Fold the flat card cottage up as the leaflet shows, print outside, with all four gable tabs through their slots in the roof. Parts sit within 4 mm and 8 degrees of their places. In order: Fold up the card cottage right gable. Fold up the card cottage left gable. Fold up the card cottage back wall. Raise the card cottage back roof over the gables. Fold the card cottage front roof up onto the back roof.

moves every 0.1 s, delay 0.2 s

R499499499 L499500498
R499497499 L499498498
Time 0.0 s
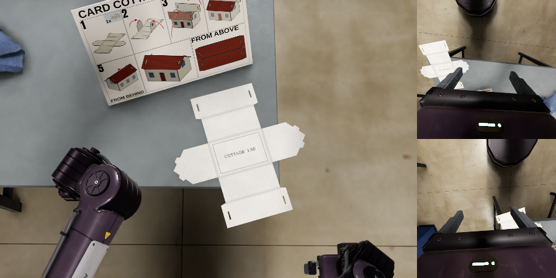C574 R565769256500600500400500499110e595689186 L448749291500600500400500499110e432687216

R499492499e499492503 L499492498e502494502
R499485499e499484503 L499485498e501486503
R499478498e499479503 L499479498e503481503
R499474498e497477502 L499475498e507481503
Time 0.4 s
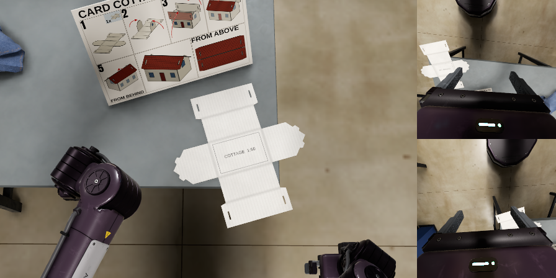C574 R565767256500600500400500499110e595687186 L448746291500600500400500499110e432686216

R499473499e496477502 L499473499e506480502
R500475499e497477502 L499476499e504480502
R499476499e498478503 L499477499e502480502
R499477499e498478503 L499478498e502480502
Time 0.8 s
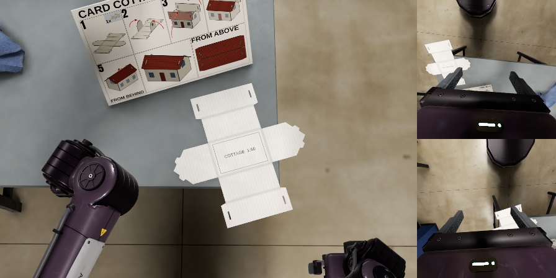C574 R565757256500600500400500499110e595678186 L448736291500600500400500499110e433677216

R499478498e498478503 L499479498e502481502
R499478498e498479503 L499479498e502481502
R499479499e499479503 L499479498e502481503
R499481499e499479504 L499481498e502481502
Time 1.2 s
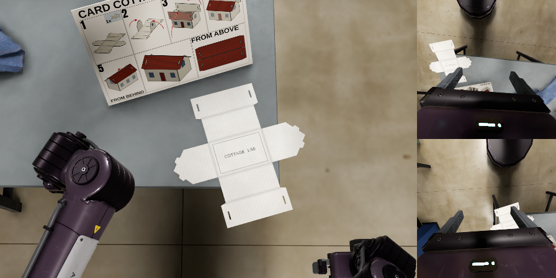C574 R565746256500600500400500499110e595668186 L448725291500600500400500499110e433667216

R499485498e500481504 L499486499e497483503
R499492498e500489504 L499492499e498491503
L498498498e501499503
Le503503502
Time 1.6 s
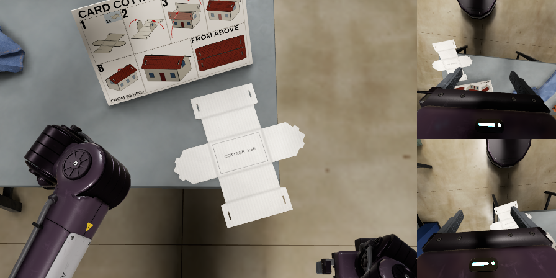C574 R565739256500600500400500499110e595659186 L448718291500600500400500499110e432658216

hold
R499498499
L499500498
R502507501502491502500 L498509494504506502500
R505518505504480505500 L498520490510516505500e455497487
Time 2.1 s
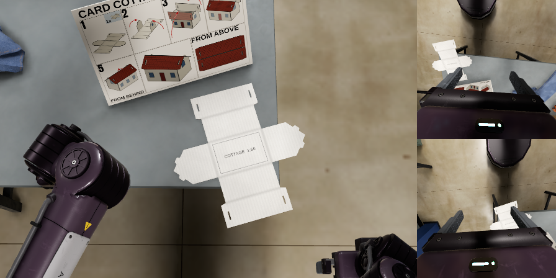C574 R565739256500600500400500499110e595658186 L448718291500600500400500499110e432657216

R506525507506473506500 L498525488514522506500e451498481
R505529507508469507500 L500528487516524506500e455501481
R503532506510467508500 L501530487517525507500e457507485
R500533506512468508500 L502531486517526507500e457517492
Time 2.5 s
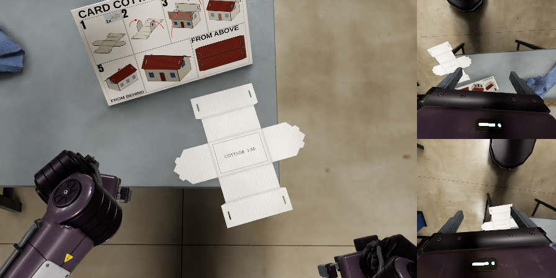C574 R566744258495600503402495479110e600663185 L447724289495599510401494514110e416656211

R496532506514468507500 L502531486517527507500e459524496
R491531504515469506500 L501531487517526508500e463526497
R488529503517470506500 L501530487517526508500e466528497
R485528502519471506500 L502530486517526507500e464536498
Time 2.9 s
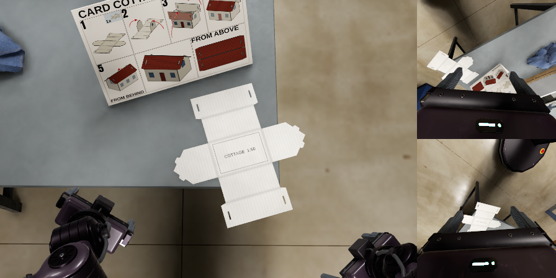C574 R567760261477596514429493430110e610674182 L448739283495592540418473551110e397662206

R482527500520472505500 L503530485517526507500e463543496
R478525500522473504500 L504530485517526507500e463550492
R476522500524475504500 L504528485516525507500e462558485
R476517499523479503500e508523493 L503525486515523507500e466555475
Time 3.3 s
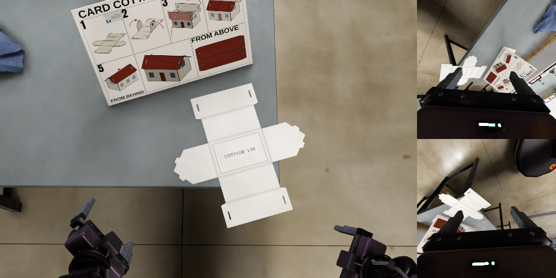C574 R562772263462589524462508408110e617687179 L449751278504580560442453567110e381677204

R477514497522482502500 L502523487514521506500
R478511497521485501500 L503522487513520506500
R478508497521487500500 L503521487512519505500
R478508497522488500500 L503520488512518505500
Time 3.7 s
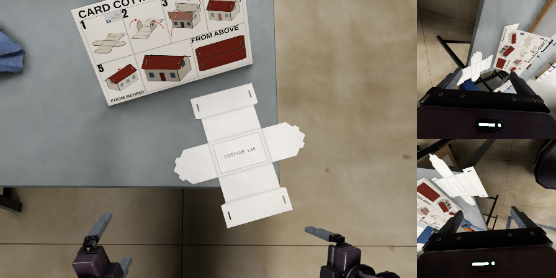C574 R551782263446575538497543410110e621697176 L451765272523564573477430568110e366700194

R475506497524489499500 L504522487513520505500
R472505496527490497500 L504524486514522506500
R469503494530492495500 L504526484516524507500
R468500493532494492500 L505529482518526507500e500508495
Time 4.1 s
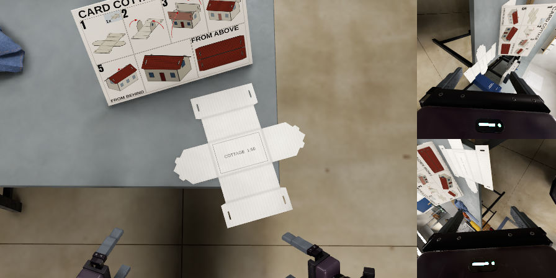C574 R540786262438561550513571430110e622705175 L453775266539553575502418557110e361714178

R475498494525497492500 L503523485514520505500e501505501
R488498496512499496500 L501511492507510503500e501502502
Le501500502
R501500499501500500500
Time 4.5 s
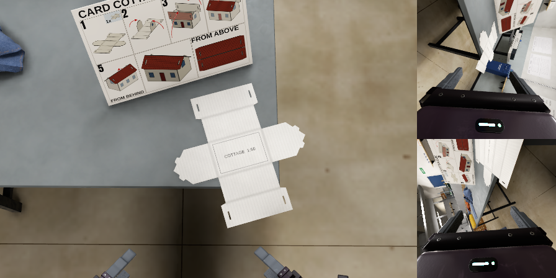C574 R527787260438542566526591467110e623721173 L455786259559541569525409533110e361718173

hold
hold
hold
hold
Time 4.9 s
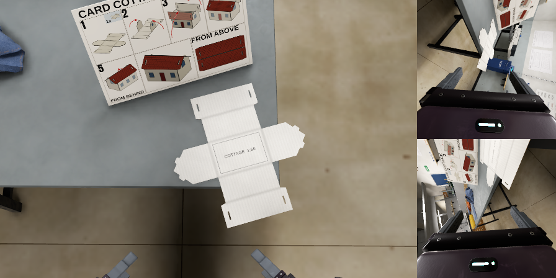C574 R527786260438540567527591470110e623723172 L455787259560541568527409531110e361718174

R499499498 L500499499
hold
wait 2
B502499500
B509496500
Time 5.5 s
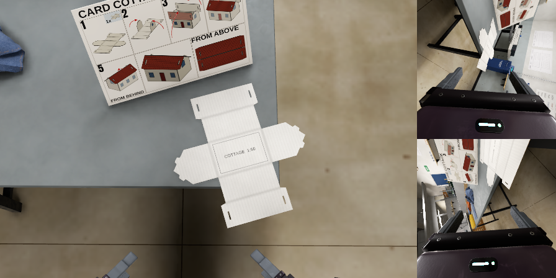C574 R527786260438540567527591470110e623723172 L455787259560541568527409531110e361718174

B519492499
B529487498
B537483498
L502500502 B544480498
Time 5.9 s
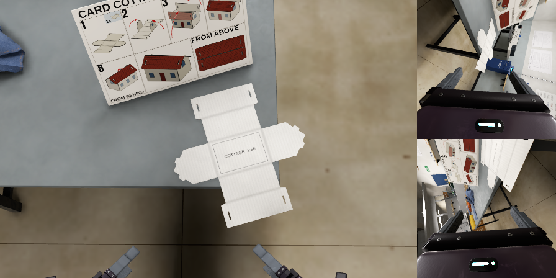C574 R529786265438540568527592470110e624723176 L457786264561540569527409530110e362718178

B549478498
B552477498
R500499498 B554477498
B553477498
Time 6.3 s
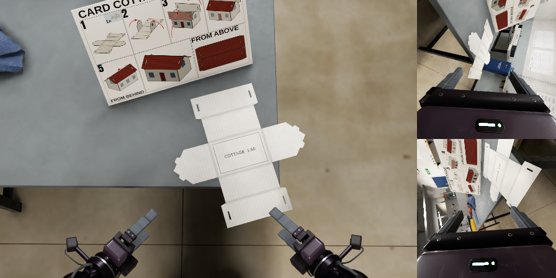C574 R539786285439540568527591470110e633723194 L467787285561541568527409530110e371718197

B550478498
B545479498
B539482498
B531486498
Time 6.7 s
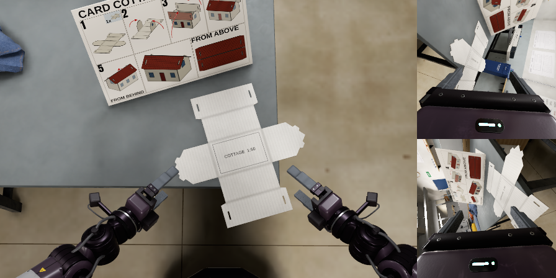C574 R548786306439541568527591470110e643722216 L476787306561541568528409530110e381718221

B523490499
B513494499
hold
hold
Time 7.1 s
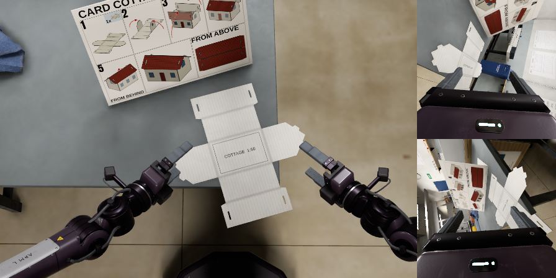C574 R556786320439540568527591470110e650722230 L484787321562541567528409530110e388718235

hold
hold
hold
hold
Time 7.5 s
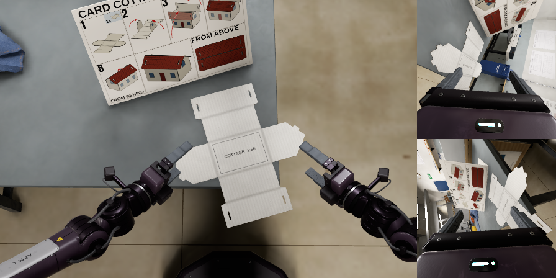C574 R555786319439540569527591470110e650722231 L484786320562541567528409530110e388718236

hold
hold
hold
hold
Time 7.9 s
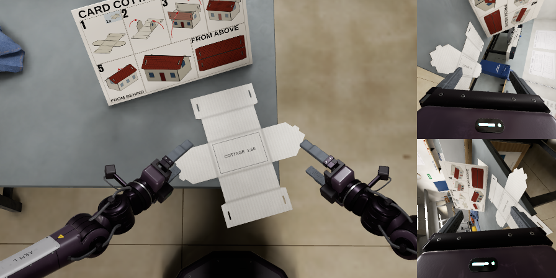C574 R556786320440540569527591470110e650722231 L484787321562541567528409530110e388718237

R484503515501494501500e493542498 L516507506502495499500e507503541
R468506531503489503500e482576504 L530515513504490497500e516516571
R466510535503488503500e474574515 L530523513504491496500e522530562
R471515529502490502500e473554521 L520528511503493497500e520536538
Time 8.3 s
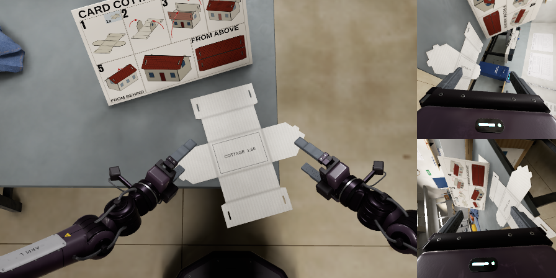C574 R551787324435539566527592473110e649729230 L488789322559539571525408529110e389718244

R477518521501493502500 L508535508e516536519
R483523516501495501500 L500538506e512530509
R490532513 L497525503
R496537511 L499508501
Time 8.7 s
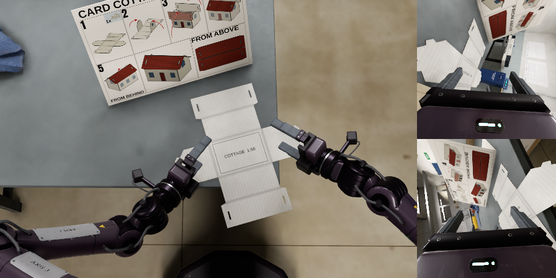C574 R539795337426534557527594479110e638755238 L495802328554534577520406528110e398732262

R499525506
hold
R501501498
hold
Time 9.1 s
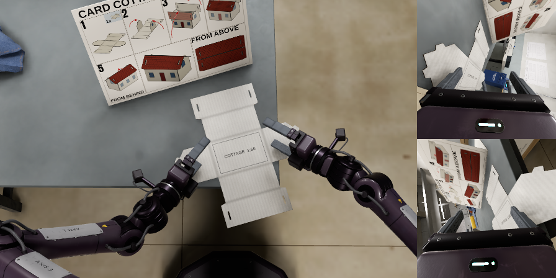C574 R537807342425534557527594480110e631763242 L495807329554534577520406528110e399737263

R500499499
L500500499
hold
R501499500 L500500499
L500500499
hold
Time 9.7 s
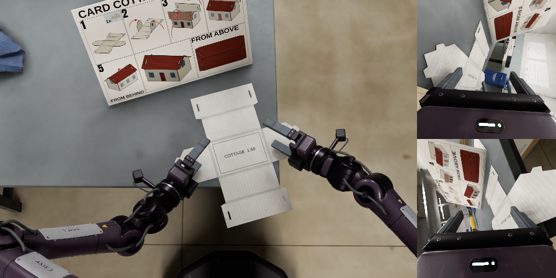C574 R537807341425534557528594479110e631763241 L495807329554534577520406528110e399737263

R500499499
hold
R499502499 L500502499
R499507500 L499507500
R499509500 L499509500
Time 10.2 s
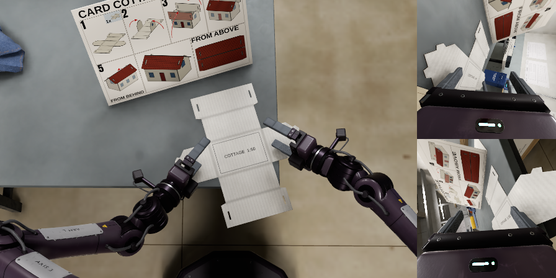C574 R538807342425534557528594479110e632763242 L495807329554534577520406528110e399737263

R499509500 L500509499
R500506499 L500507499
hold
hold
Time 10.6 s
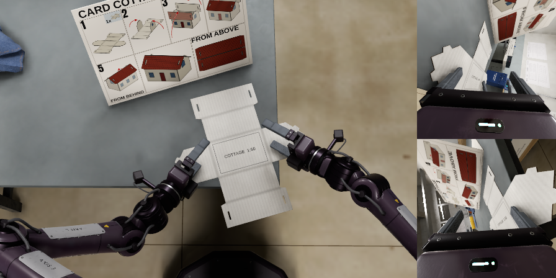C574 R537810342425534557528594480110e630765242 L495811329554534577520406528110e400739264

hold
R501502498499503500500 L500502503500503500500
R502502496499507500500 L499503507500507500500
R503502494500511500500 L499503512500511500500
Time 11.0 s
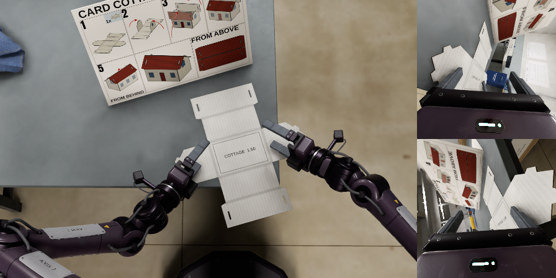C574 R537811342425534557527594480110e630765242 L495811329554534577520406528109e401739264

R503502493500513500500 L499503516500513501500
R502502493499513500500 L499503518500513501500
R501502493498513500500 L500504517500513500500
R500502494498511500500 L501503513500511500500
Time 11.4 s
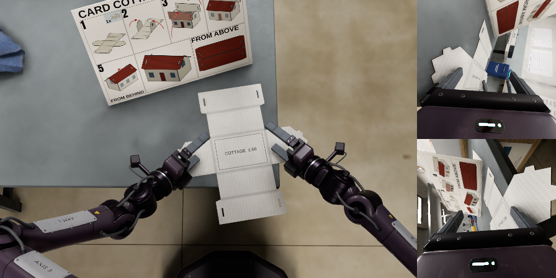C574 R539810340436533569524594476110e630766236 L494811334566534566524406524109e399735265

R500502495499508501500 L501503510500508501500
R500502496
L501503502501501500500
R499502497499500500500
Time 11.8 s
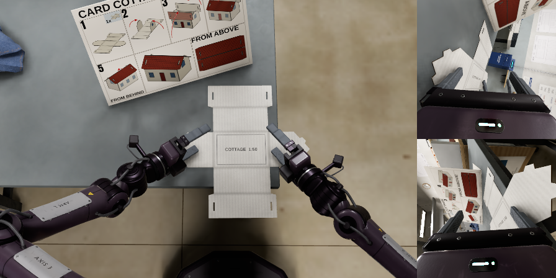C574 R539810339447534578520594473110e627769231 L494811339575535556528406521109e400732268

hold
hold
R499495498 L501495499
R502488496499499501500 L502489499500499500500
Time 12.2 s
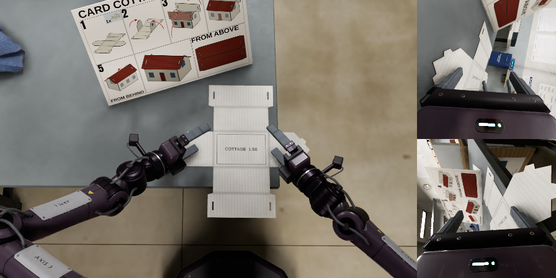C574 R539811338447534578520594473110e627769231 L494811339576534556528406520109e401732268

R517487489502494502500 L507489497502493498500e501501501
R532493480505488504500 L512494493503487497500
R539496476506485505500 L516498490503485497500
R541497476506484506500 L517498491504484497500
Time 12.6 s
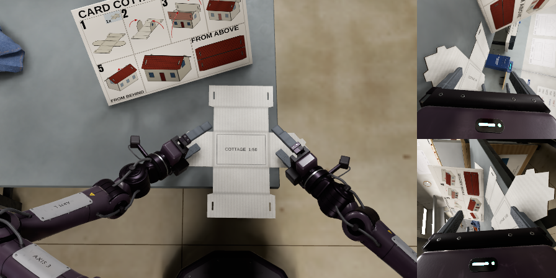C574 R544807335442532575520595475110e631765229 L496808339572533561525405521110e400732268

R540497477506484506500 L515498491504484497500
R537501479505486506500 L514499491503484498500
R523517487503491504500 L514499491503484498500
R506531496 L515499490504484498500
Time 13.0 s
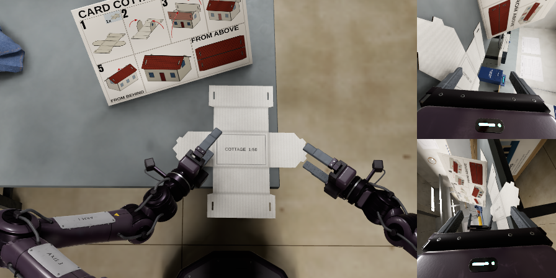C574 R561806325424520561516598488110e643748226 L503807335557526578516404521110e405741269

R492523505 L515499491505484498500
R483508511 L514500491504484498500
R471500520 L508503493502490499500e524528495
R464499524 L502506497e509514492
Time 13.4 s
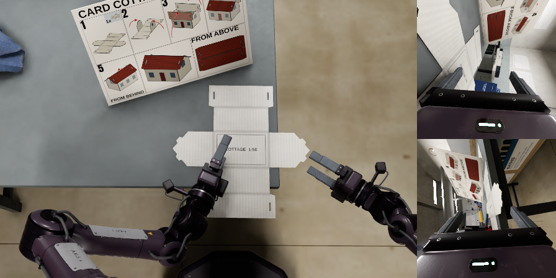C574 R563815325420517557514599490110e641752227 L510807331537520591508402519110e416757271

R474499517 L498508500
R490498505 L498507499
R500491499 L500504498
R501483498 L501503498500500500500
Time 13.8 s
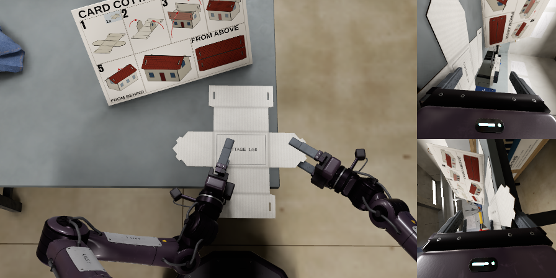C574 R552815333420517557514599490110e635761233 L511810331532519593506402518109e423765269

R499482499500500499500
R497485500499500499500
R496486500498500498500
R493485501
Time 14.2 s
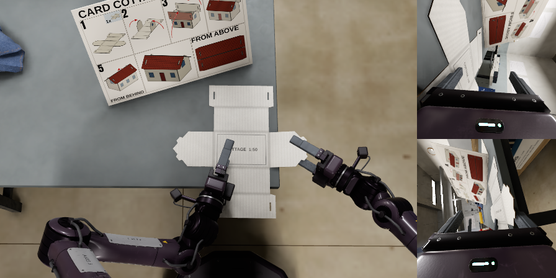C574 R552809332420518557515598490110e637758232 L511810330531518593506402517109e423765269

R487481501499500498500
R479477500499500498500
R472480500499500498500
R467488500499500498500
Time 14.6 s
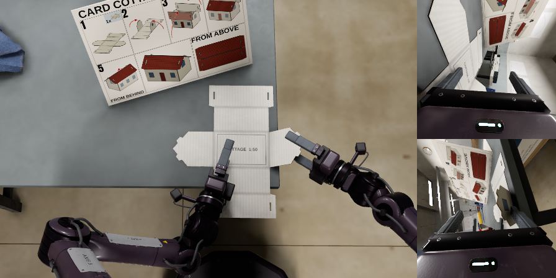C574 R547802333421522557518598487110e639755233 L511810331531518593506402517109e423765269

R466497500
R468504499
R472510499
R477514499
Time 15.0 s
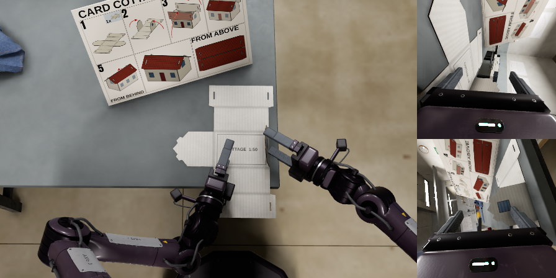C574 R533798334421524557520597486110e635760236 L511810331531518593506402517109e423765269

R484516500
R489515499
R494512499
R497509499
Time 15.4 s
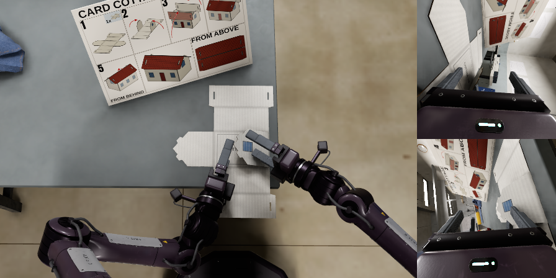C574 R525805334421524557520597486110e628767239 L511810331531518593506402517109e423765269

R499505499
hold
hold
hold
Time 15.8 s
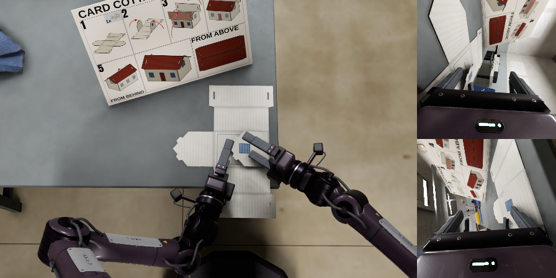C574 R523808334421524557520597486110e626770239 L511810331531518593506402517109e423765269

hold
hold
R500500499
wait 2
L499494496e495499496
L497488494499501500500e489498491
L491487490499506500500e477486491
L485491486499511501500
L479494484498515501500
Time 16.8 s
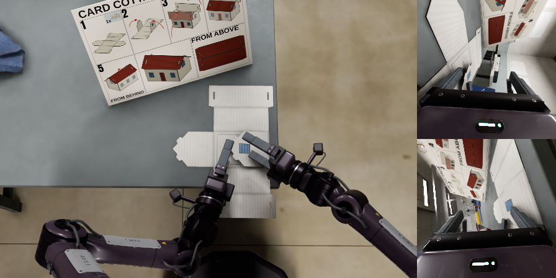C574 R523808334421524557519597486110e626770239 L511809330532519593506402518110e421765267

L475496483498518501500
L474497484498520501500
L474497487498520501500
R500500499 L474499496499519500500
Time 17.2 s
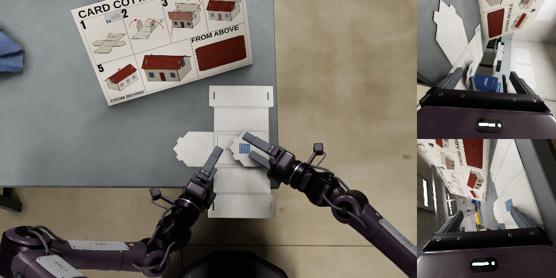C574 R523808334421524557520597486110e626769239 L502805323550522584512402519110e405750262

L474501506501519499500
R500500499 L472502513501519498500
L471502516501519498500
L472502517502518498500
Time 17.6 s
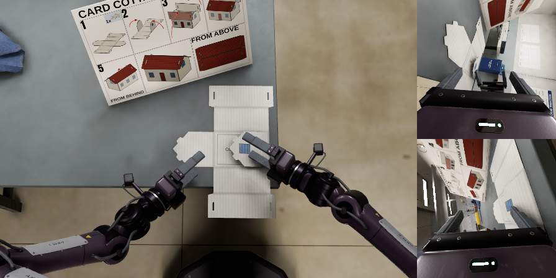C574 R523808333421524557520597486110e626770239 L491805321571523566517403515110e394734253

L474502517502517498500
L478502514501515498500
L483502511500511498500
L491504506500506499500
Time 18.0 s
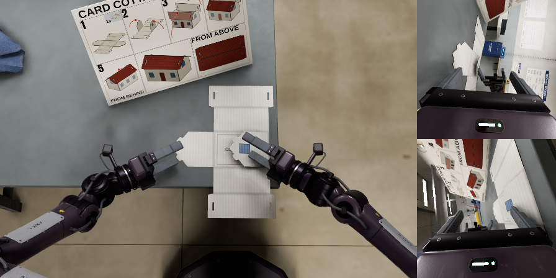C574 R523808334421524557520597486110e626769239 L478806329587519545517402508110e394731255

L499505501501502500500
L501506499e504504507
R501498499 L501506499
R506490499 L501504499
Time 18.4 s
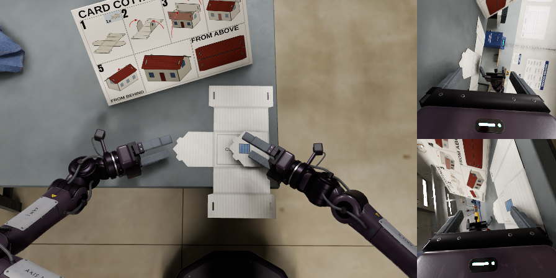C574 R523808334421524557520597486110e626769239 L474808332592517535516401506110e396734258

R512481499
R518479499
R522481499
R525486499
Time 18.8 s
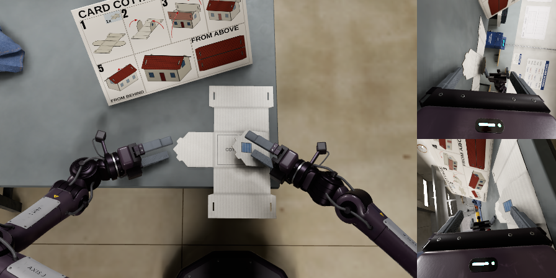C574 R526804333421524557520597486110e629767238 L474810332592517535516401506110e397734260

R526492497500500500500
R524497490499502499500
R521501482498504498500
R517503475498506497500
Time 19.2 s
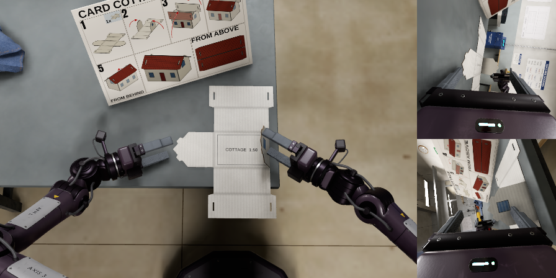C574 R536798333422525557520597486110e636759236 L474810332592517535516401506110e397734260

R512503472497507496500
R499506471495507494500
R486507471492508491500
R477509471490509490500
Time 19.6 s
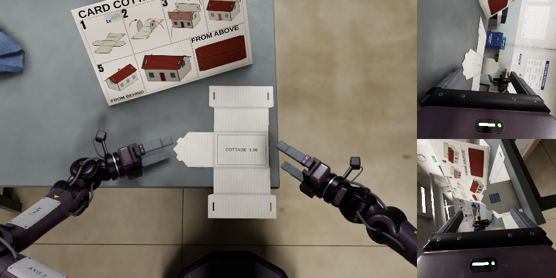C574 R544799323428531562523595480110e642750228 L474810332592517535516401506110e397734260

R474510471490509490500
R476510473491507491500
R479510477492505493500
R485511484495503496500
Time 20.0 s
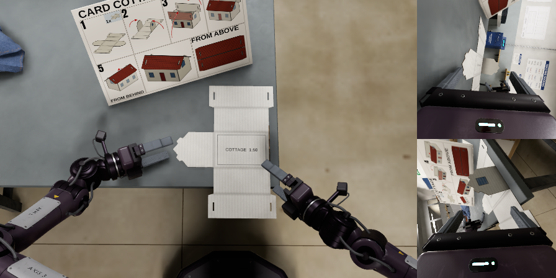C574 R536803312439546565531589466110e639755225 L474810332592517535516401506110e397735260

R490512491
R493513495
R495512496
R498511497
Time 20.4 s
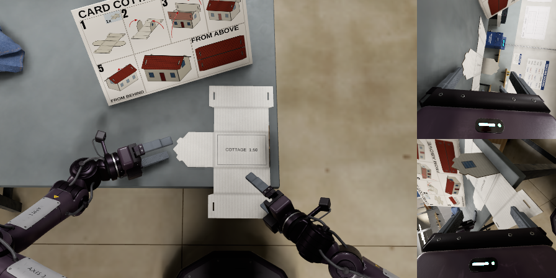C574 R528808304448558563536582455110e632764222 L474810332592517535516401506110e397734260

R500508499
R501507499
R501507499
R501507500
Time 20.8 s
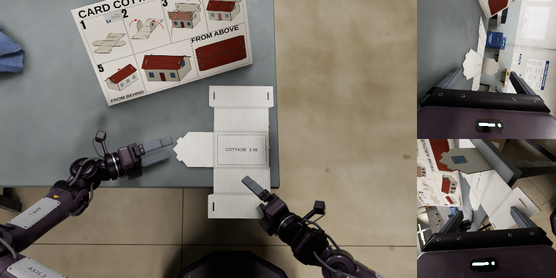C574 R526813303448557564536582455110e630766221 L474810332592517535516401506110e397734260

R501506500
R500503500
hold
hold
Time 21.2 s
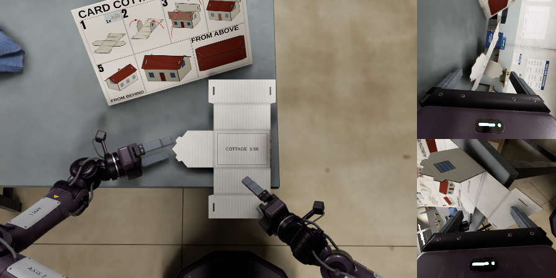C574 R526816304448557564536582455110e629767221 L474810332592517535516401506110e397735260

hold
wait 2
L501498500
hold
L501499499
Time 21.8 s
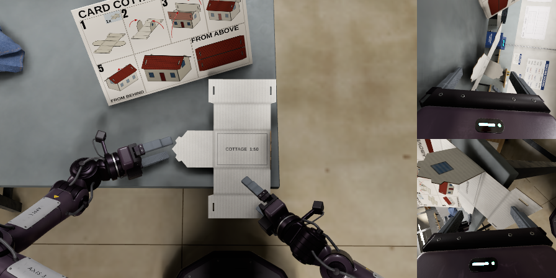C574 R526817304448557564536582455110e629767221 L474810332592517535516401506110e397735260

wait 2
L511499502
L521499505
R501500499 L524499507
L522499507500499500500
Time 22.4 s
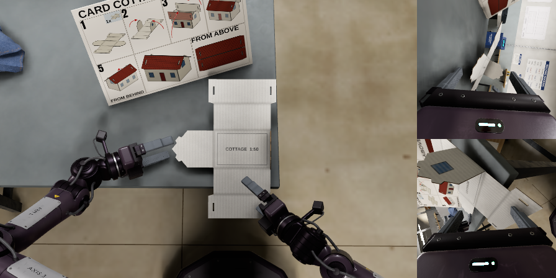C574 R526816304448557564536582455110e629767221 L474810333592517536516401506110e397735260

L521499506
L519499505
R500495498 L512499503
R500491498
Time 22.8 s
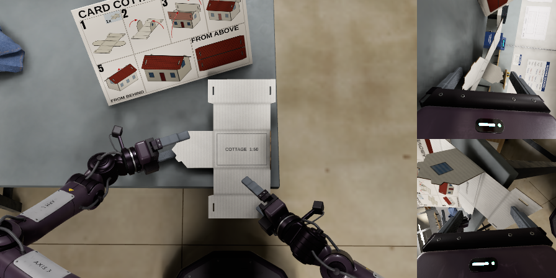C574 R526817304448557564536582455110e629767221 L485810336592517536516401506110e400737264

R501489498
R501490499
R502489506502503501500
R503488514504506503500
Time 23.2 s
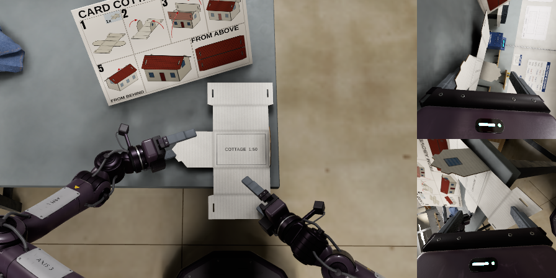C574 R526814303448557564536582455110e630766221 L488810337592517536516401506110e401738266

R503489518506508504500
R504489520507509505500
R504492521508511505500
R505496523509513505500
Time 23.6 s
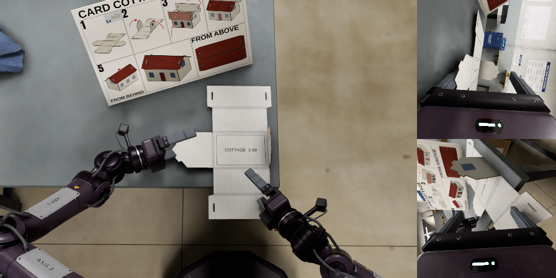C574 R527809309451552570530585457110e628768220 L488810337592517536516401506110e401738266

R505498523509514505500
R505498523510514504500
R505497522511514504500
R505497522511514503500
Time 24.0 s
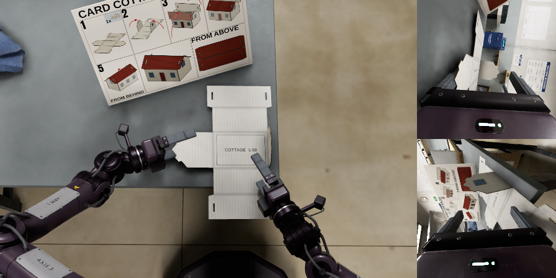C574 R529807319462539584516592464110e619775218 L488810337592517536516401506110e401738266

R504499521510512502500
R502500520508510502500
R501504517505507502500
R500509513
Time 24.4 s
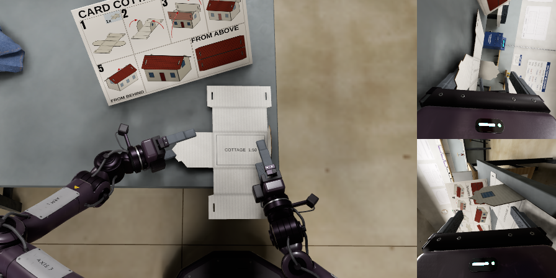C574 R531806329479523595506597477110e606783218 L488810337592517536516401506110e401738266

R500510506500500500500
R501508501
R501505499
hold
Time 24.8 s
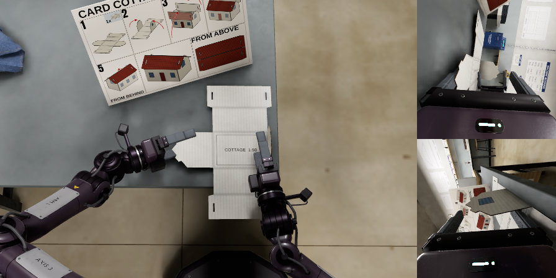C574 R531809335484519597503598481110e600786221 L488810337592517536516401506110e401738266

hold
hold
L503495500500500501500
L505491500499500502500
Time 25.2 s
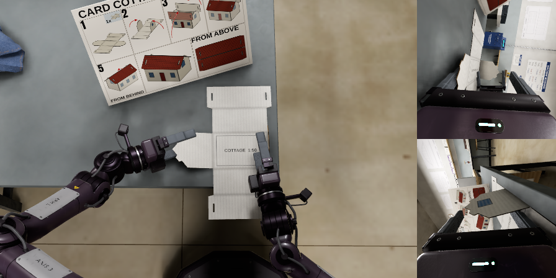C574 R531810335484518597503598482110e599786221 L488810337592517536516401506110e401738266

L507487500499500502500
L510484500499500502500
L518480500499500503500
L526478500e500488506
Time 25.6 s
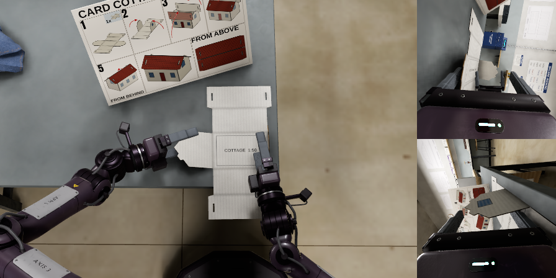C574 R531810335484518597503598482110e599786221 L490807337591519536518402507110e400735265

L532483500500500502500
L535491501499500502500
L535499500
L532505500
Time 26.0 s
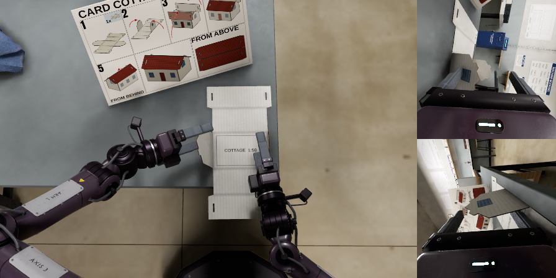C574 R531810335484518597503598482110e599786221 L499799337590523536521403508110e400731268

L527511499
L522514499
L516515500
L511514500
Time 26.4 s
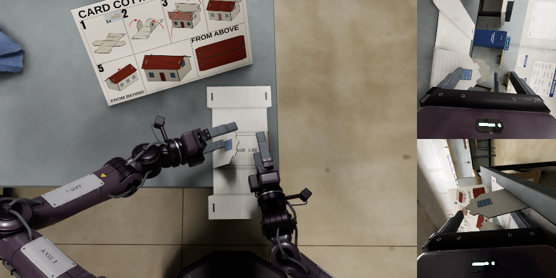C574 R531810335484519597503598482110e599786221 L513801338590524536522403509110e406735274

L506512499
L503509499
L502504499
hold
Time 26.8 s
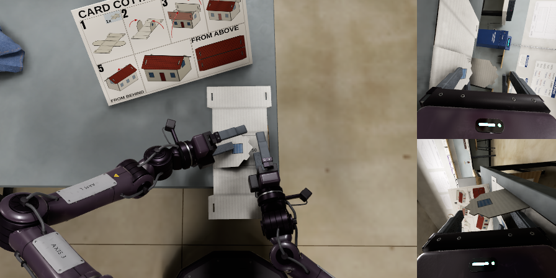C574 R531810335484519597503598482110e599786221 L518807338590524536522403509110e410740277

hold
hold
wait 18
L500498499
L495491499e496491500
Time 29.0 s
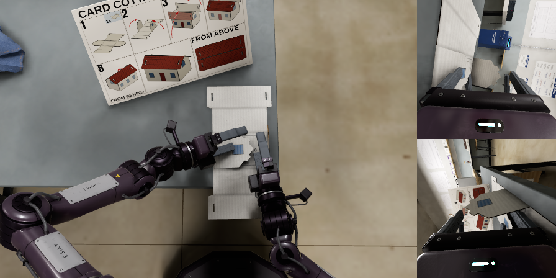C574 R531810335484518597503598482110e599786221 L518808338590524536522403509110e411741277

L490482499
L485479500
L480481499
L477486499
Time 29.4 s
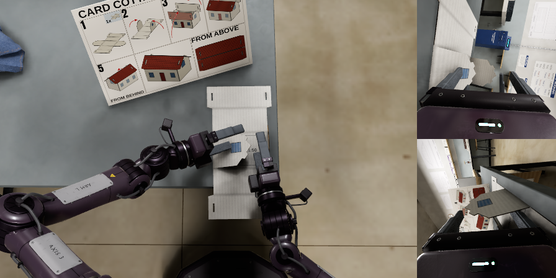C574 R531810335484518597503598482110e599785221 L515803338590524536522403509110e408737276

R501501499 L477491499
R501495499 L483496495500496500500
R501488498 L491498490500492500500
R502482497 L495499485501488500500
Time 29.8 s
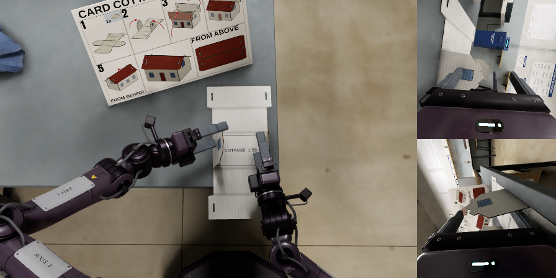C574 R531810335484519597503598481110e599785221 L505798338590524537522403509110e402732270

R502482495499499500500 L495499483501485500500
R502484493498498500500 L495499482500483500500
R503485492498498500500 L496499482500482500500
R503485490498497499500 L497499483500482500500
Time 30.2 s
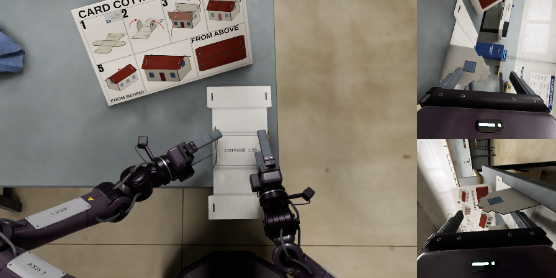C574 R531803334483520596504598480110e601785220 L502798331581524554520403513110e398732263

R503487488497497499500 L498499484500482500500e503512499
R503493492 L503499486500483500500
R502498497 L508498488501484500500
L510498490501484500500
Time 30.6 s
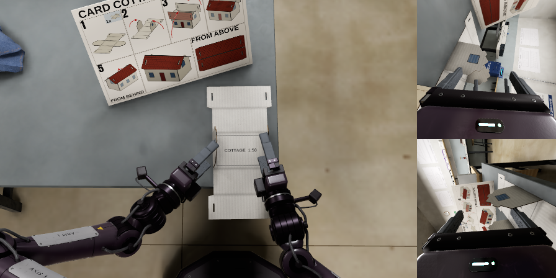C574 R532798330480524595505597477110e606783218 L501797325566524571516403518110e397736259

R500499499 L512498493500484500500
R500499499 L513498497500484500500
L514498501500484500500
L513498504501485500500e536542500
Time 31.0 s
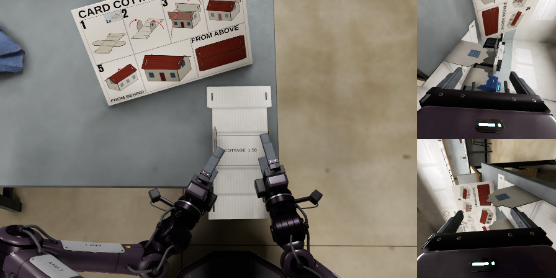C574 R532797330480524595505597476110e606782218 L505797321544524586511403522110e404749263

L510498507501486500500e534540492
L504500515500488500500e525528491
L499501521500491500500e515516493
R502499499 L495500515e504506494
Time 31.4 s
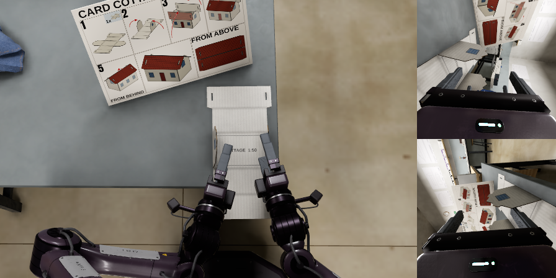C574 R532797330480524595505597476110e606783218 L509797323527524593507403523110e419766263

R504499499 L495498505e497501493
R505498499 L495497499e495500493
R505497499 L495498498e495500493
R503498499
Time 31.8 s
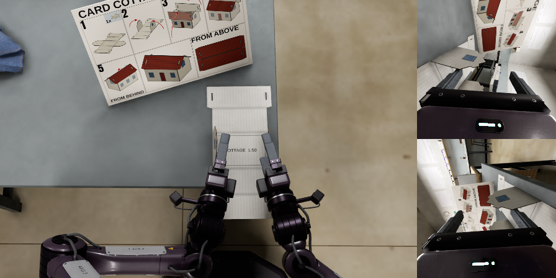C574 R533797330479524595505597476110e607782218 L508796329519524595505403524110e422770260

hold
hold
R501500499 L499499499
R502499499 L497499499e498501494
hold
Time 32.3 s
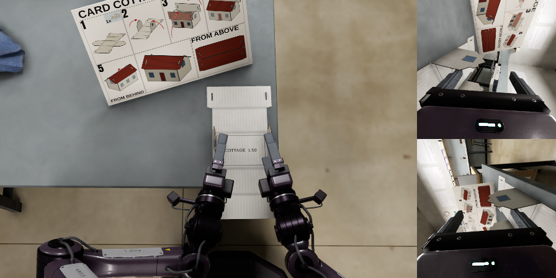C574 R534797330479524595505597476110e609782218 L507796329519524595505403524110e420770258

hold
R500500499
hold
hold
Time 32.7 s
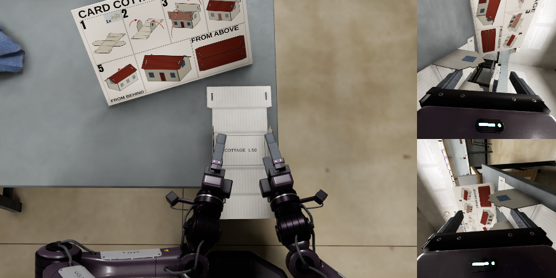C574 R535797330479524595505597476110e609781218 L506796329519524595505403524110e420770256

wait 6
L499500499
hold
hold
hold
hold
R497499499 L504499499
R495499496500498500500 L506500497500500500460e506506495
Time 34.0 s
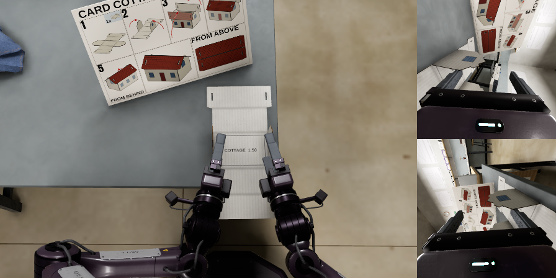C574 R535797330479524595505597476110e609781218 L506796329519524595505403524110e419770256

R499500479500492500500 L503506490496500501460
R506500464501485500500e549467493 L498513481493500501460
R513501472501482500500e557458504 L497516477492500502500e497503485
R518504490501482501500 L497516478491501502460e495503481
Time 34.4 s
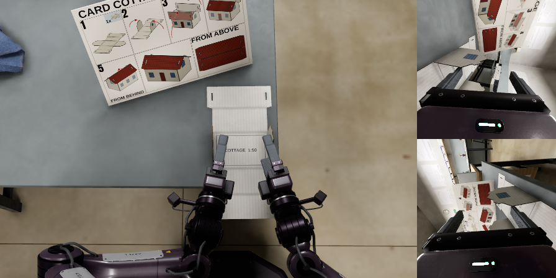C574 R534797326475525594507597476110e613779217 L507798328519527594506404526110e421772254

R520507501501483501500 L501514479492506502460
R519508504501483501500 L504510479493513502466
R514507507501482500500 L505509478493516502500
R510506511501482500500 L506509477493516502500
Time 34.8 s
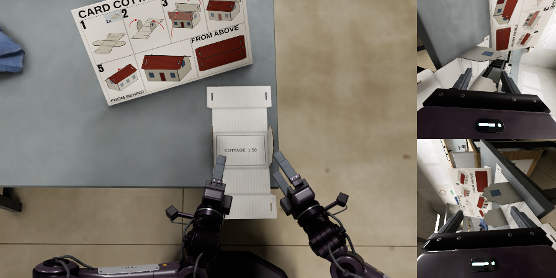C574 R541799319451523584511597480110e634761220 L507804318522539589510408538060e417772248

R508505518501483501500 L507509477493516503500
R507505524501483501500 L507509477493516503500
R505505529501483500500 L507510477493516504500
R504504531500483500500 L507510478494516504500
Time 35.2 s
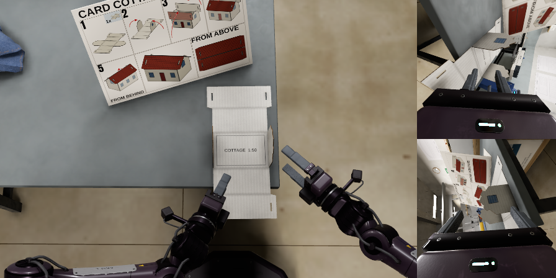C574 R546802325430521569515598485110e641752228 L509809309540549577523413543040e407761248

R503504531500484501500 L504511485497510502500
R502505529500485501500 L501512493
R499505526500485500500 L500513496
R497505524501486500500 L500513497
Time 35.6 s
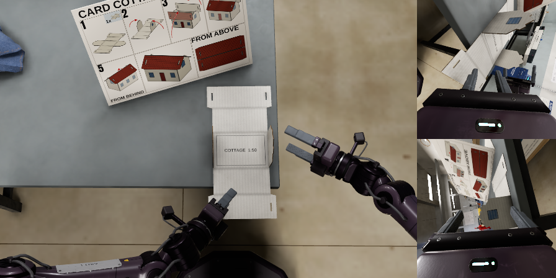C574 R548804338415519549517598490110e637756241 L512813300551557564536418544040e401754248

R494505524501487500500 L499511498
R492506523500487500500 L500508499
R490506524500487500500 L500507499
R489506522500488500500 L499506499
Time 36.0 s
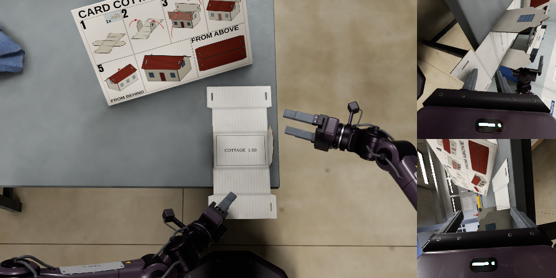C574 R548806348407518532517598494110e629758259 L512819300552557564536418544040e403756247

R491503514500492500500 L499504499
R490502505500495499500
R478502501500495499500
R464500502500496500500
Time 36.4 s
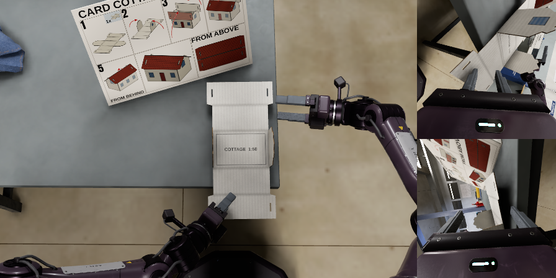C574 R543809359402517514517599497110e615754279 L512822300552557564536418544040e403757247

R464499502500497500500
R474500501500498500500
R487499500 L500494499
L501488500
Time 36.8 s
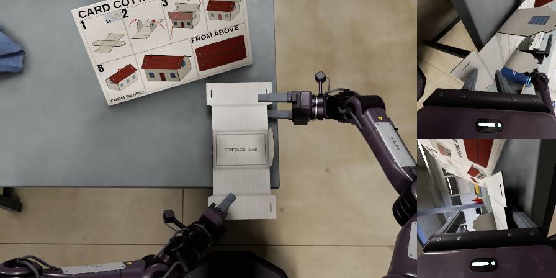C574 R532810360402517508517599498110e606753286 L512822299552557564536418544040e403757247

L504487506500498500500
L506489514499495500500
R500499499 L508490522500492500500e512510514
L510491527500490500500
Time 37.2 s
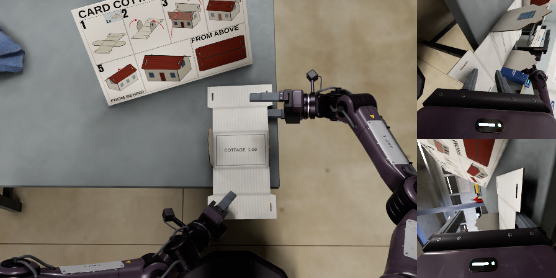C574 R527810361402517506517599499110e604754286 L512818301551557564536418544040e403757247

L513495532500488500500
L515498539500485500500
L516499543500482500500
L517500543500481500500
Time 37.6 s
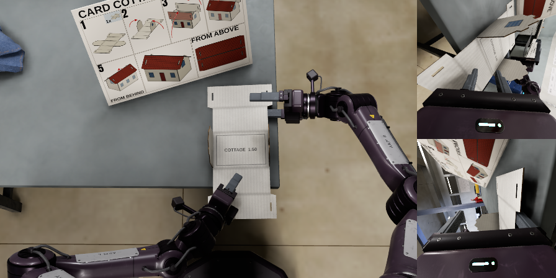C574 R527810361402517506517599499110e604754286 L517815313541557571529418550040e411764253

L515500539500484500500
L512499534500487501500
L507502522501492501500
L503505511
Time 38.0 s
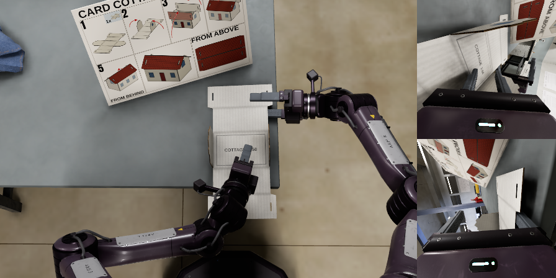C574 R527810361402517506517599499110e604754286 L524815332522558579515418556040e430774262

L500508505500500500500
L500508504
L500508501
L500508500
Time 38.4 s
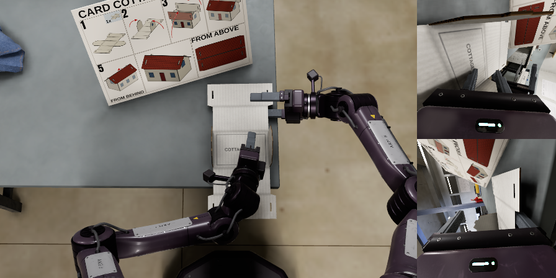C574 R527810361402517507517599499110e604754286 L526817339516557580512418556040e437776265

hold
L500504499
hold
hold
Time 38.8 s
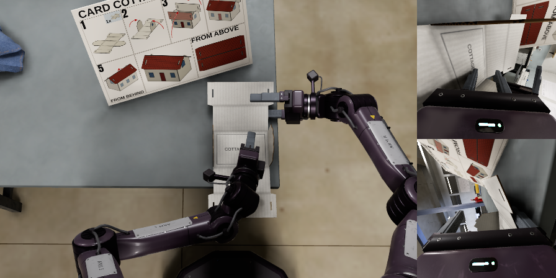C574 R527810360402517506517599499110e604754286 L526820340516557580511418556039e438777264

R497493501500497500500
R494487502500494500500
R490480499501492499500
R488476494500492499500
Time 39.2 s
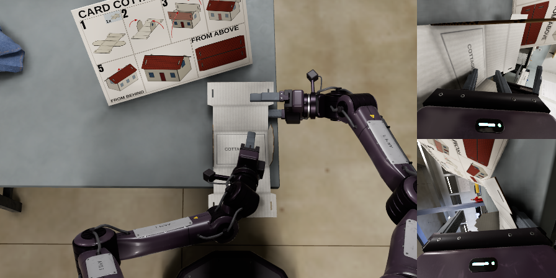C574 R527809361402517505517599499110e603753287 L526820340516557581511418556039e438777264

R491475492500493499500 L500503498
R496478491500495499500
R499479491500498498500
R499477492500499498500
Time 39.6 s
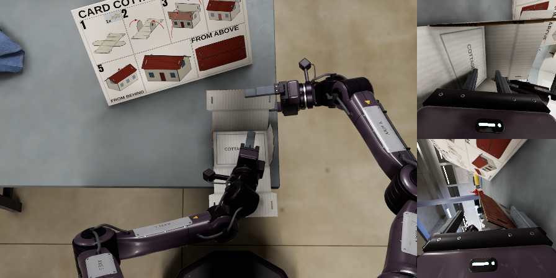C574 R523800360402518494518598501110e602747292 L526820340516557581511418556039e438777264

R499473491501498498500
R499470491501498498500
R500470490
R500473488501498499500
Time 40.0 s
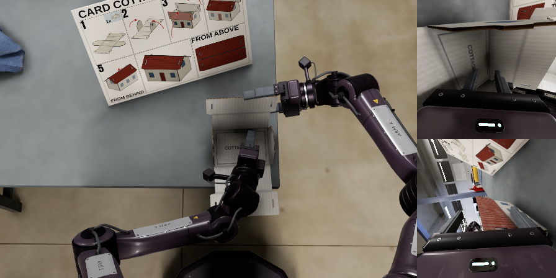C574 R523792355403521491521598501110e609744289 L526818340516556582510417555037e438776265

R500481485501498498500
R500500480500499496500
R499509482
R500510487
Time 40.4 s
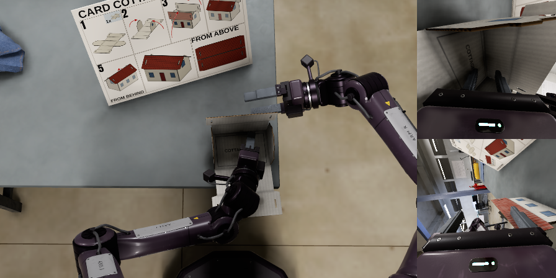C574 R522783350403522490522598503110e616743285 L526820340516557581512418556039e438777264

R500508492
hold
hold
R500505499 L499494495
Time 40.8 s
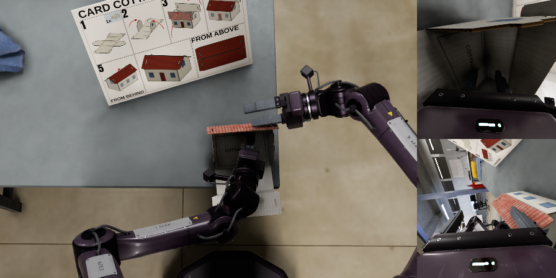C574 R522785345403524489523597503110e619745282 L526820340516557581511418556039e438777264

R500506499 L499486489500501500500
R500505498 L500481473503502499500
L501481457505504499500
L502483450506505498500
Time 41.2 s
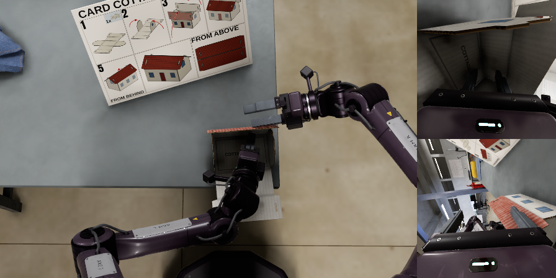C574 R523787345403524489523597503110e619745282 L526819339516558580512418556040e437776264

L502486450506505498500
L501494451507509498500e490509473
R499500500 L502502453509514498500e477505465
L502506452509516497500
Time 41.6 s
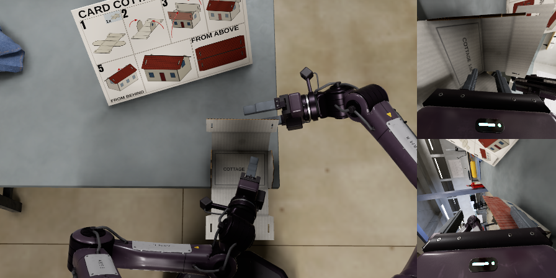C574 R523787345403524489524597503110e619745282 L527811318524551583513414549040e435776264

L502506453509517496500
L502506454508517495500
R500500500 L502507457508517494500
L501511472507514495500
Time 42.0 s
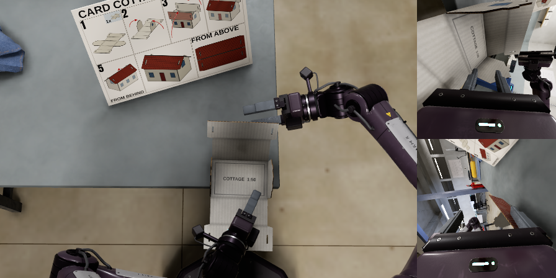C574 R522787345403524489524597503110e619745282 L528812298544539581519408534040e425775252

L499514488506511496500
L499515496505509495500e495493509
L498515498504509496500
L501510504503506498500
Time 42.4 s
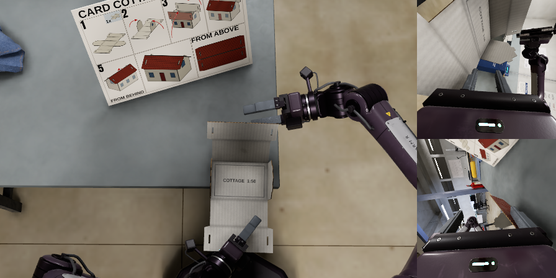C574 R522787345403524489524597503110e619745282 L528816286561528574518404521040e418771250

L505503511
L507499514
L506499513
L504500507
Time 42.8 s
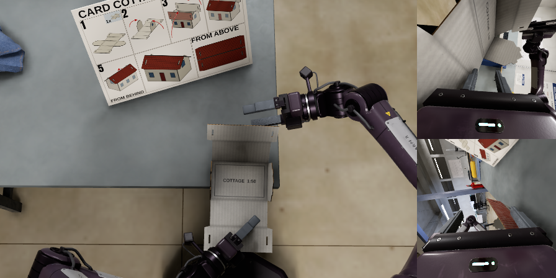C574 R522788345403524489524597503110e619745282 L528821287570521568515402514040e418770254

hold
L500499499
hold
hold
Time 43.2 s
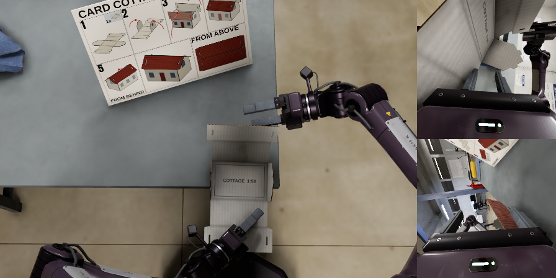C574 R522788345403524489524597503110e619745282 L531821292570521568515402514040e419770255

hold
L499500500
hold
L499500499
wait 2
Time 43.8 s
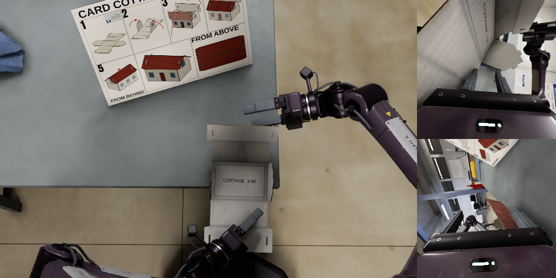C574 R522788345403524489524597503110e619745282 L530821292570521568515402514040e419770255

hold
R511506516500503500500 L500496499499500500500
R523513532500506500500 L500491499498499501500
R533513530500509500500 L501488501497498504500
R537509519500510499500 L501487502495496506500
R526505507500507499500 L501485501493494507500
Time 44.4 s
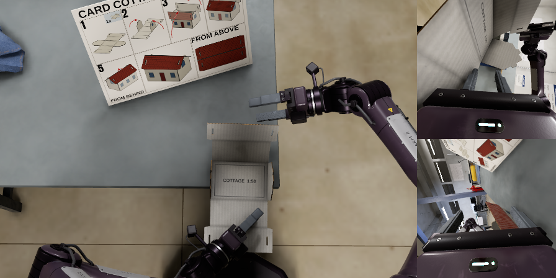C574 R527791352403524493524597501110e616744284 L530820291569523568516403516040e418769255

L501484499492492506500
L500489500495495504500
hold
R499500500
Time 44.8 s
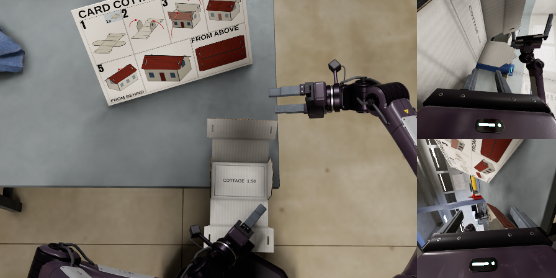C574 R538793357403524503524597499110e620745282 L531814292562534571523406525040e418769255

hold
R502499498500501500500 L500499500500499500500
R513498496500507500500 L497498507498494501500e506503504
R525498494500513500500 L493498516497490502500
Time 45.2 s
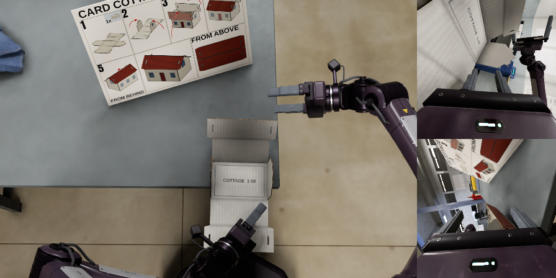C574 R538793358403524503524597499110e619745282 L531813293559538571524407529040e418770255

R527497493501516500500 L492498521496489503500
R520497493501517500500 L491500524495488504500
R510497493500516501500 L488501530494486503500
R503497493500516501500 L485504535493485503500
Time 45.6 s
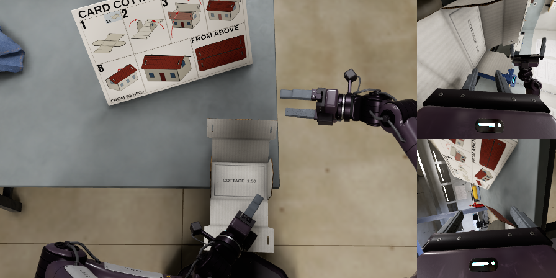C574 R546793356405525519524597495110e629748269 L529812299549542576523409536040e421771256

R500498492500516500500 L486506534493487503500
R501498491500516500500 L490507529495490502500e508500511
R501497490501515500500 L495506520497494501500
R500497489501515500500 L499506511
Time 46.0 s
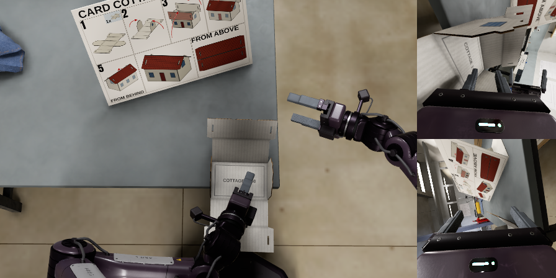C574 R549792353412525541522597489110e636751254 L523814314531552580519415549040e426773258

R500498489500515500500 L501508505
R500498489500516500500 L501508503
R499498489500516500500 L500508501
R500498489501515500500 L500507500
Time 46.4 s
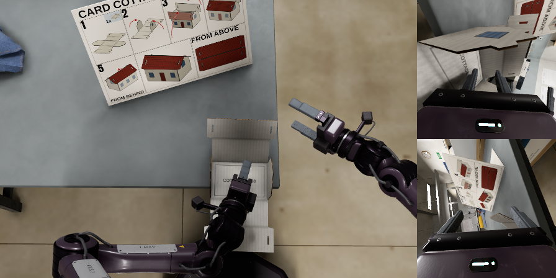C574 R550791349424525560519597485110e640750244 L523817320526555580517416552040e427773261

R499498489501515500500 L499504504
R498499489500515500500 L499503509
R497499490500516500500 L499503515500499500500
R496499491500516500500e487522488 L498503521
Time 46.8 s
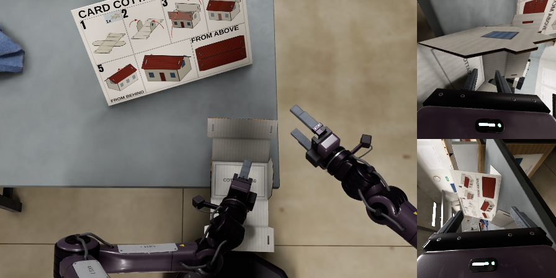C574 R550791344441524577515597481110e641751237 L523820321526554580517416552039e428774260

R495499490500515500500 L498503523500499501500
R494499490501515500500 L497503525
R493499489501516500500 L498503525
R493500489500515500500 L498503524
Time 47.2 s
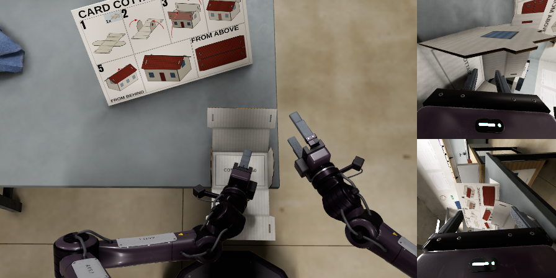C574 R549790340458524587511597478110e636759232 L523820328526554580516416552039e428773262

R495499493500509500500 L498503522500499500500
L499503520
R500500500 L499503516
L499503512
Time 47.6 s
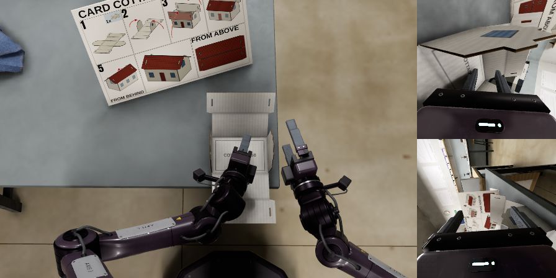C574 R547790336478524594506597476110e626771228 L523820339525554580515416552039e429773264

L499503506
hold
hold
hold
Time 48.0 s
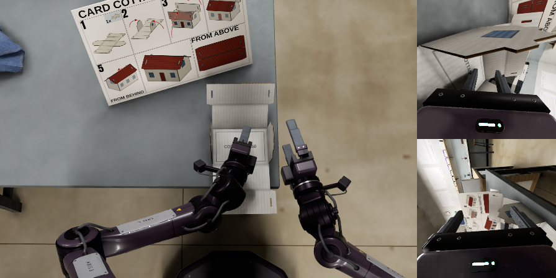C574 R547790336478524595506597477110e625771228 L523820344525554580515416552039e430773265

hold
L497493497
L496485492501499501500
L497478483503499500500
L498476474505499499500
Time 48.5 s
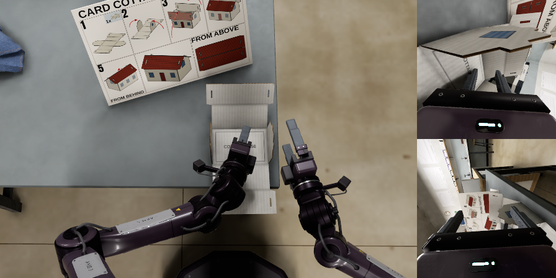C574 R547790336478524595506597477110e625771228 L523818343524555580515416552040e430772265

L497478470508498498500
L496480469509497497500e505502503
L492483470509497497500
L486486474508497498500e499507486
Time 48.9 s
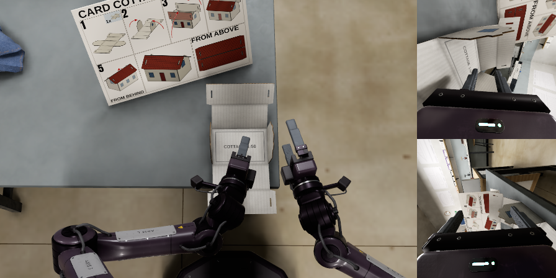C574 R547790336478524595506597477110e625771228 L521809332523547585513412545040e428771265

L479488478508498499500e490507474
L472488483509499499500e480503467
L460489491511499498500e466492465
L452490499511499497500e459478474
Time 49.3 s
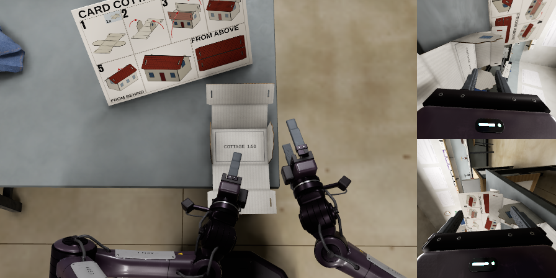C574 R547790336478524595506597477110e625771228 L516803323522537590509407536040e426773259

L460493508507500498500
L475496514
L486498519
L492499520
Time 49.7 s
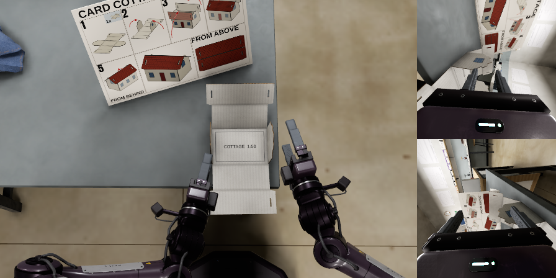C574 R546790336478524595506597477110e625771228 L497799323523524594506403524040e411766249

R497499501 L497500518
R492499504500499500500 L502499515
R490499505500498500500 L506499513
R491499505500498500500 L509499512
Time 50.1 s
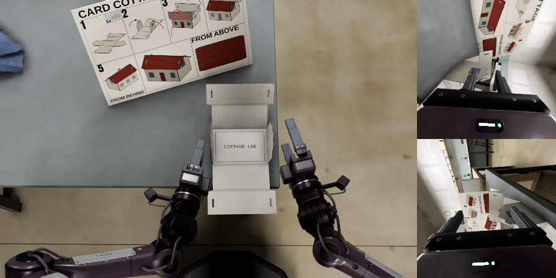C574 R546790336478524595506597477110e625772229 L494799331522524594506403523040e408762251

R494500502 L508499507
R496499500 L506499501
R497499499 L504499498
R497499498 L503499498
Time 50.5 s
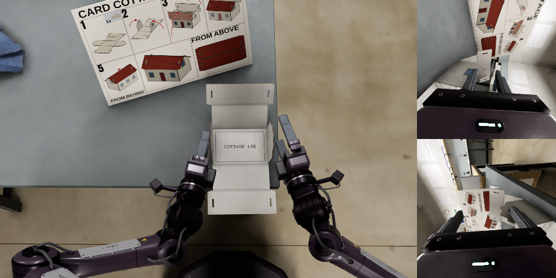C574 R542790339476524594506597477110e622773231 L498799336523524594506403524040e411763254

hold
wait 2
R499499499
R498499499 L501499499
R498499499
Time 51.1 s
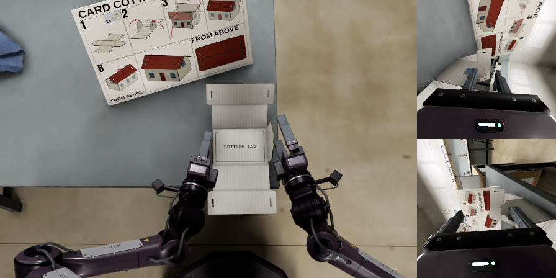C574 R541790339476524594506597477110e622774231 L499799336523524594506403524040e412764254

hold
hold
R499500499
R498500499
hold
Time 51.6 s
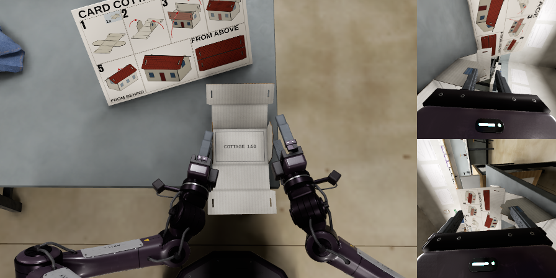C574 R541790339476524594506597477110e621775231 L499798336523524594506403524040e412764254

hold
R500499499
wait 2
R505500501500498500500 L495499494
R510501504500495500500 L490500488
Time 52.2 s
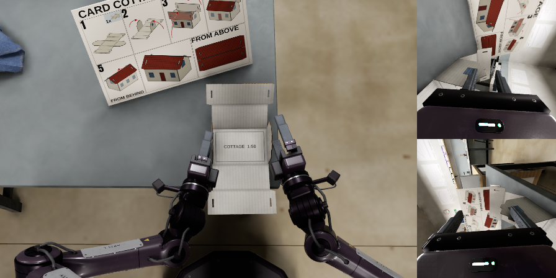C574 R540790339476524594506597477110e620775231 L499798336523524594506403524040e412764254

R510504507501489500500 L494500480
R508506510501484501500 L500500475
R507508511501482501500 L504502472499500500500
R506508511501481500500 L510504474498500501500e507509496
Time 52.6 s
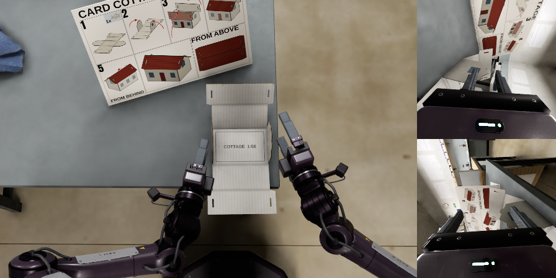C574 R543791341468524592508597478110e627769232 L496799331523524594506403524040e410763251

R506507511501481500500 L526506482495499501500e522520504
R506507511501481501500 L543508491491499502500
R507508511500481501500 L545510501490500503500
R507508511500481500500 L537510510490500502500
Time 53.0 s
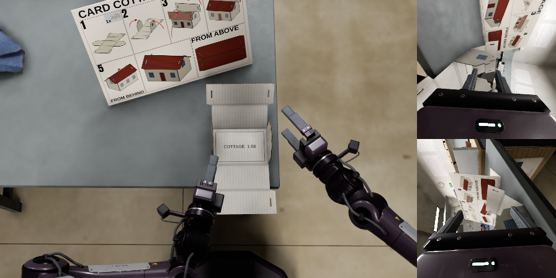C574 R546795346444522580513598482110e635759237 L502800321522528593506404528040e414768249

R502508512501481500500 L527511517491499502500
R495509514501481501500 L521512520491498502500
R493509515501481501500 L515514522491499502500
R494509514501481501500 L510515524491499501500
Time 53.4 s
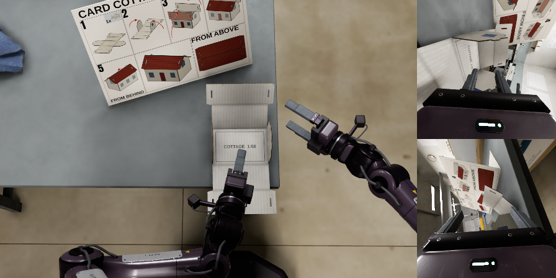C574 R548799352421520558516598488110e635757245 L520806326519544588510410543040e430778254

R494509514500481501500 L506515524492499501500
R494509514500481500500 L504514521493499501500
R494509514500482500500 L502513515
R492508513500482501500 L502511510
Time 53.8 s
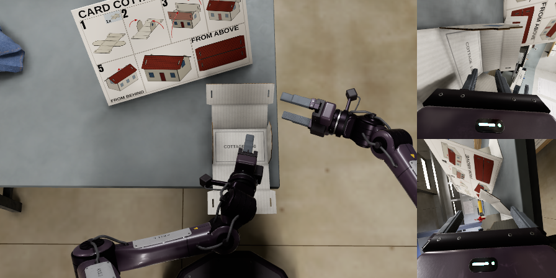C574 R546804359407518533517598494110e627757262 L525813337516555582511417554040e437779258

R479503508501485500500e460483544 L501510507
R465498503501490499500e466491529 L500509504
R457499498500491499500e464496522 L500508500
R459499497500492500500e462497520 L500506499
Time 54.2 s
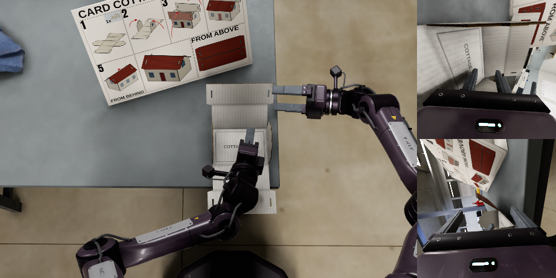C574 R539807364402517510517599499110e612751284 L526819342516557580511418556040e440780258

R475499498500495500500 L499505499
R491500499
L499504499
hold
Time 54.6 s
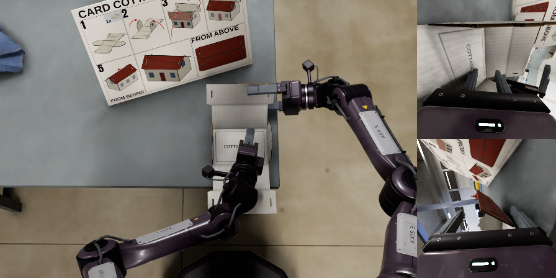C574 R525806364401517500517599500110e599749291 L526820342516557581511418556039e440780258

L499502498
L499495497
L501485494
L508469491502496500500
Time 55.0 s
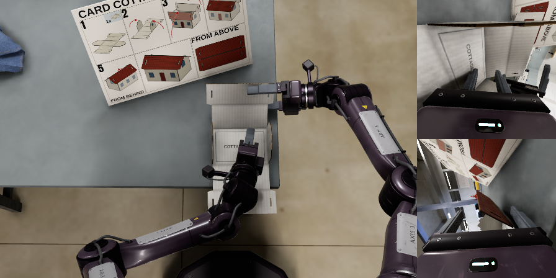C574 R525807364401517501517599500110e599749291 L526820342516557581511418556040e440780258

L515459487504492500500
L519460489503493500500e533491533
L519467495e529490528
L514479499500499500500
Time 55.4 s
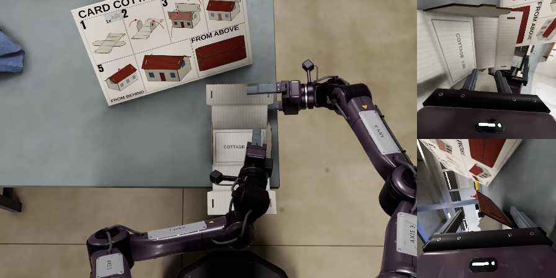C574 R525807364401517501517599500110e599749291 L529809339512555583508416554040e445779264

L508491499
hold
hold
hold
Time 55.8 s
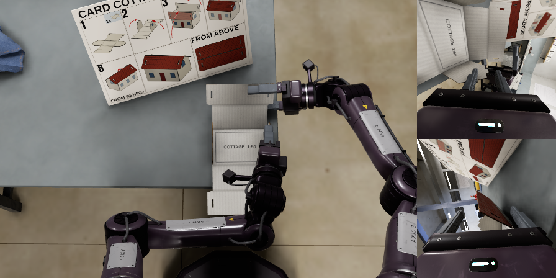C574 R526807364401517501517599500110e599749291 L536800338510554583506416554040e454776272

L500499499
hold
hold
L499498498
hold
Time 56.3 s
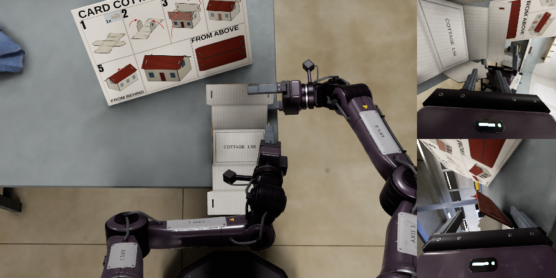C574 R526807364401517501517599500110e599749291 L536800338509554583506416554040e454776272

hold
hold
L500499498
hold
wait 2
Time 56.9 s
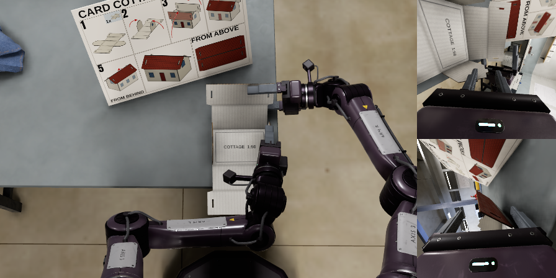C574 R525807364401517501517599500110e599749291 L536799338509554583506416554040e455776272

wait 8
L500498498
hold
hold
L499499499
hold
L497499499
L488499498500498500500
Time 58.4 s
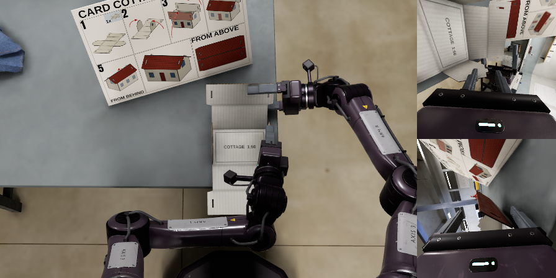C574 R526807364401517501517599500110e599749291 L536799338510554583506416554040e455776273

L478499498500496500500
L469498498500493500500e491507489
L462498498500491500500e499524460
L458499496500490500500e503530443
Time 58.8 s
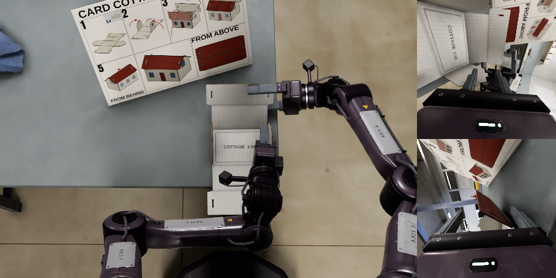C574 R526807364401517501517599500110e599749291 L533799338508554584505416554040e452776273

L452500496500489500500e501522448
L457500498501490500500e498513462
L469500499501494501500e498507474
L482499499e499504482
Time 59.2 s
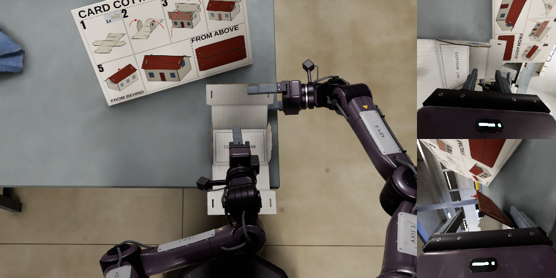C574 R526807364401517501517599500110e599749291 L513799337496555583497417555040e452785253

L490499499e501503488
L495499499500499500500e501502493
hold
hold
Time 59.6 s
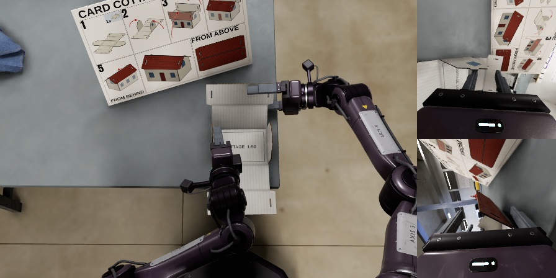C574 R525807364401517501517599500110e599749291 L504799337491555583495416554040e451788244

hold
hold
L508501499500502500500e506502495
L516503499500504500500e512503490
L519506499500506500500e506502492
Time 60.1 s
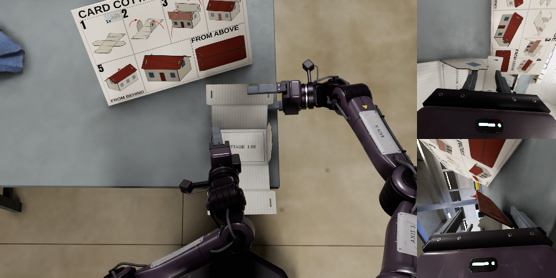C574 R525807364401517501517599500110e599749291 L503799337490555583494416554040e451788243

L519509500500508500500
L520515500499510500500
L522519501499512499500
L527525502498514499500
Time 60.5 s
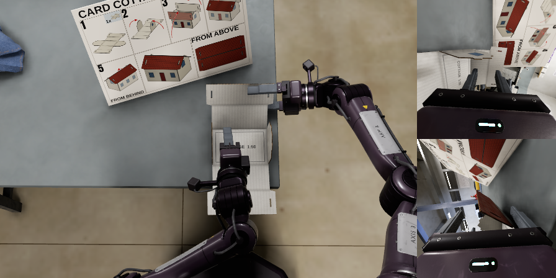C574 R526807364401517501517599500110e599749291 L511802337497555584499416555040e453789240

L530529502498514500500
L521524503499510500500
L508515506
L502510507
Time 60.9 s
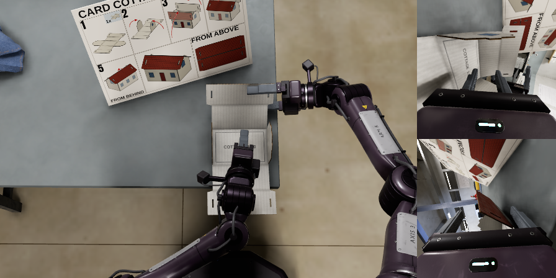C574 R525807364401517501517599500110e599749291 L523813339513557581510418556040e450788239

L500508506
L499507503
R499498498 L500507500
R495495496500498500500 L500504498
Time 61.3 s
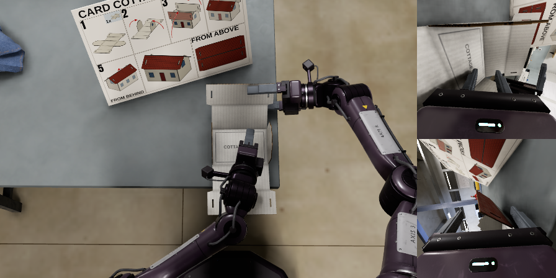C574 R525807364401517501517599500110e599749291 L525818341516557580512418556040e451788240

R492491495500496500500
R492488494500495499500
R494486493500496499500
R497483493500497499500
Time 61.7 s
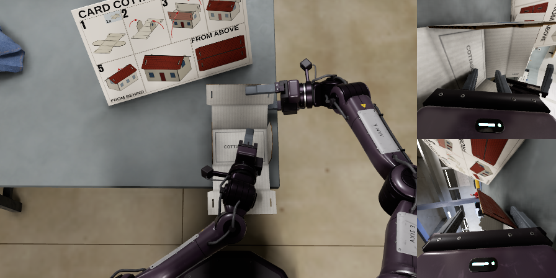C574 R524805363401517498517599500110e598748292 L525820342516557581511418556039e451788239

R498481492500497499500
R499478492501497498500
R499475492501498498500
R499477488500498498500
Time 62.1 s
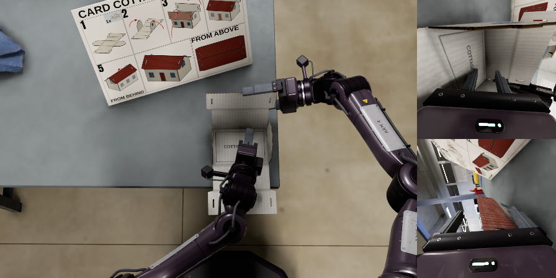C574 R522799360402519492519598501110e602745292 L525819342516556581511417555039e451788239

R499477486500498498500
R499480486
R499485486500499499500
R499491486
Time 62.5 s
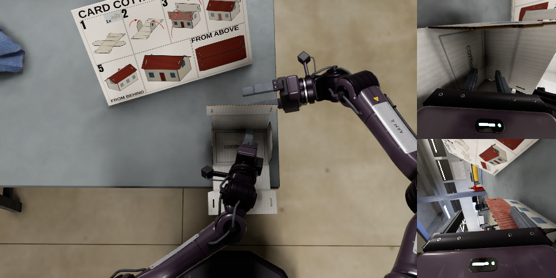C574 R522789356403522490522598503110e610741290 L525820342516557581511418556039e451788239

R499495488500499499500
R499498489
R499498490500500499500
hold
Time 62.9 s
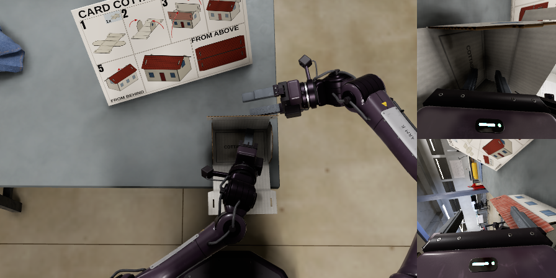C574 R522784351403523489523597503110e616740287 L525820342516557581511418555039e451788239

R500499497
hold
hold
hold
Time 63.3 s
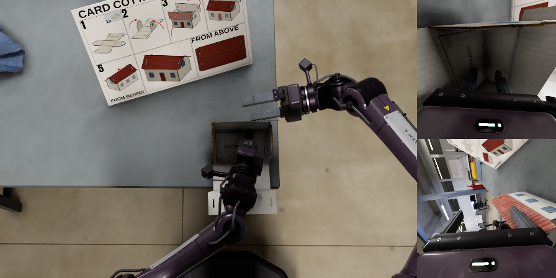C574 R522784348404524489524597503110e618740285 L525820342516557581511418556039e451788239

R499501497
R499503496500499500500
R500505495
R500504496
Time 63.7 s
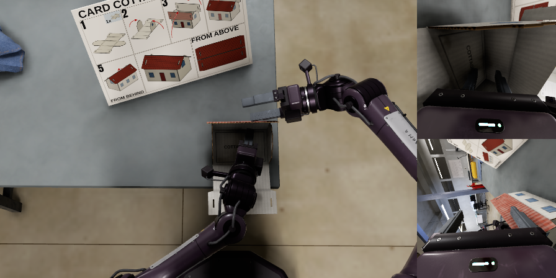C574 R522784348404524489524597503110e618740285 L525820342516557581511418556039e451788239

R500504496
R499503497
R499503498
hold
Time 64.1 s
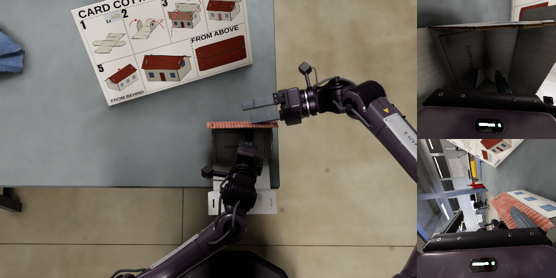C574 R522786347404524488523597503110e618741284 L525820342516557581511418556039e451788239

hold
hold
R499502498
R499502497
R499502496
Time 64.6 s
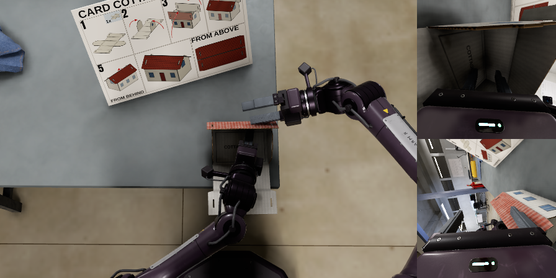C574 R522786347404524488523597503110e618741284 L525820342516557581511418556039e451788239

hold
hold
hold
R499502497
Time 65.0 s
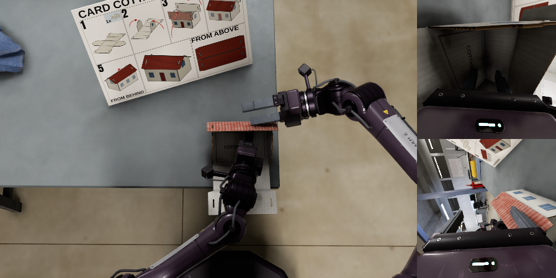C574 R522787346404524488524597504110e619741284 L525820342516557581511418556039e451788239

R500503497 L499503499
R500503497
R499503498
L499501499
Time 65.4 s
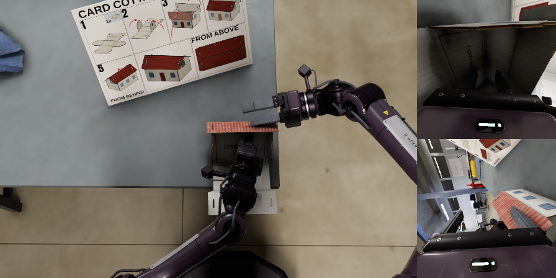C574 R522787346404524488523597504110e619742284 L525820342516557581511418556039e451788239

L499499499
L499495498
L499491497
R500501499 L499492497
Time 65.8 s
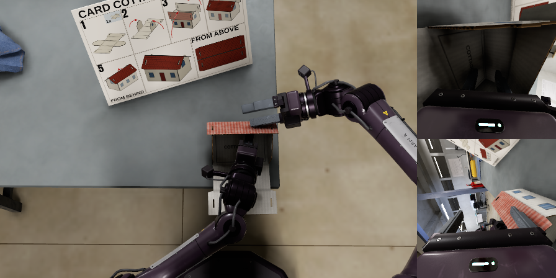C574 R522787346404524488523597503110e619742284 L525820342516557580511418556040e451788240

hold
hold
hold
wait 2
L500499500
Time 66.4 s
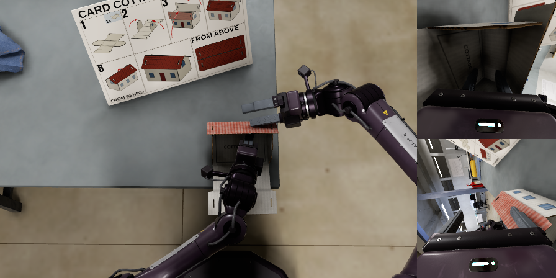C574 R522787346404524488523597503110e619742284 L525817341516557580512418556040e451788240

hold
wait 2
L497494491
L496488480
L497485468502503499500
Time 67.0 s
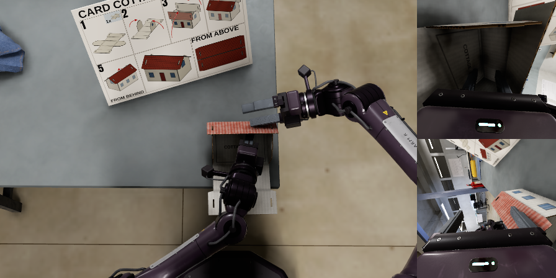C574 R522787346404524488523597503110e619742284 L525817342516557580511418556040e451788240

L499485459505507499500
L499485455506509499500
L499486455506509498500
L500494455507512497500
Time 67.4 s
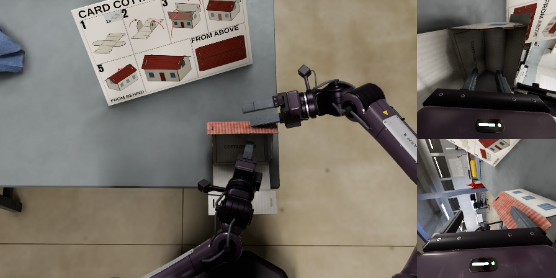C574 R522788346404523488523597503110e619742284 L525812329521554581514416553040e444787234

L500502455508515497500
R499501499 L500506455508517496500
L500507454508517495500
L500507454508517495500
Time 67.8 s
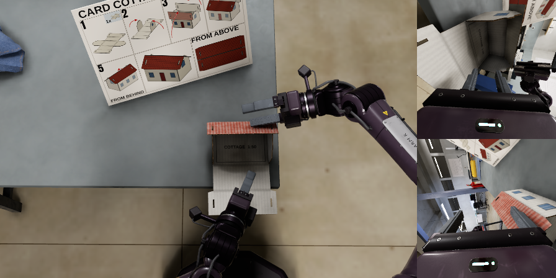C574 R522788346404524488523597503110e619742284 L524809309538545581519411541040e427781224

L499508457508516495500
L499512473507514494500
L498516489505511495500
L498518497505510495500
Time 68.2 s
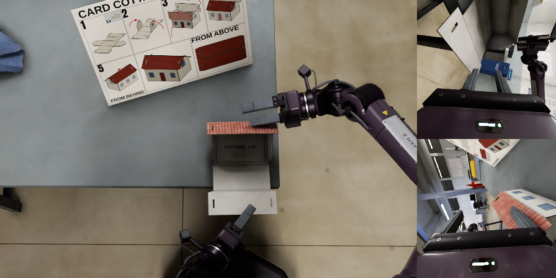C574 R522788346404524488524597503110e618742284 L524812290560532573521405525040e412769221

L499517499505509495500
L502510504
L506502510
L508498513
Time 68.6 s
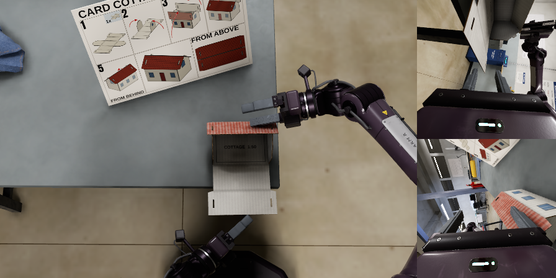C574 R522788346404524488524597503110e618742284 L523819287573521565516402514040e409767225

L507498513
L504499508
hold
hold
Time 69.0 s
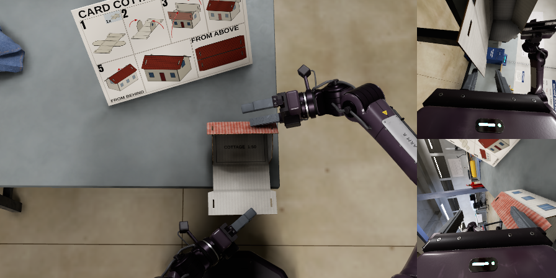C574 R521788346404524488524597503110e618742284 L526820291574521564515402514040e412770227

hold
L499493500500499500500
L499484502500496500500
L499474506500491500500
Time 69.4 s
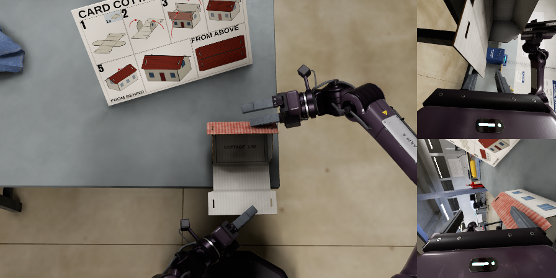C574 R521788346404524488524597503110e618742284 L527819293574521564516402514040e412770227

L500466511500488500500
L500462519500487500500
L499462527500487500500
L499465536501488500500
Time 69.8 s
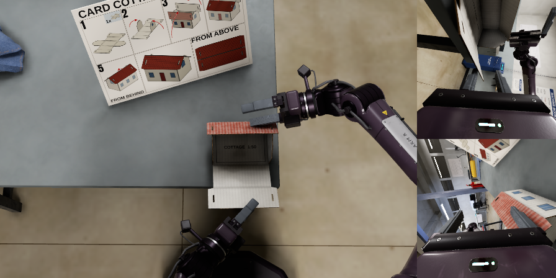C574 R521788346404524488524597503110e618742284 L526807297564521574514402516040e413770225

L499470542501490500500
R500500499 L499479545500492500500
L498487545500495500500e513510525
R500500499 L498494535501497500500e507505523
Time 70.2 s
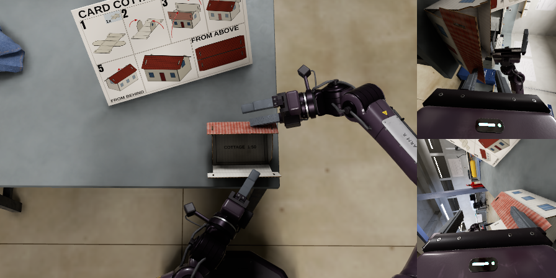C574 R521788346404524488524597503110e618742284 L526793313551521584511402518040e420776227

L498500524e504502516
R500500499 L499504514e503500509
L499506509e502500506
L500504505e502501504
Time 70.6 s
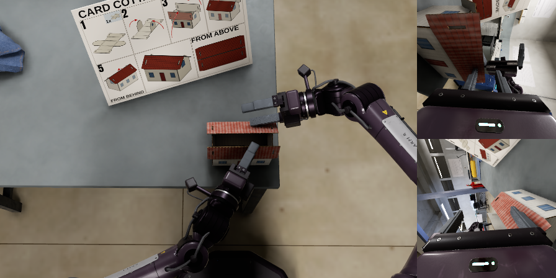C574 R521788346404524488524597503110e618742284 L526791327547521586510402518040e424779235

L500503501499500500500
L500501499
hold
L500501499
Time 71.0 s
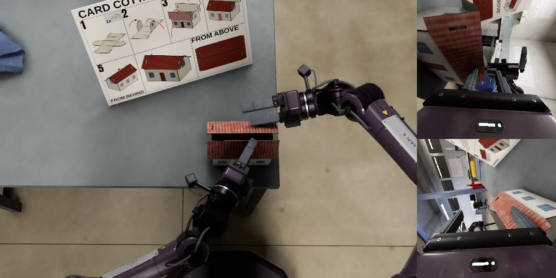C574 R522788346404524488524597503110e618742284 L526793330547521586510402518040e424779237

L500502501
L500504502
L500505502
L500506502
L500507502
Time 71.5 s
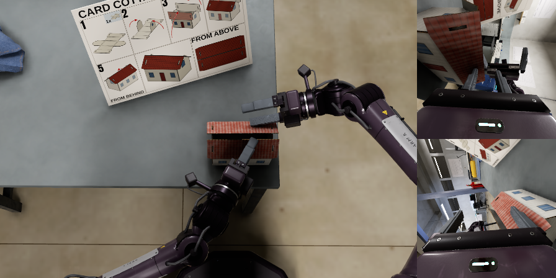C574 R522788346404524488524597503110e618742284 L526793330547521586510402518040e425779237

L500506501
L500505499
L500504499
hold
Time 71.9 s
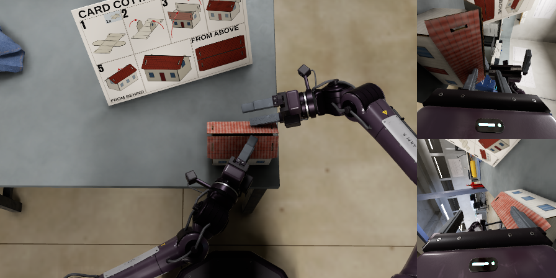C574 R522788346404524488524597503110e618742284 L526795332547520586510402518039e425779238

hold
hold
R500502497
R500503496
hold
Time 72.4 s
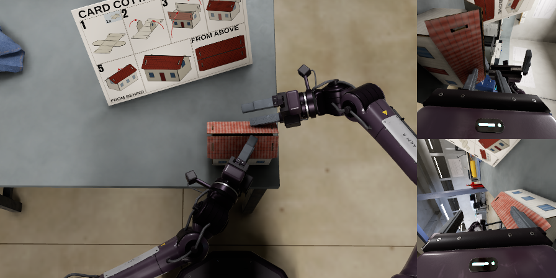C574 R522788346404524488524597503110e618742284 L526795332547520586510402518039e425779238

hold
R499494503 L500497493
R499488508 L500490489
R500488506 L500490491e493494509
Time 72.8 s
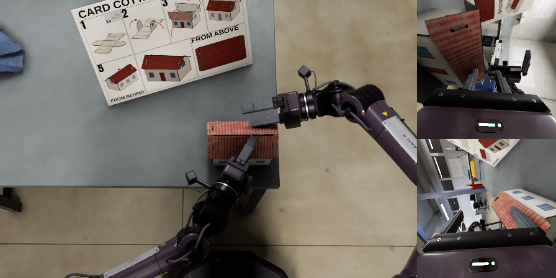C574 R522788346404524488524597504110e619742284 L526795332547520586510402518040e425779238

R500494501 Le490490522
Le490489527
Le492488527
Le493487527
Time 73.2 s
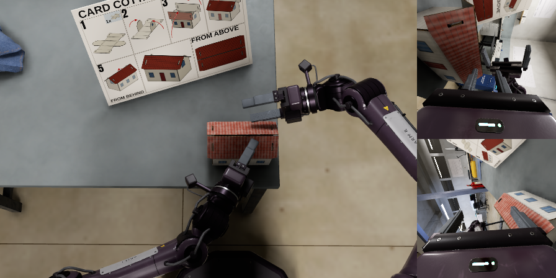C574 R522785348404524488524597503110e618740285 L526792329547521585510402519040e422777241

Le495487526
Le496487525
R504498499 L498497495501500500540e495487520
R518495501 L492489484500500500540e490489506
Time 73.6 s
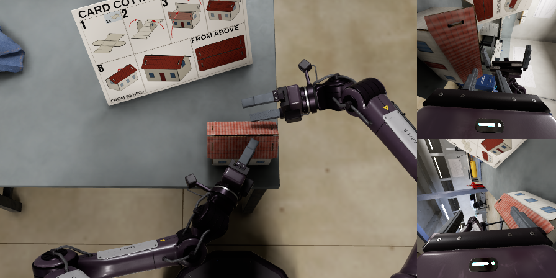C574 R522785348404524488524597503110e618740285 L526792329547521585510402519040e419772252

R530492503 L486481474500500500540
R536491503 L484478469500500500540
R536491502 L484478469500500500540
R535491503 L485478471501500500540
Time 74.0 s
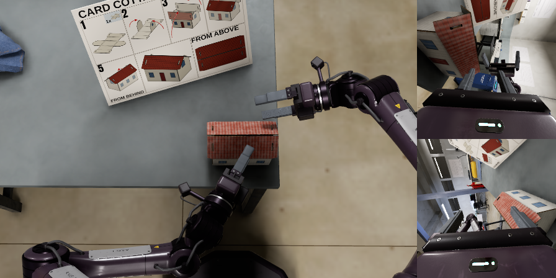C574 R531783349404524488524597503110e621738284 L521787322548521585510402518060e415767255

R530492504 L486481475501500500530e488489493
R517495502 L492490486e493492500
L498497496
hold
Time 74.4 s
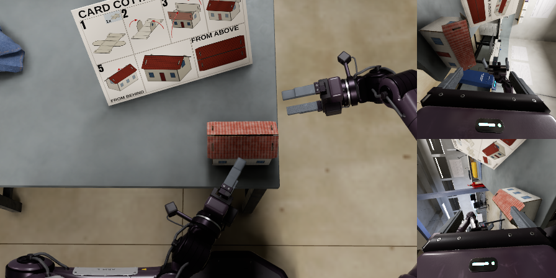C574 R545779351404524489524597503110e625733282 L515778310548521585510402518110e408762249

hold
hold
hold
hold
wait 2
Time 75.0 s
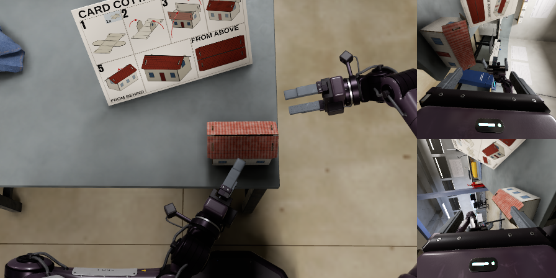C574 R545779351404524488524597503110e625732282 L515778310548521585510402518110e408762249

hold
R499499498 L500499498
hold
L500500498
R499499499
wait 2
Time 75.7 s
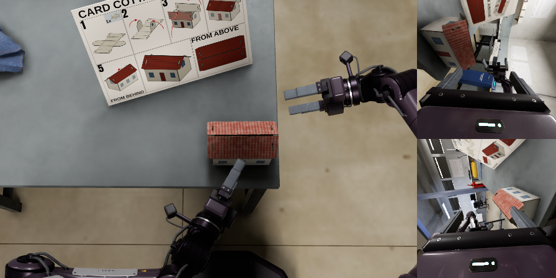C574 R545779351404524488524597503110e625732282 L515778310548521585510402518110e408762249

hold
hold
hold
hold
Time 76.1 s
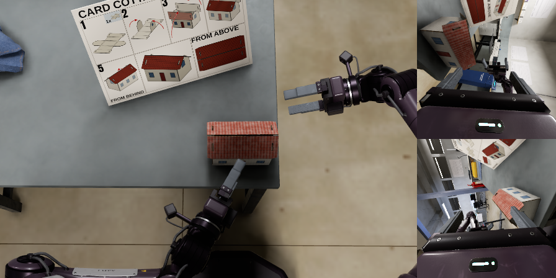C574 R545779351404524488524597503110e625732282 L515779310548521585510402518110e408762249

hold
hold
hold
hold
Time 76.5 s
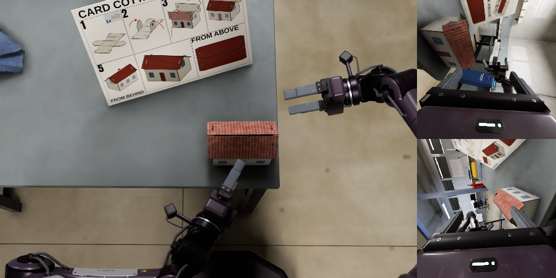C574 R545779351404524488524597503110e625732282 L515779310548521585510402518110e408762249

done
